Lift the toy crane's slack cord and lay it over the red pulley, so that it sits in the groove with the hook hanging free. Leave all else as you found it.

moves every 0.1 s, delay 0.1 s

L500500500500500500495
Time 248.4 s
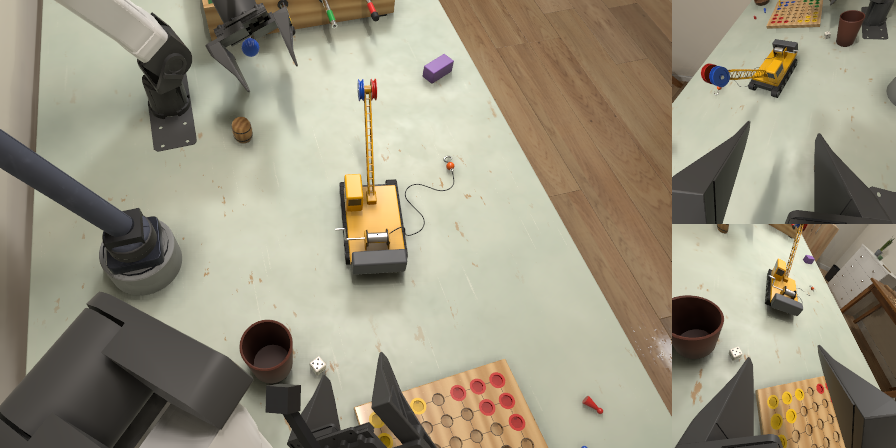C558 R507645294526543587578438507075 L477640398548559435412534466075

L507498504500501501500
L518494509500501502491
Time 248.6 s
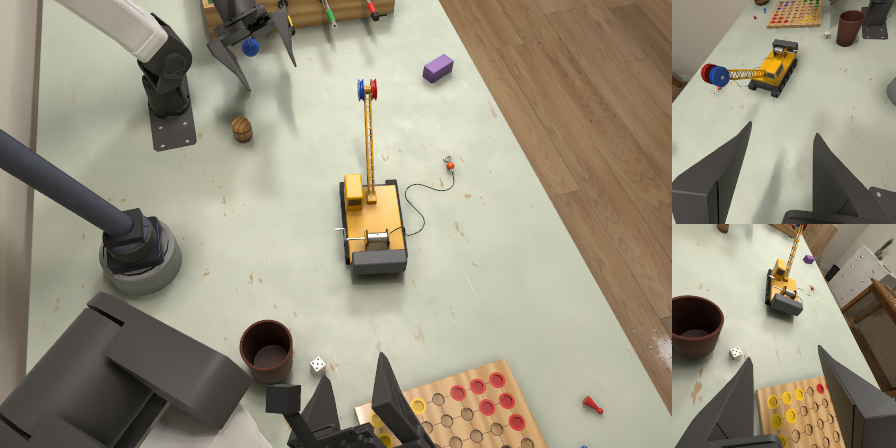C558 R507645294526543587578438507075 L477640398548559435412533466070

L532489515501502503500
L542487517503503505492
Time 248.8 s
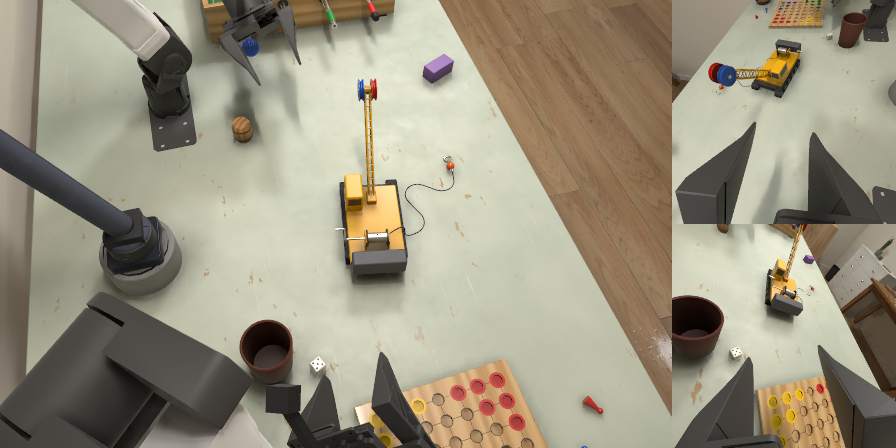C558 R507645294526543587578438507075 L481639400546559434411531466062

L549489518503504507500
L552493517503505508491
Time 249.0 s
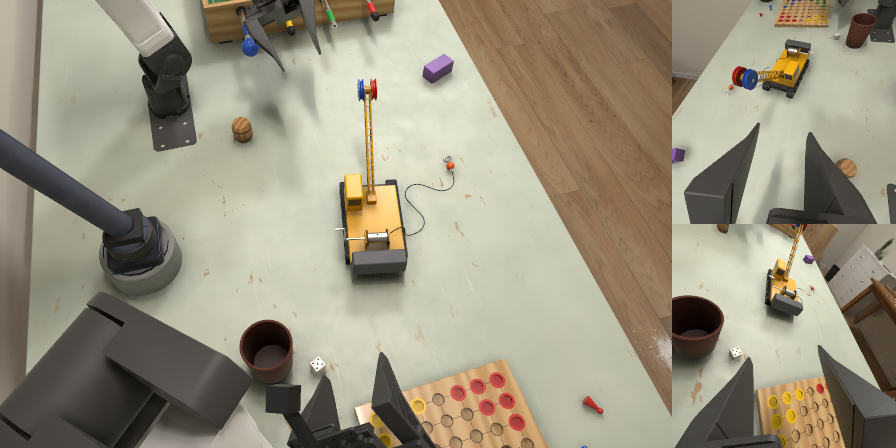C558 R507645294526543587578438507075 L490636404542562434409528468054

L554500512503505509500
L555505505504505510492
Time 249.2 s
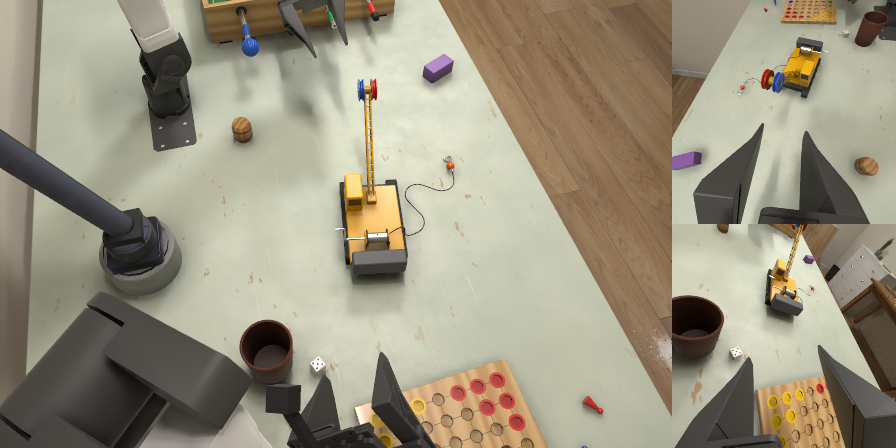C558 R507645294526543587578438507075 L501635407537565434407525472045

L552512496504505511500
L550518488505505511500
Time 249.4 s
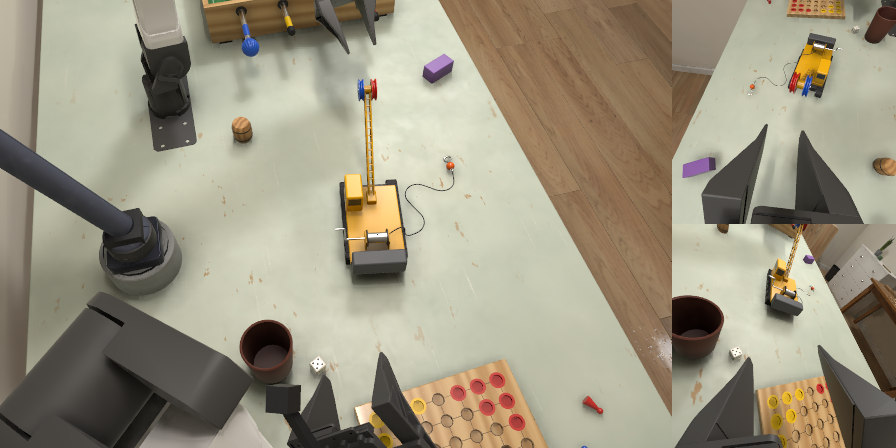C558 R507645294526543587578438507075 L512636408532568434405521475037

L546526479505504512500
L541531473505504512500
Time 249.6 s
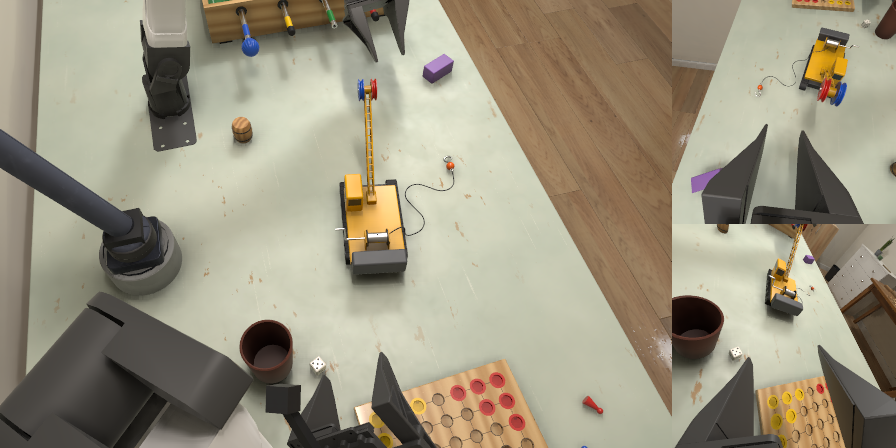C558 R507645294526543587578438507075 L522639405526572436404516479037

L536536469506503511500
L533537466507503509500
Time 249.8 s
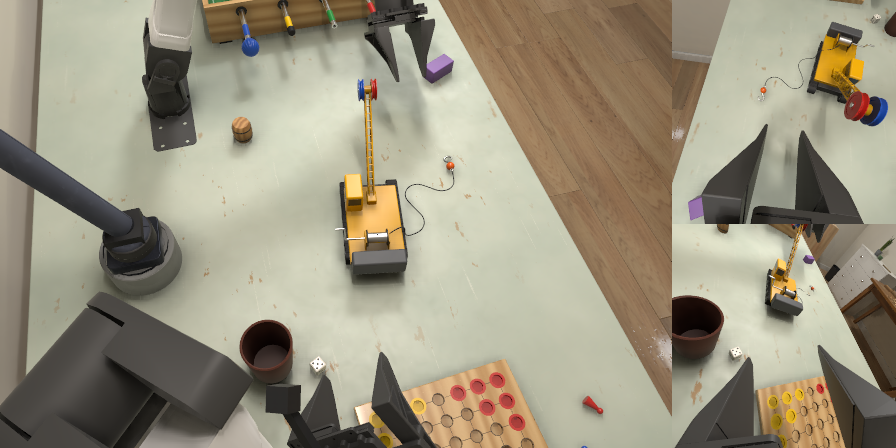C558 R507645294526543587578438507075 L530645400519576438402509482037

L528535466507503507500
L525533467506502505500
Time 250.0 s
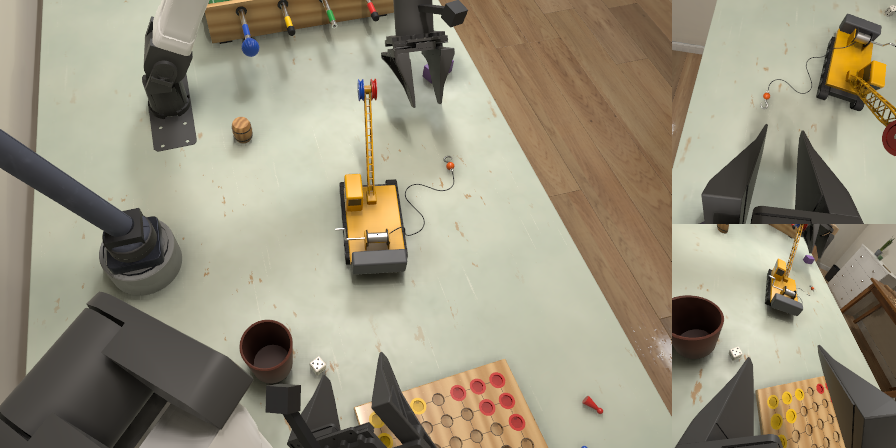C558 R507645294526543587578438507075 L536652393513579441401504484037

L521529471505502504500
L517524476504501503500
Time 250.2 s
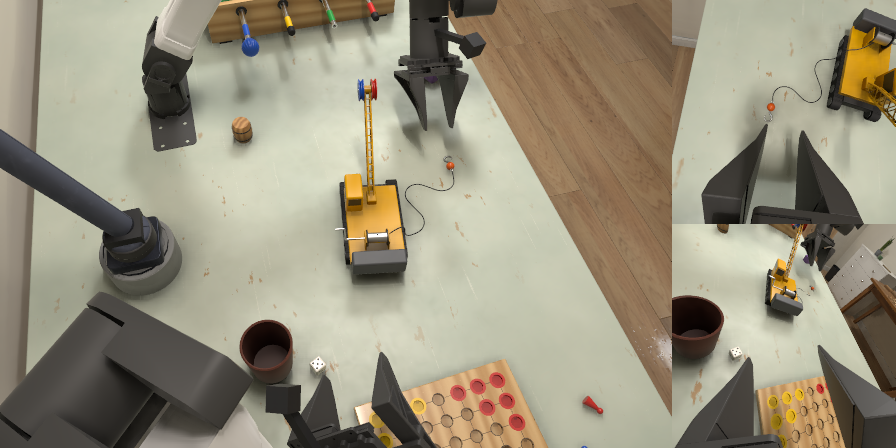C558 R507645294526543587578438507075 L540658387510582443401502485037

L512517483503501502500
hold
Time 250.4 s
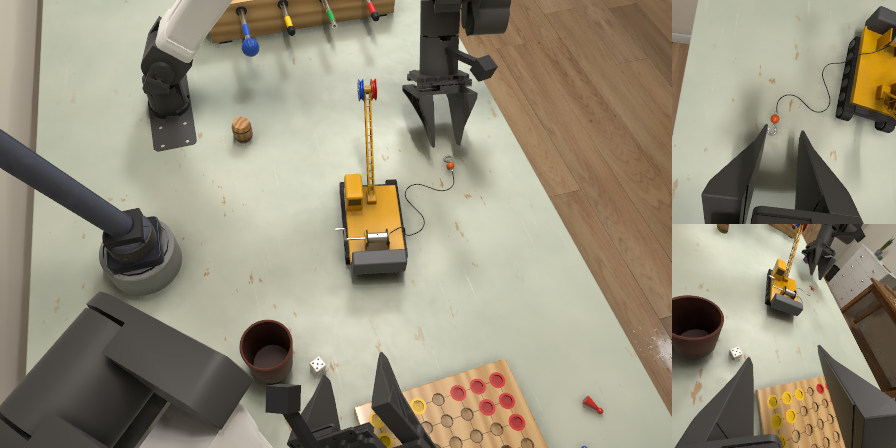C558 R507645294526543587578438507075 L543661383508583445401501486037

hold
hold
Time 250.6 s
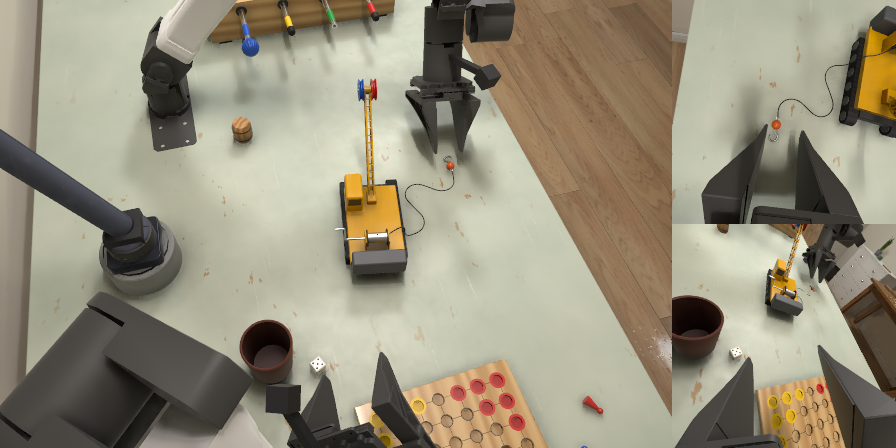C558 R507645294526543587578438507075 L543662381508583445401500486037

L506509495
L509513492
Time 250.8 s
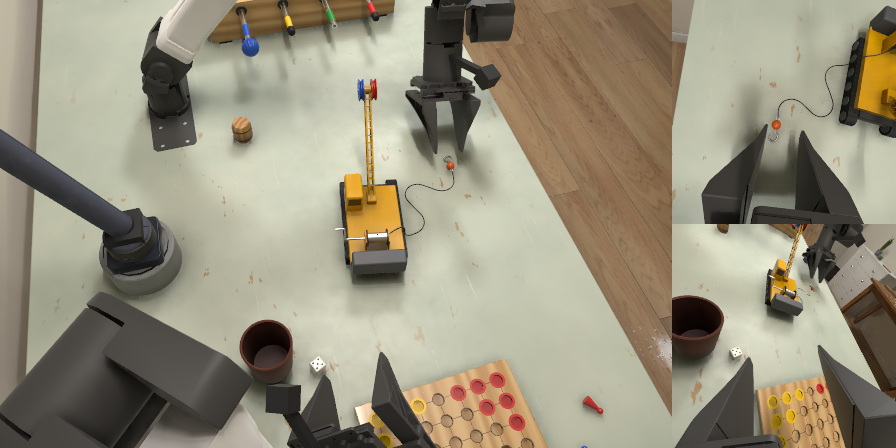C558 R507645294526543587578438507075 L543662381508583445401500487037

L510515491
L509516493
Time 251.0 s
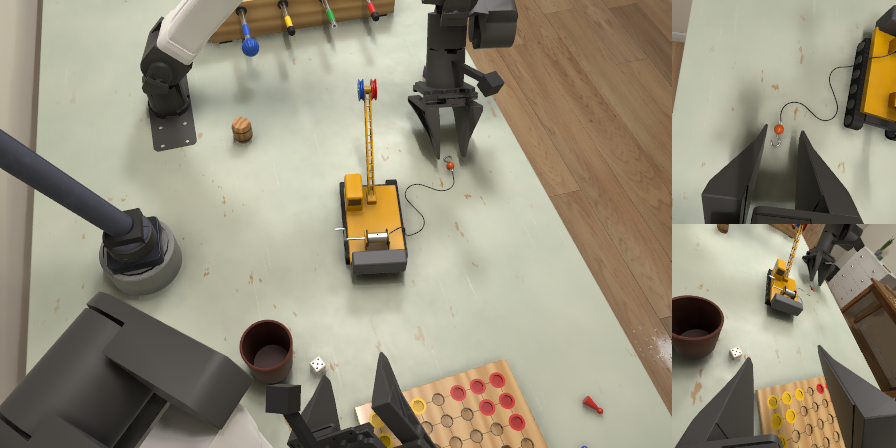C558 R507645294526543587578438507075 L545665380507583445401500487037

L505518495
L501519497
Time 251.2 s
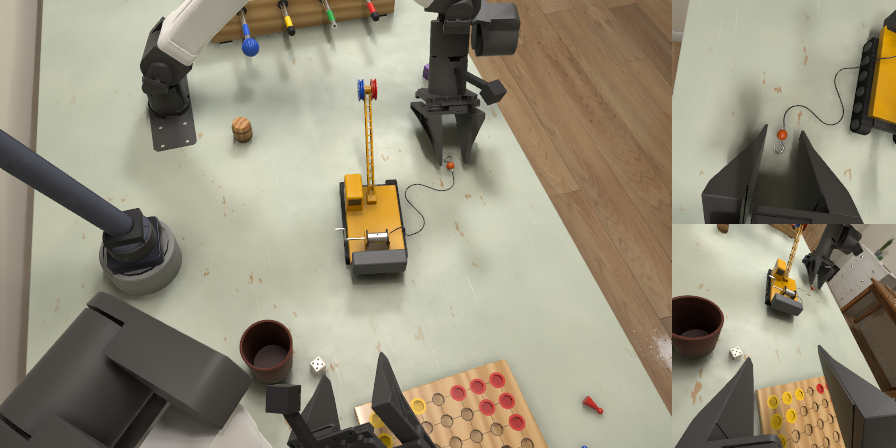C558 R507645294526543587578438507075 L546667379507583445401500487037

L498518499
L496516499
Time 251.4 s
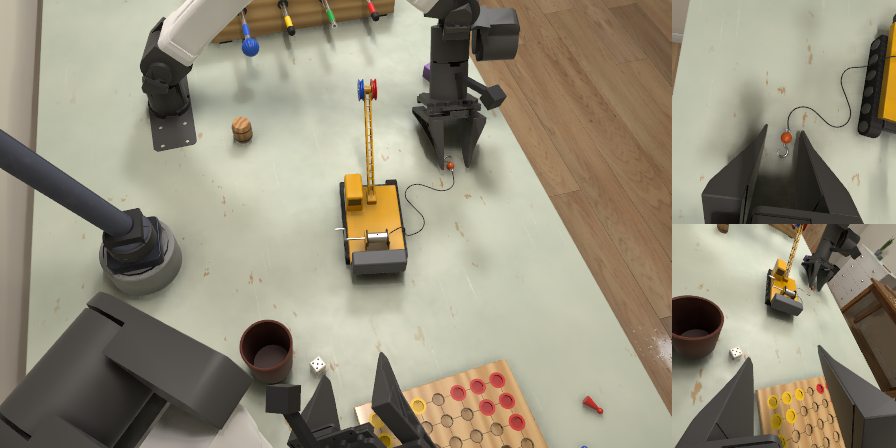C558 R507645294526543587578438507075 L546669378509583445401502487037

L496513499
L496513499502499503463
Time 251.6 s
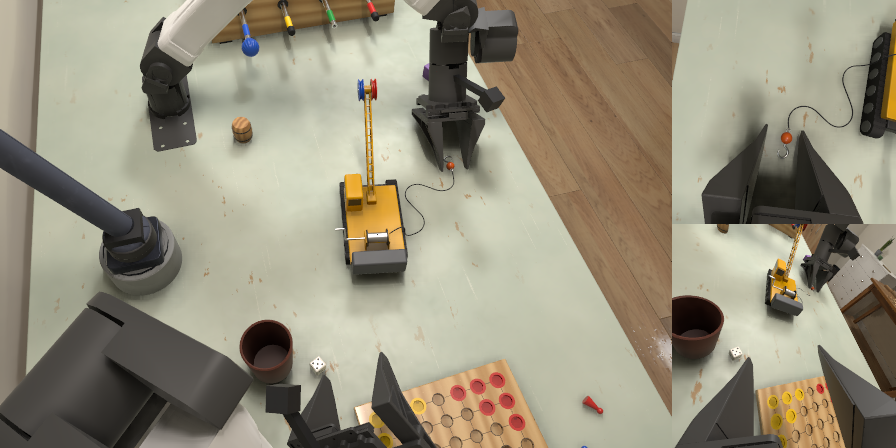C558 R507645294526543587578438507075 L546669378509583445401502487037

hold
hold
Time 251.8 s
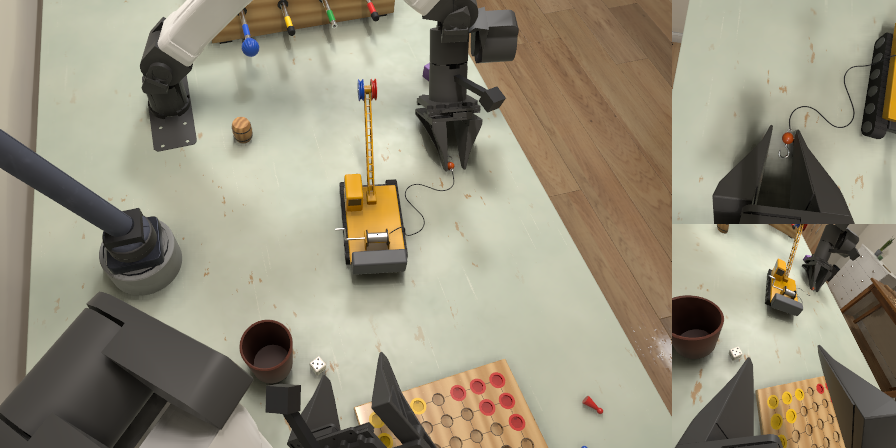C558 R507645294526543587578438507075 L547669378510583445401503486016

L493513499
hold
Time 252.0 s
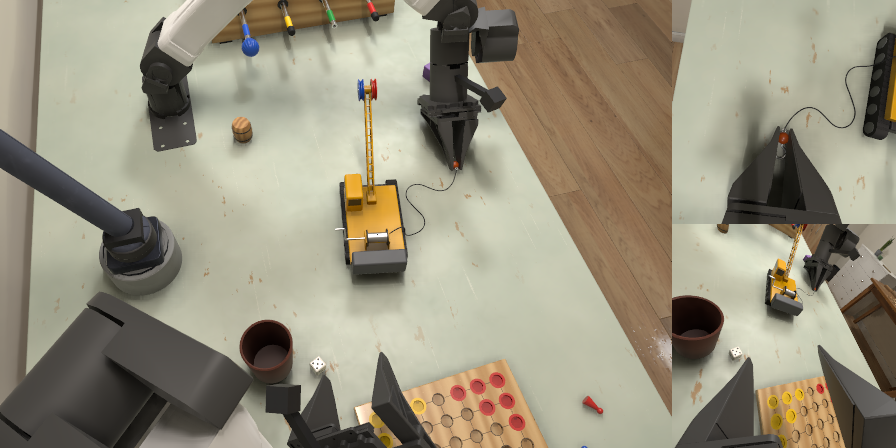C558 R507645294526543587578438507075 L547669378510583445401503486011

hold
L492499499501500503500
L491484500500500502500
L488465502500499501500
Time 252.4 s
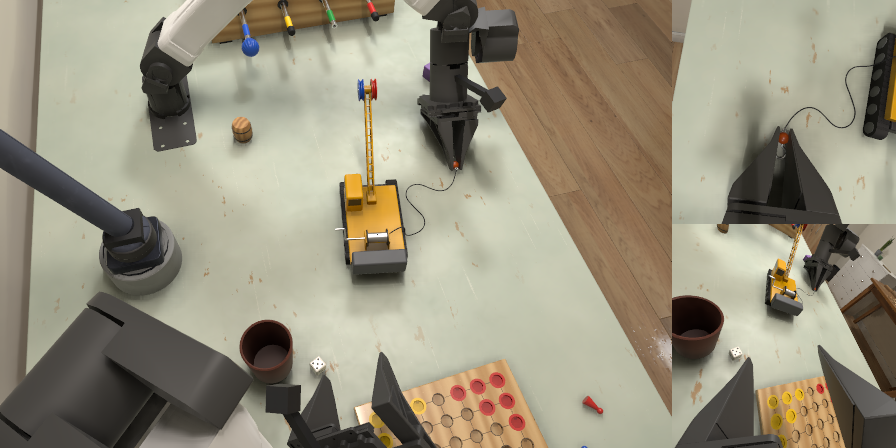C558 R507645294526543587578438507075 L547669378510583445401502486011

L487448504498497498500
L485436505497496495500
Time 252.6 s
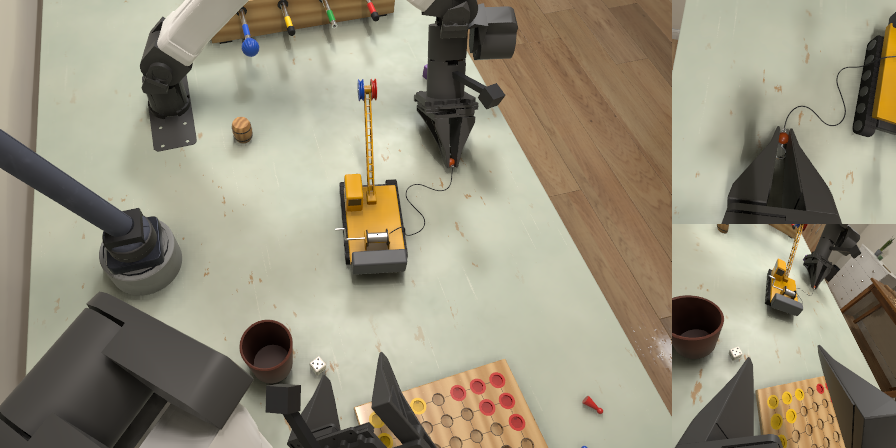C558 R507645294526543587578438507075 L545666379508583445401500485011

L484435507497496494500
L482438509496495495500
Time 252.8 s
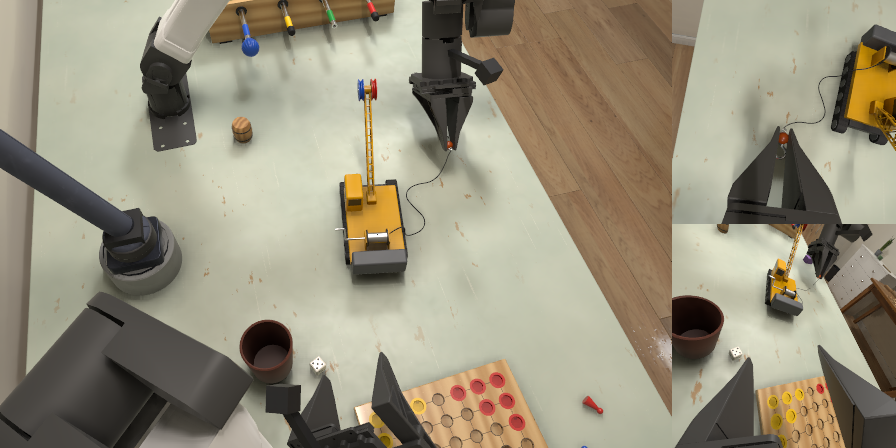C558 R507645294526543587578438507075 L542654380512582444401503483011

L479443511496494496500
L476445512496495496500
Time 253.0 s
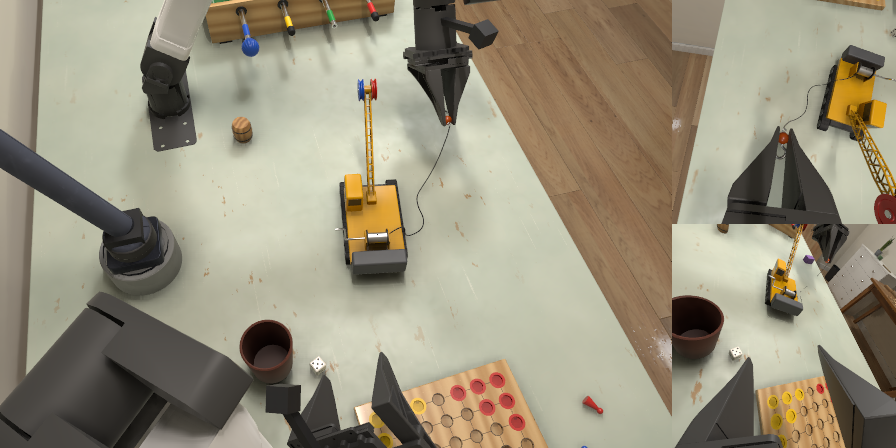C558 R507645294526543587578438507075 L540642381517580443402507481011

L473444512496495496500
L469447514496495496500
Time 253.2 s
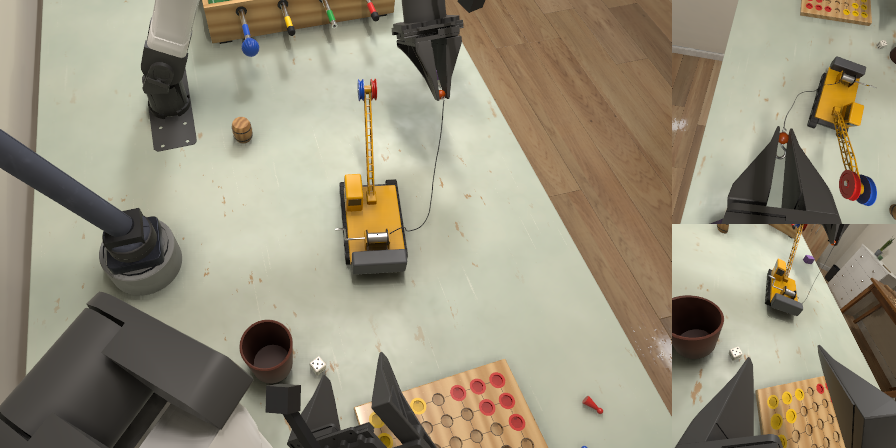C558 R507645294526543587578438507075 L536631384521579442403510477011

L464452515497496496500
L462461517497496496500
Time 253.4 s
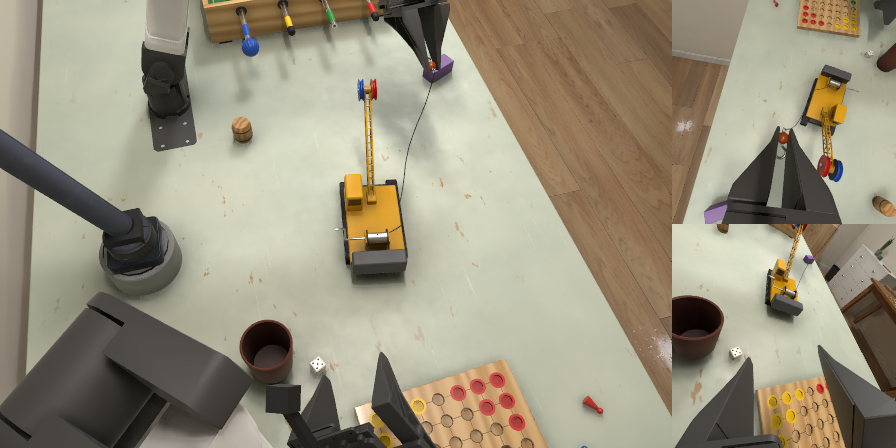C558 R507645294526543587578438507075 L531621386526577441404512474011

L463471518
L469487517
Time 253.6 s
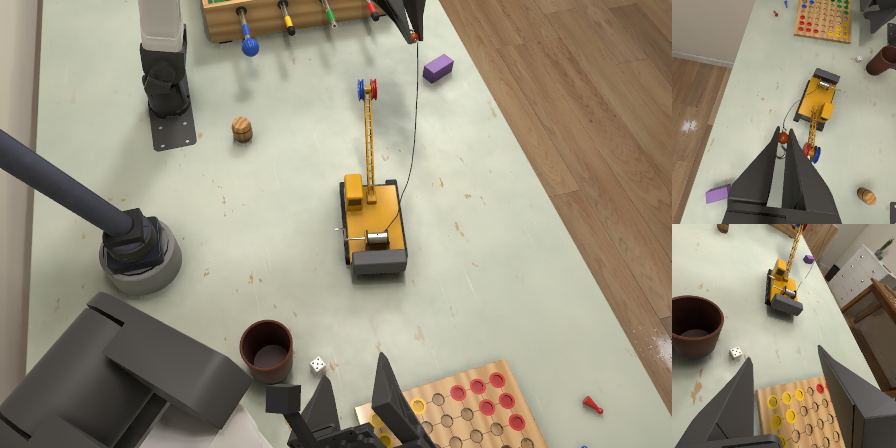C558 R507645294526543587578438507075 L524613390529575441405515471011

L477498515499500499500
L485501509
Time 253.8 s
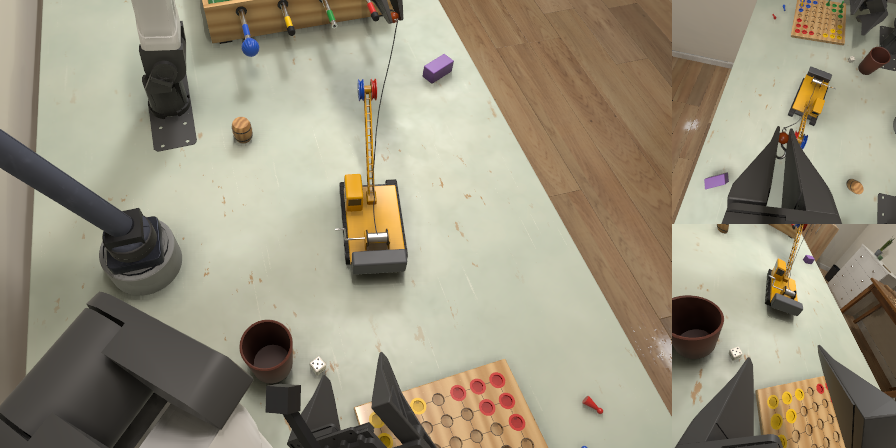C558 R507645294526543587578438507075 L518610393530575441406515470011

hold
hold
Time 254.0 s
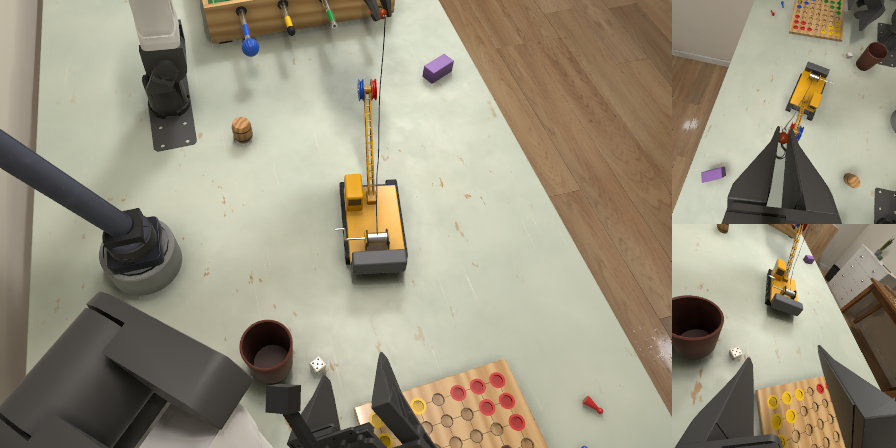C558 R507645294526543587578438507075 L516611396530575441406515470011

hold
hold
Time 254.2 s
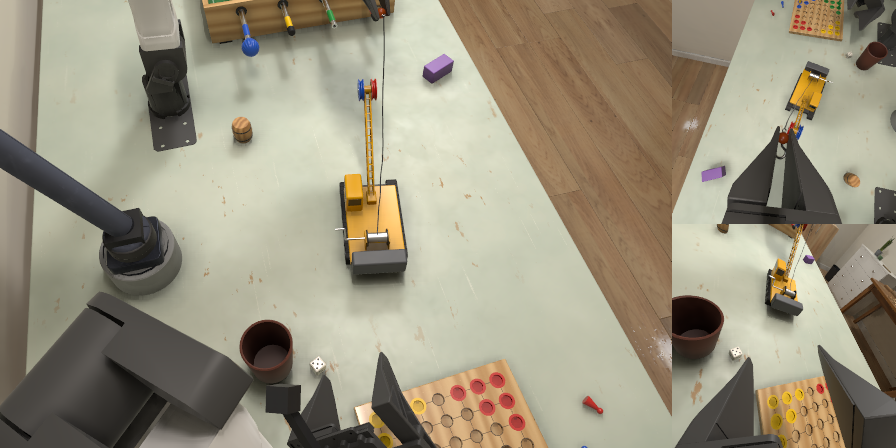C558 R507645294526543587578438507075 L515611396531575441406515470011

hold
hold
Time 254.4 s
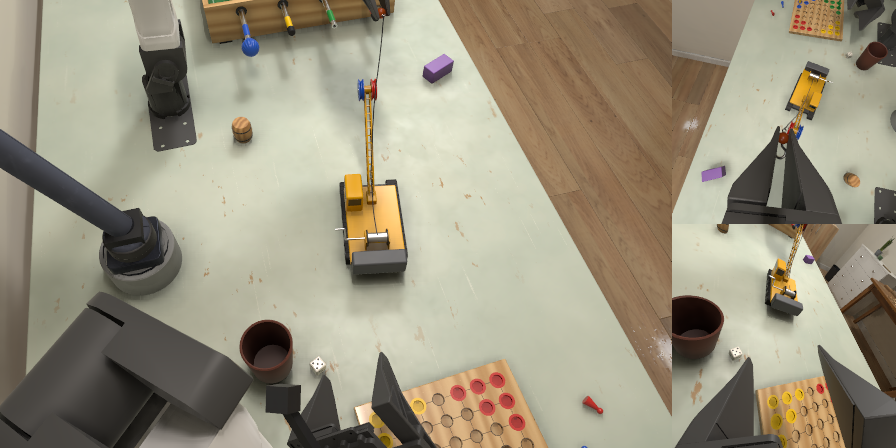C558 R507645294526543587578438507075 L515611396531575441406515470011

hold
hold
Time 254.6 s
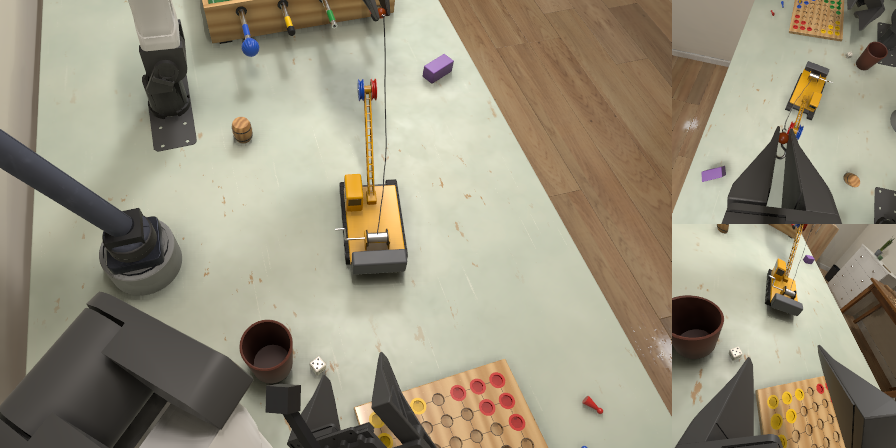C558 R507645294526543587578438507075 L515611396531575441406515470011

hold
hold
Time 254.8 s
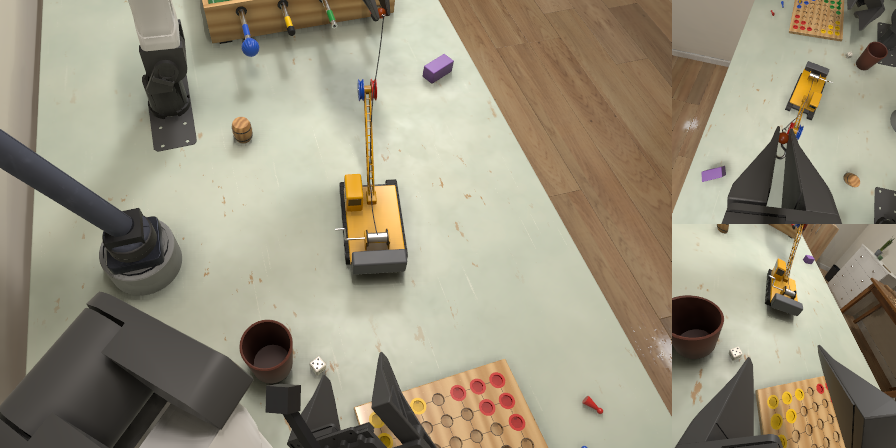C558 R507645294526543587578438507075 L515611396531575441406515470011

hold
hold
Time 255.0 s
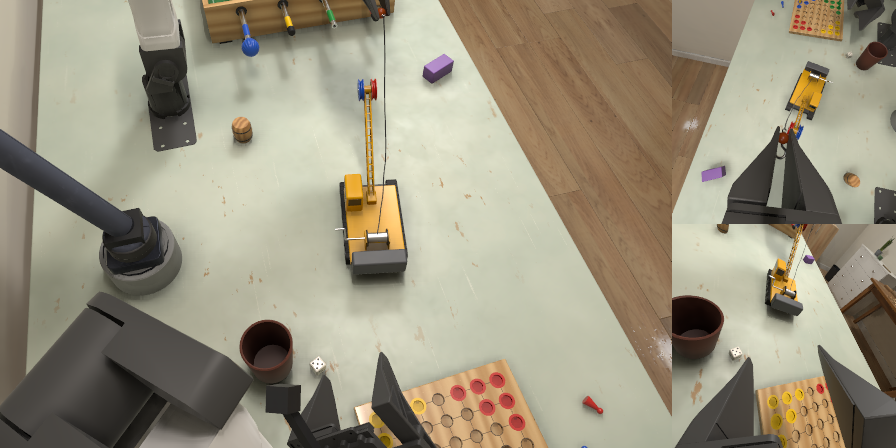C558 R507645294526543587578438507075 L515611396531575441406515470011

hold
hold
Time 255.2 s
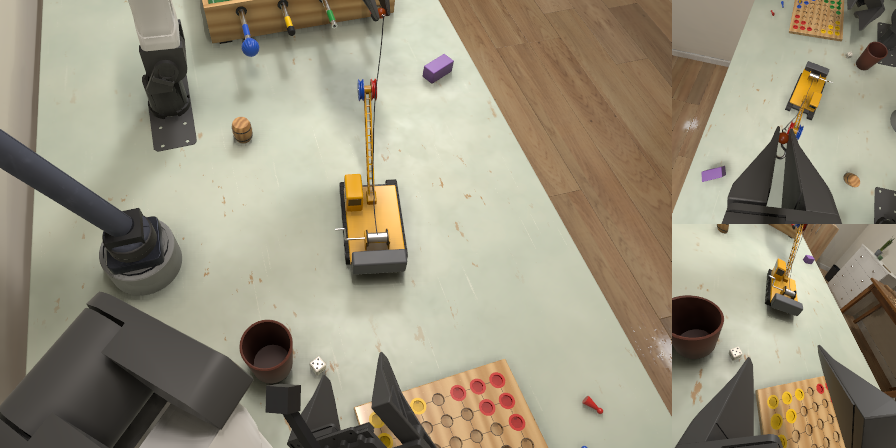C558 R507645294526543587578438507075 L515611396531575441406515470011

hold
hold
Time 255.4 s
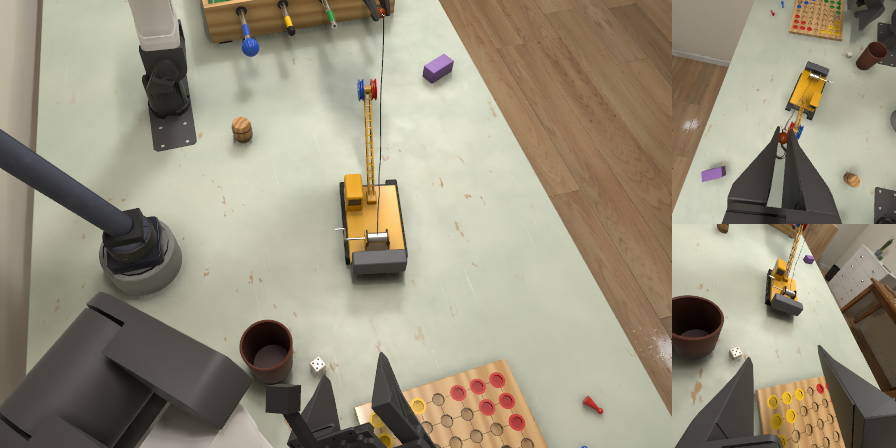C558 R507645294526543587578438507075 L515611396531575441406515470011

hold
hold
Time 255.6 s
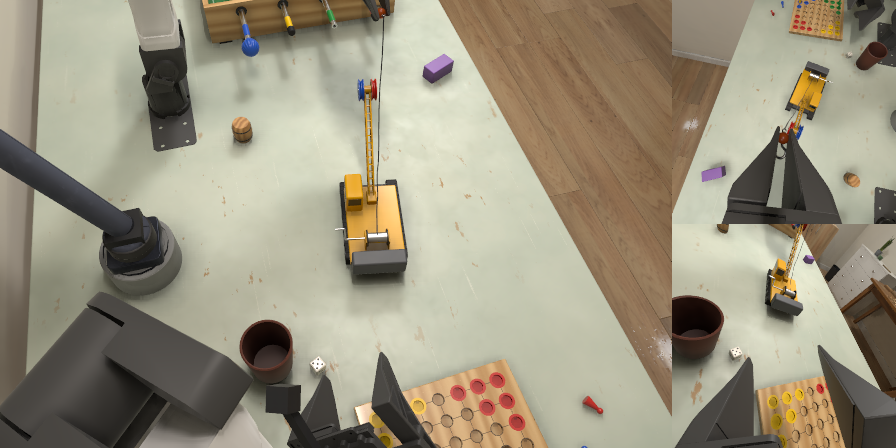C558 R507645294526543587578438507075 L515611396531575441406515470011

hold
hold
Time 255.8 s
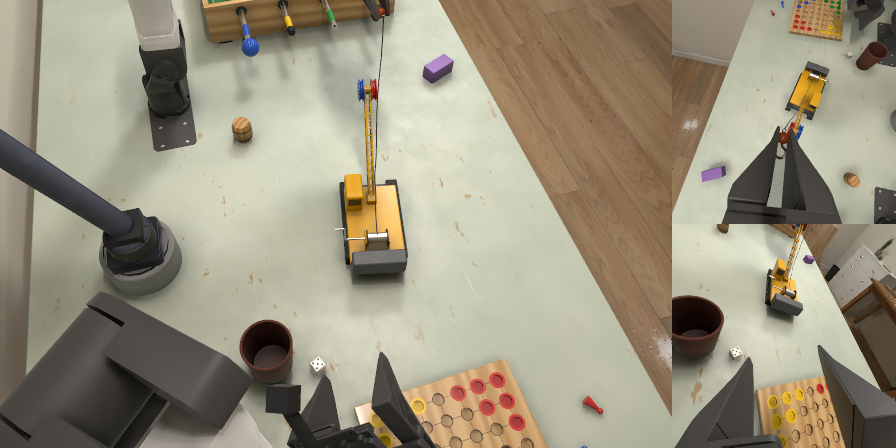C558 R507645294526543587578438507075 L515611396531575441406515470011

hold
hold
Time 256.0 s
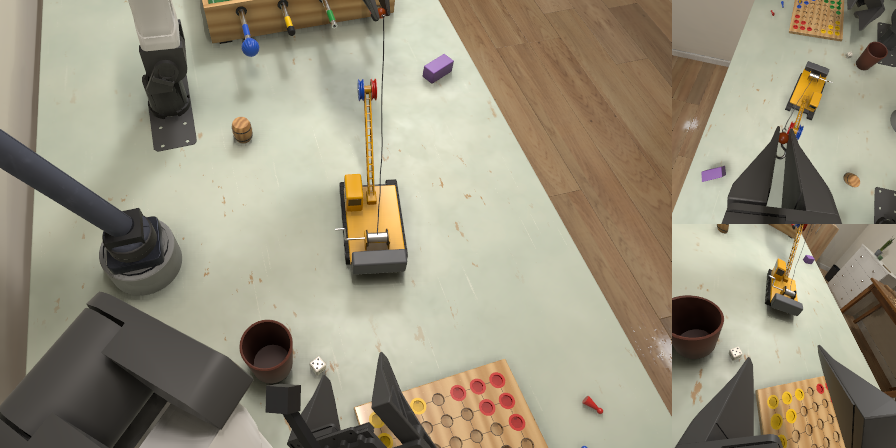C558 R507645294526543587578438507075 L515611396531575441406515470011

hold
hold
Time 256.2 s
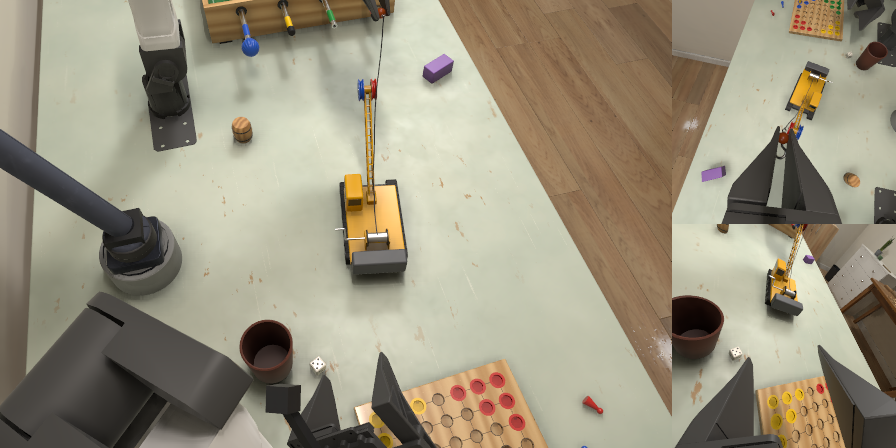C558 R507645294526543587578438507075 L515611396531575441406515470011

hold
L494498500
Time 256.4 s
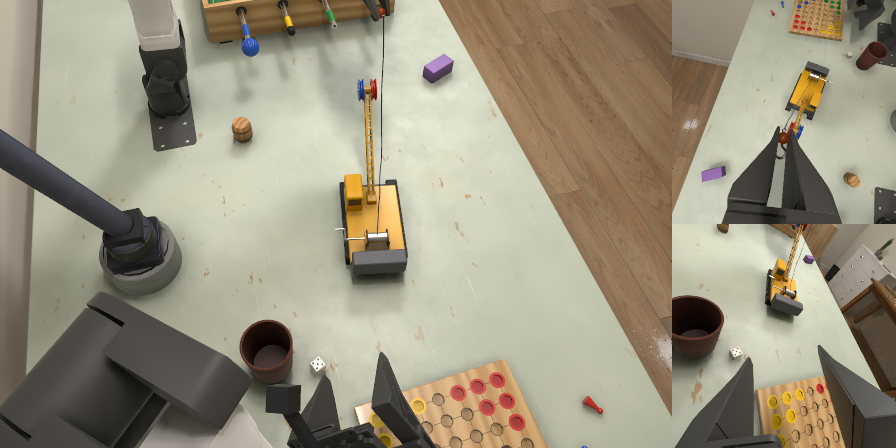C558 R507645294526543587578438507075 L515611396531575441406515470011

L492499500
L490499500
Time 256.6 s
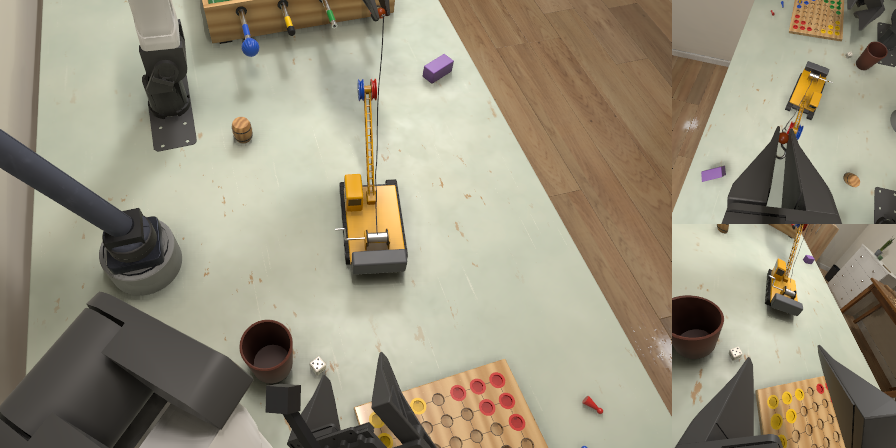C558 R507645294526543587578438507075 L515611396531575441406515470011

L491500501
L496507506
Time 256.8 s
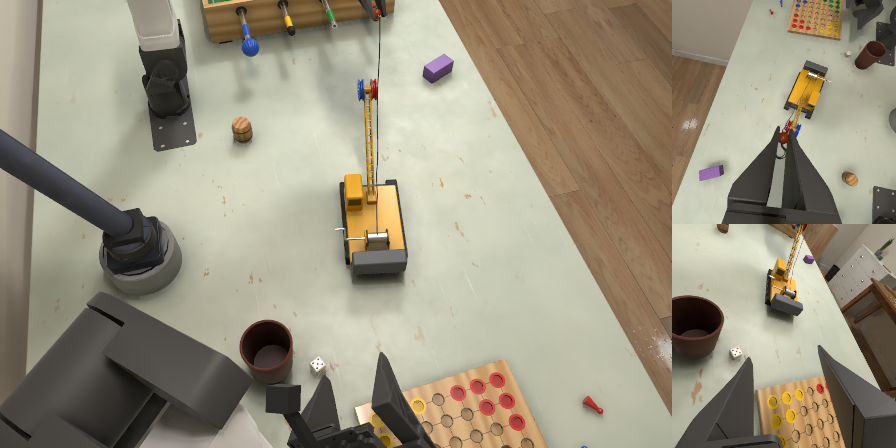C558 R507645294526543587578438507075 L514612396530575441406515470011

L501514510
L502516511
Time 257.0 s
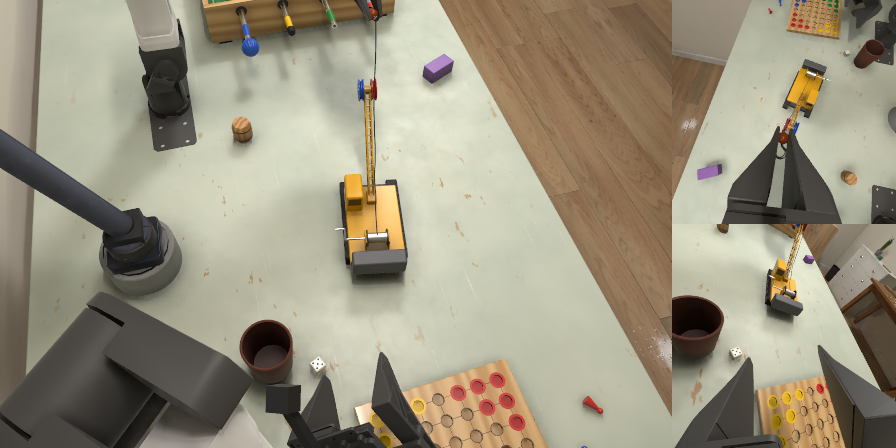C558 R507645294526543587578438507075 L513613397530575441406515470011

L502517510
L501523510499501502500
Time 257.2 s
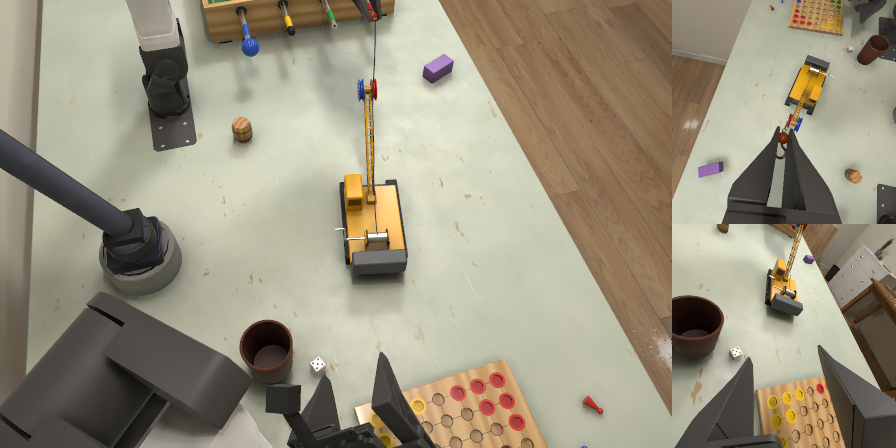C558 R507645294526543587578438507075 L513615399531575441406516470011

L500529510499502503500
L500536511498503504500
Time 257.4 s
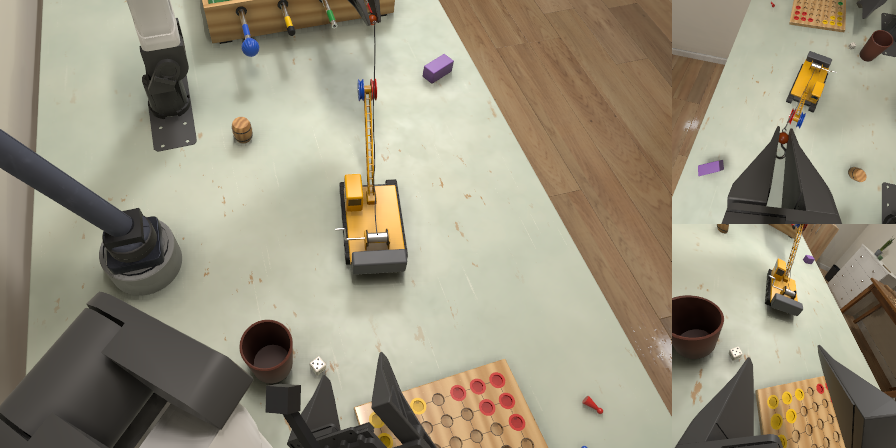C558 R507645294526543587578438507075 L513619401531575441406516471011

L499539510498503504500
L499543505498504505500
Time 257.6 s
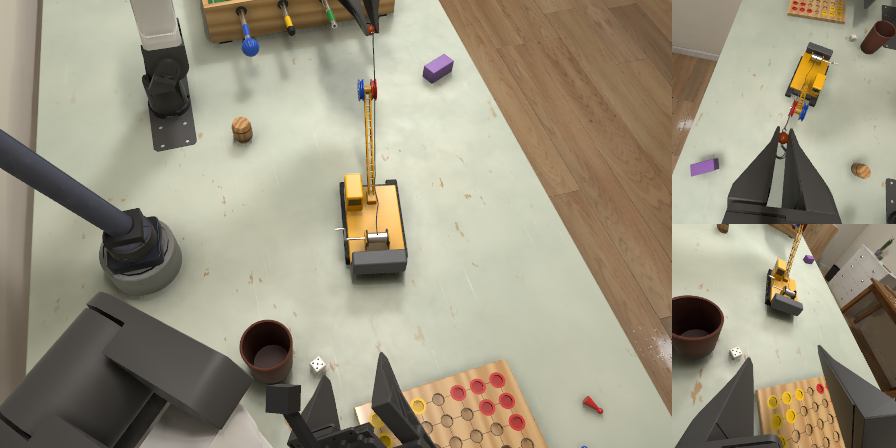C558 R507645294526543587578438507075 L513625403527576441405513472011

L499544498498504505500
L500545492499504506500
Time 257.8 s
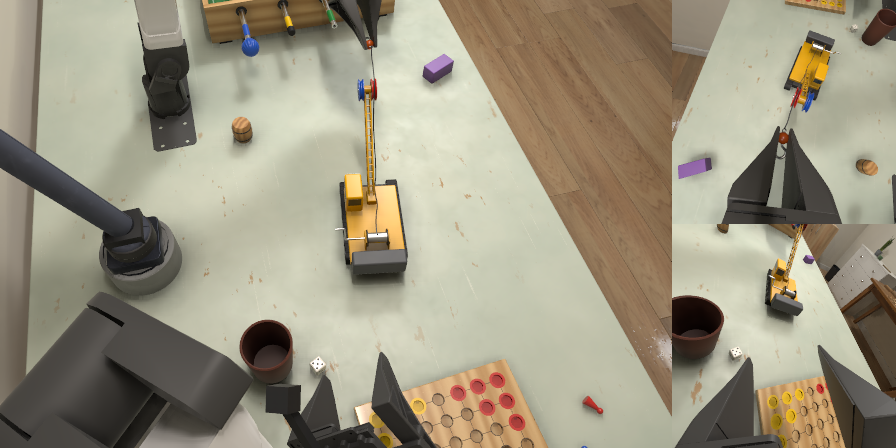C558 R507645294526543587578438507075 L513633404524576439404510475011

L499542486499504506500
L499535480499504505500
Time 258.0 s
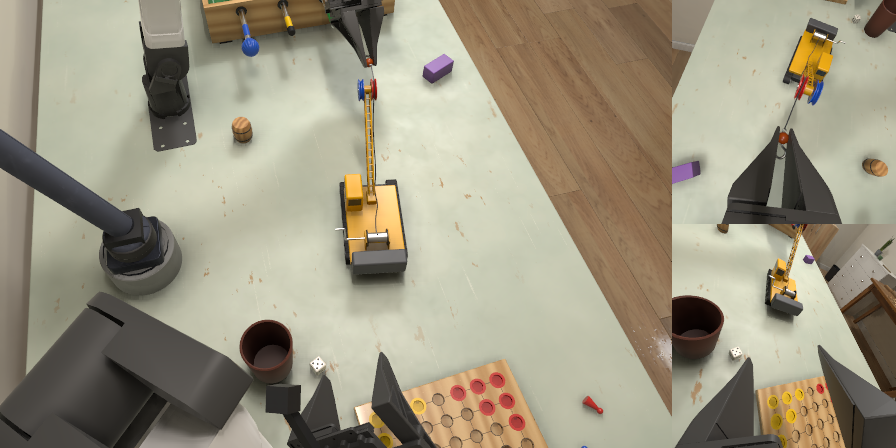C558 R507645294526543587578438507075 L513641403520576438403506477011

L498528478499503505500
L498520480500502504500
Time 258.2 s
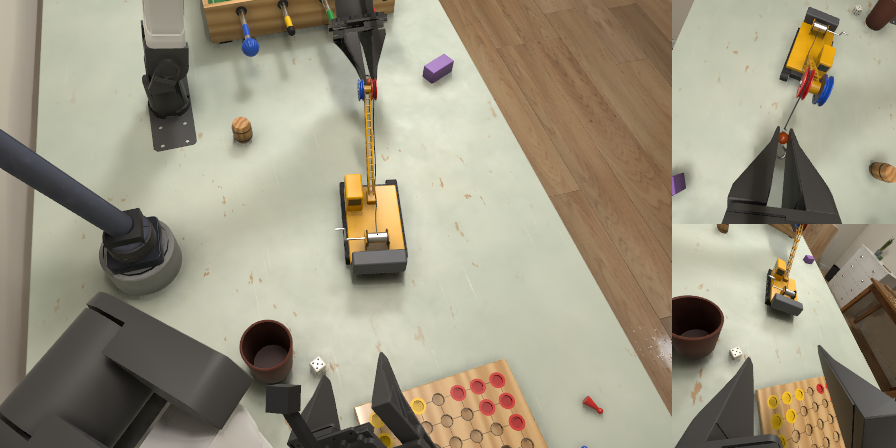C558 R507645294526543587578438507075 L513648400516576437402504479011

L497516485500502503500
L497511491
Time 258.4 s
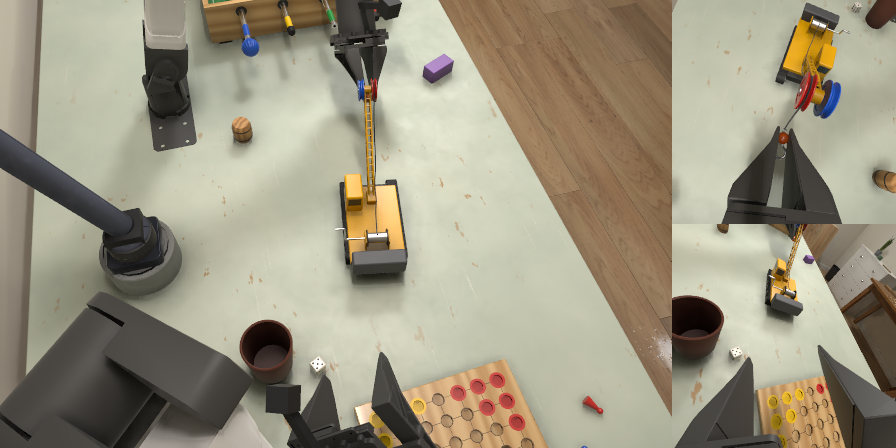C558 R507645294526543587578438507075 L513651395514576437402502481011

hold
hold
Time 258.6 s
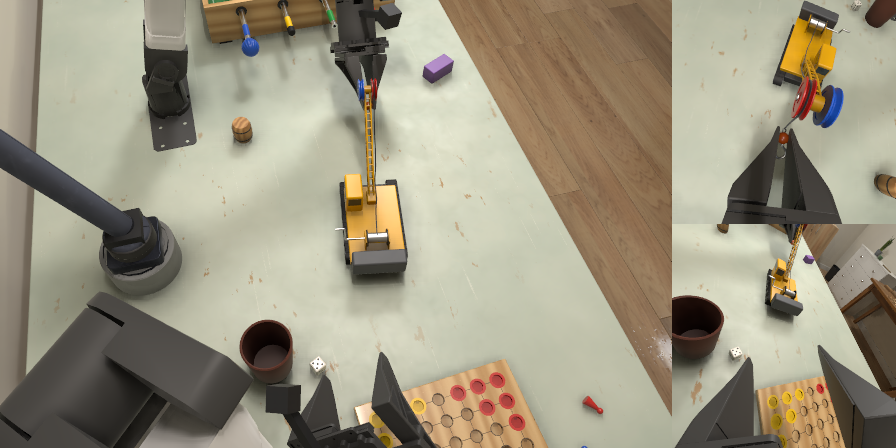C558 R507645294526543587578438507075 L513652394513576437402502482011

hold
hold
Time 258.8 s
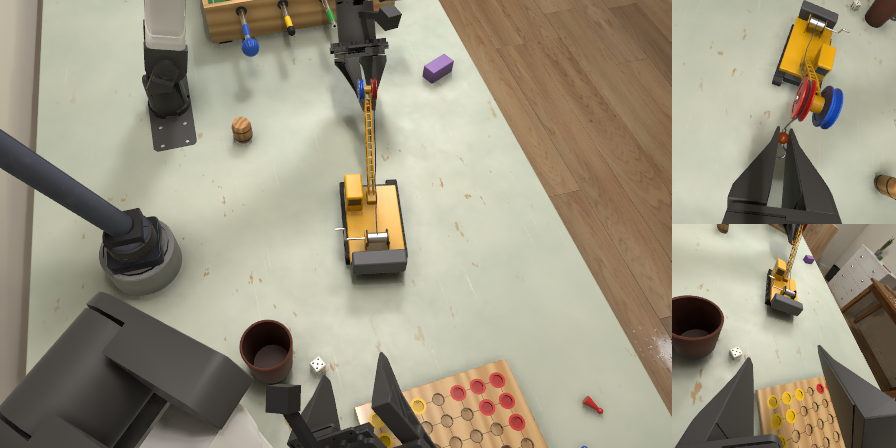C558 R507645294526543587578438507075 L513652394513576437402502482011

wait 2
L499514498
L499520498500500502525
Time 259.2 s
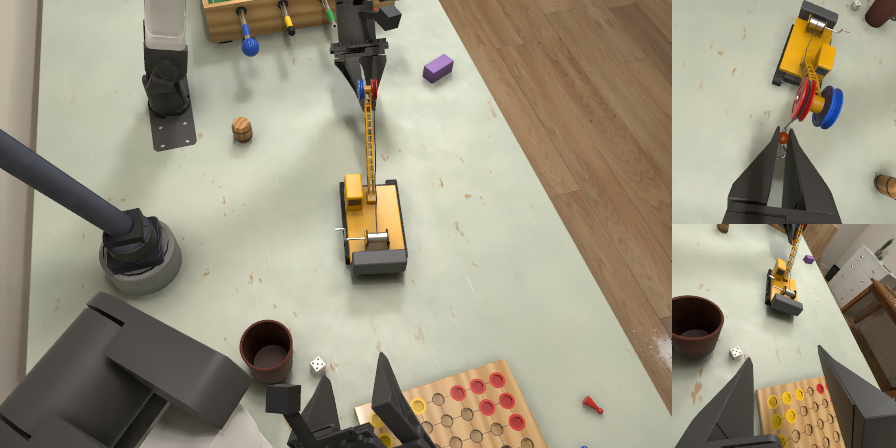C558 R507645294526543587578438507075 L513653394513576437402502482011

L498517498
hold
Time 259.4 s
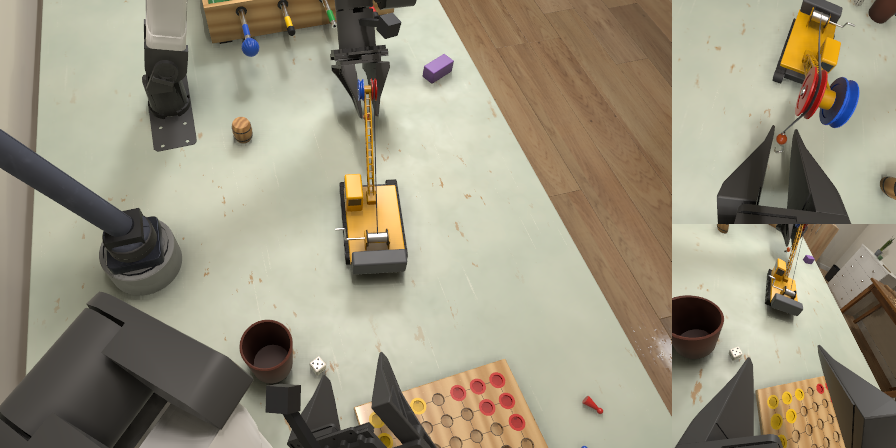C558 R507645294526543587578438507075 L513656394513576437402501482033

hold
L498505500
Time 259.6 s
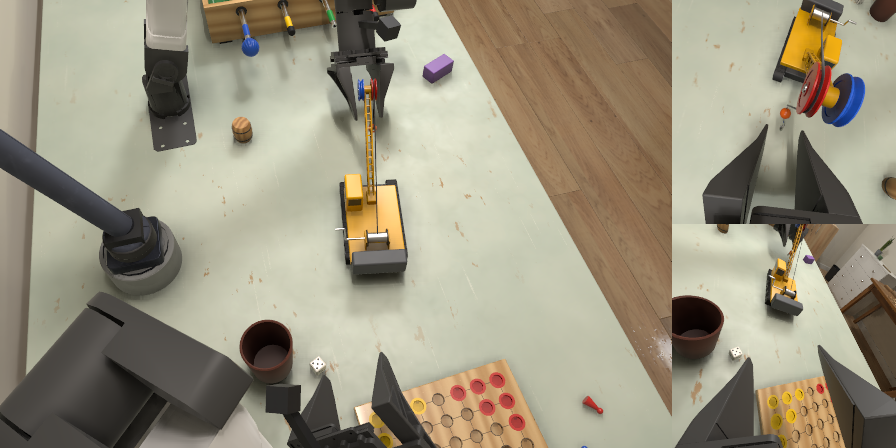C558 R507645294526543587578438507075 L513657394513576437402501482036

L498501507
L496496514500500502511
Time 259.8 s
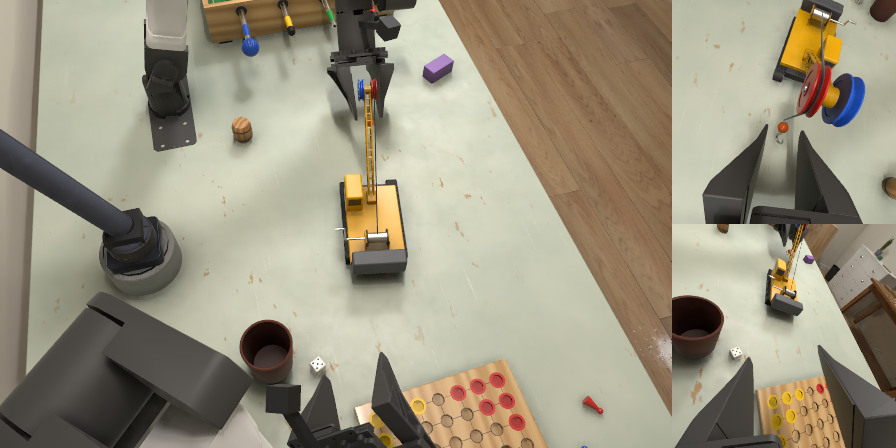C558 R507645294526543587578438507075 L513657394513576437402501482036

L497487523
L500478530501499500521
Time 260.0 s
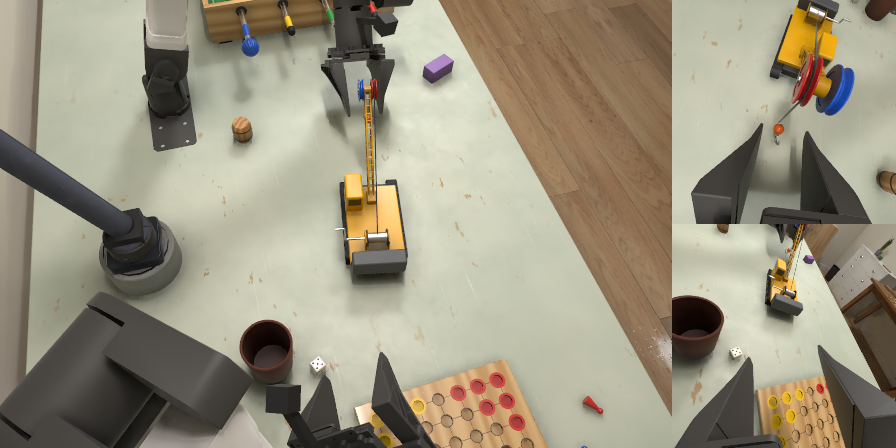C558 R507645294526543587578438507075 L511655397511576436402499482047

L502472530
L500469527500500499507
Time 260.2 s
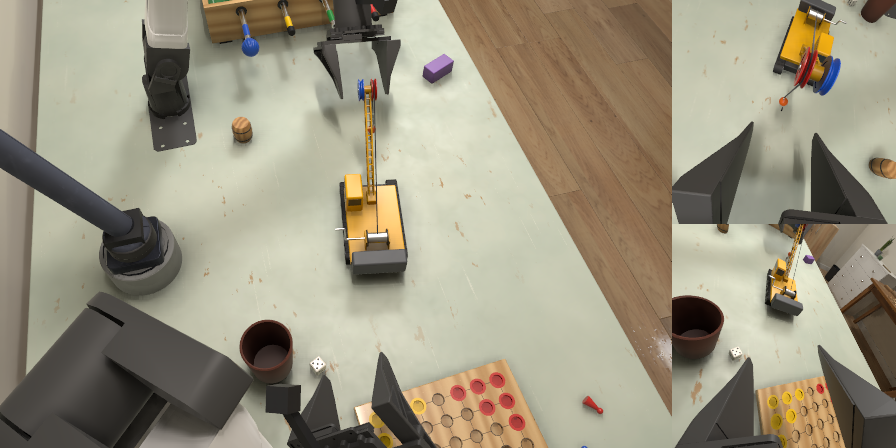C558 R507645294526543587578438507075 L511650403512577437402500481068

L499471521
L499475517500500500500
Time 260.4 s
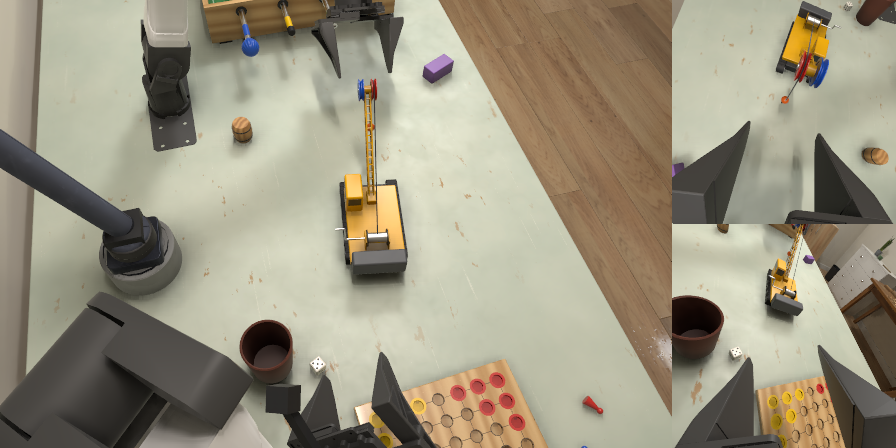C558 R507645294526543587578438507075 L511644407512576437402500481075

L500485510
hold
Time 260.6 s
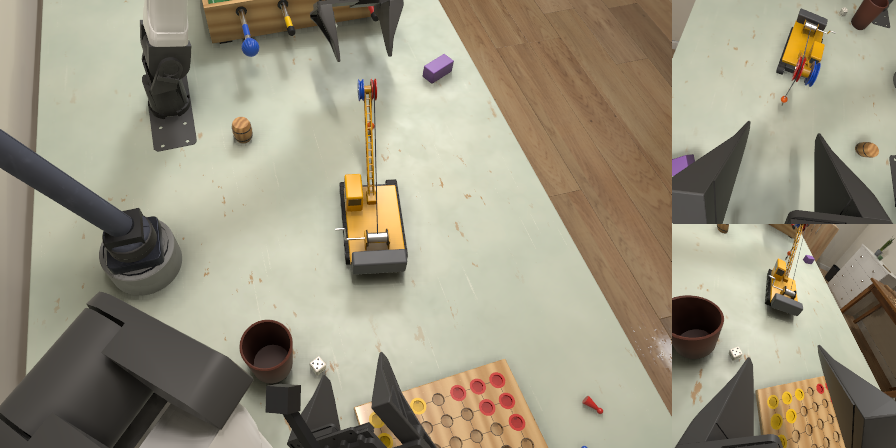C558 R507645294526543587578438507075 L511640410512576436402500481075

hold
hold
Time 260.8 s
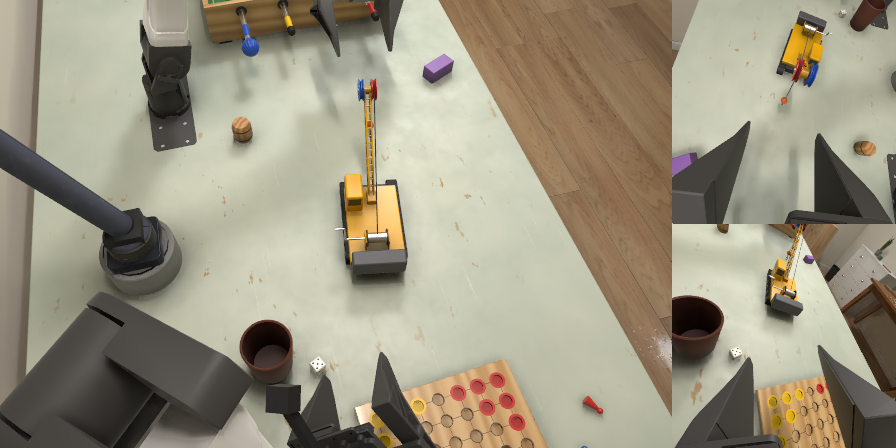C558 R507645294526543587578438507075 L511639410512576436402500481075

hold
hold
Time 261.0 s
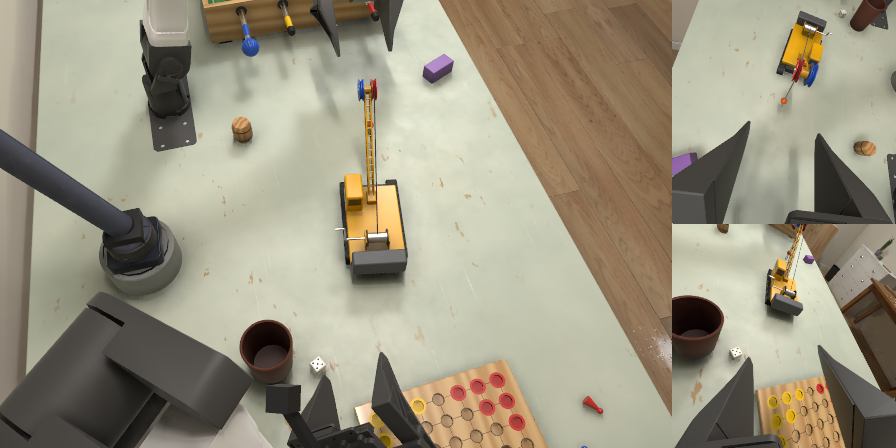C558 R507645294526543587578438507075 L511639410512576436402500481075

hold
hold
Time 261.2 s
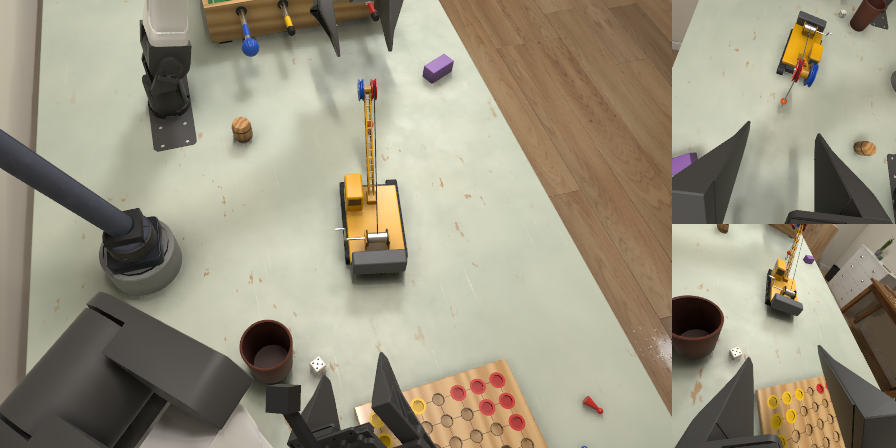C558 R507645294526543587578438507075 L511639410512576436402500481075

hold
hold
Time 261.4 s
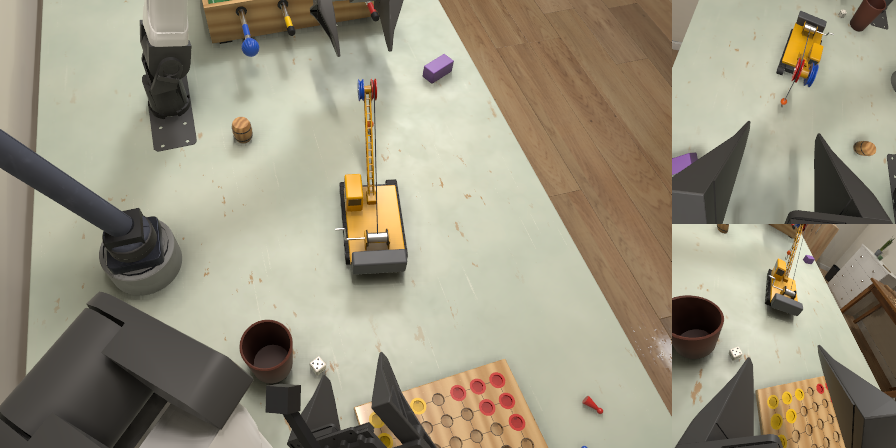C558 R507645294526543587578438507075 L511639410512576436402500481075

hold
hold
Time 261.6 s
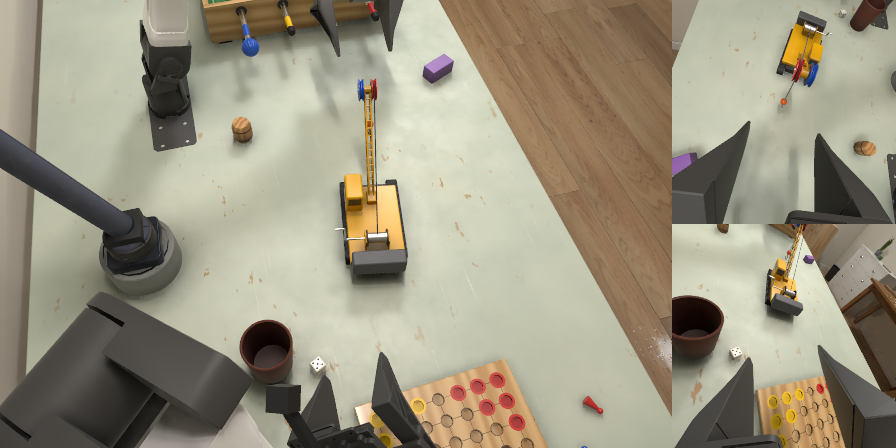C558 R507645294526543587578438507075 L511639410512576436402500481075

hold
hold
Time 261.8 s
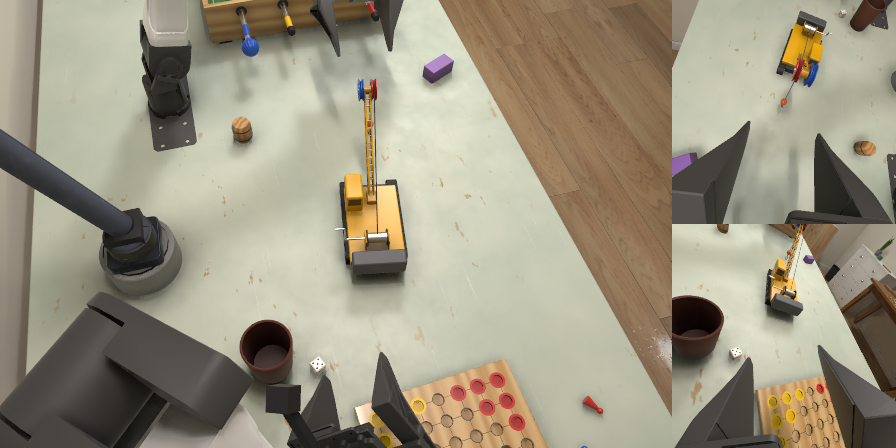C558 R507645294526543587578438507075 L511639410512576436402500481075

hold
hold
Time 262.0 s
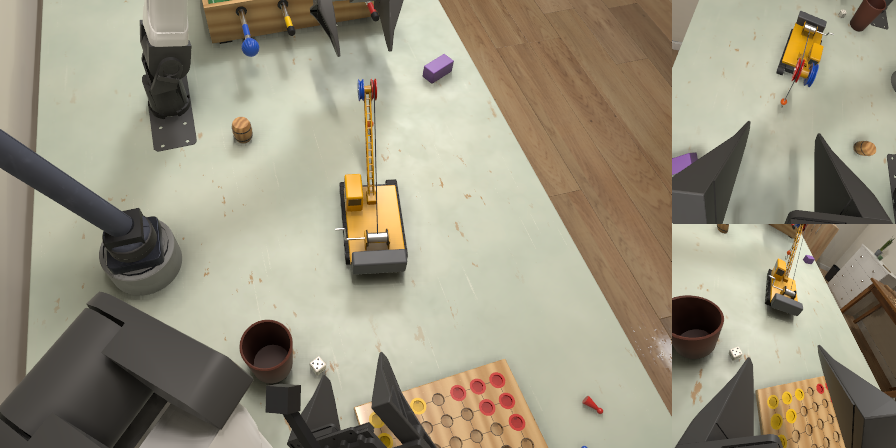C558 R507645294526543587578438507075 L511639410512576436402500481075

hold
hold
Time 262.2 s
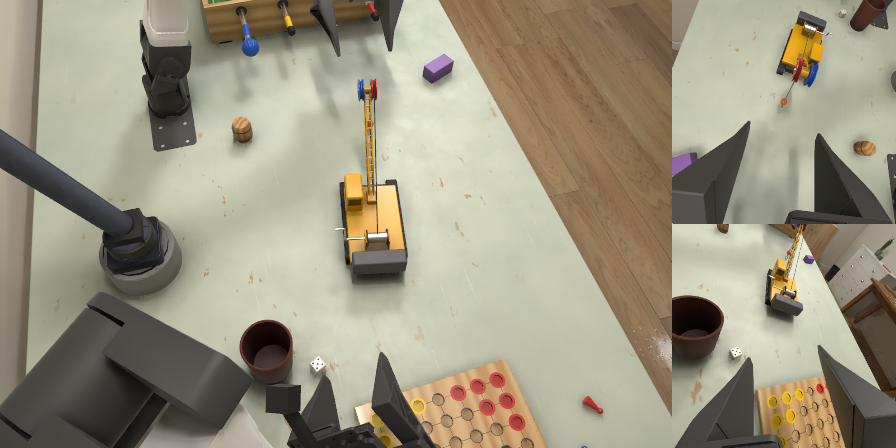C558 R507645294526543587578438507075 L511639410512576436402500481075

hold
hold
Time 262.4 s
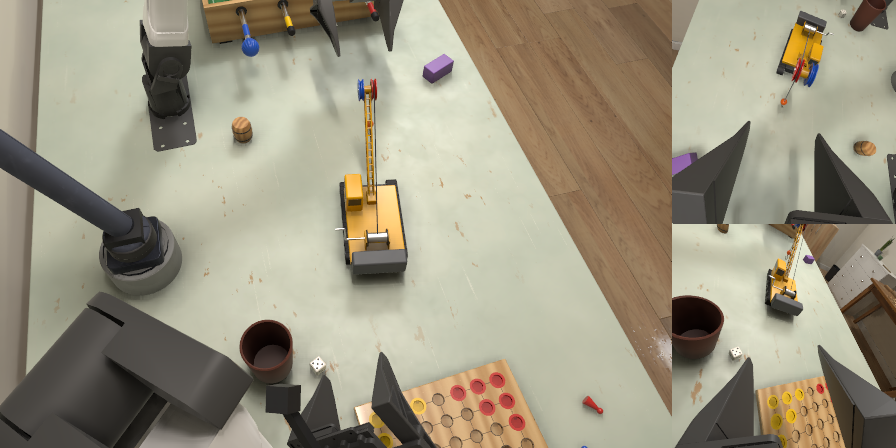C558 R507645294526543587578438507075 L511639410512576436402500481075

done
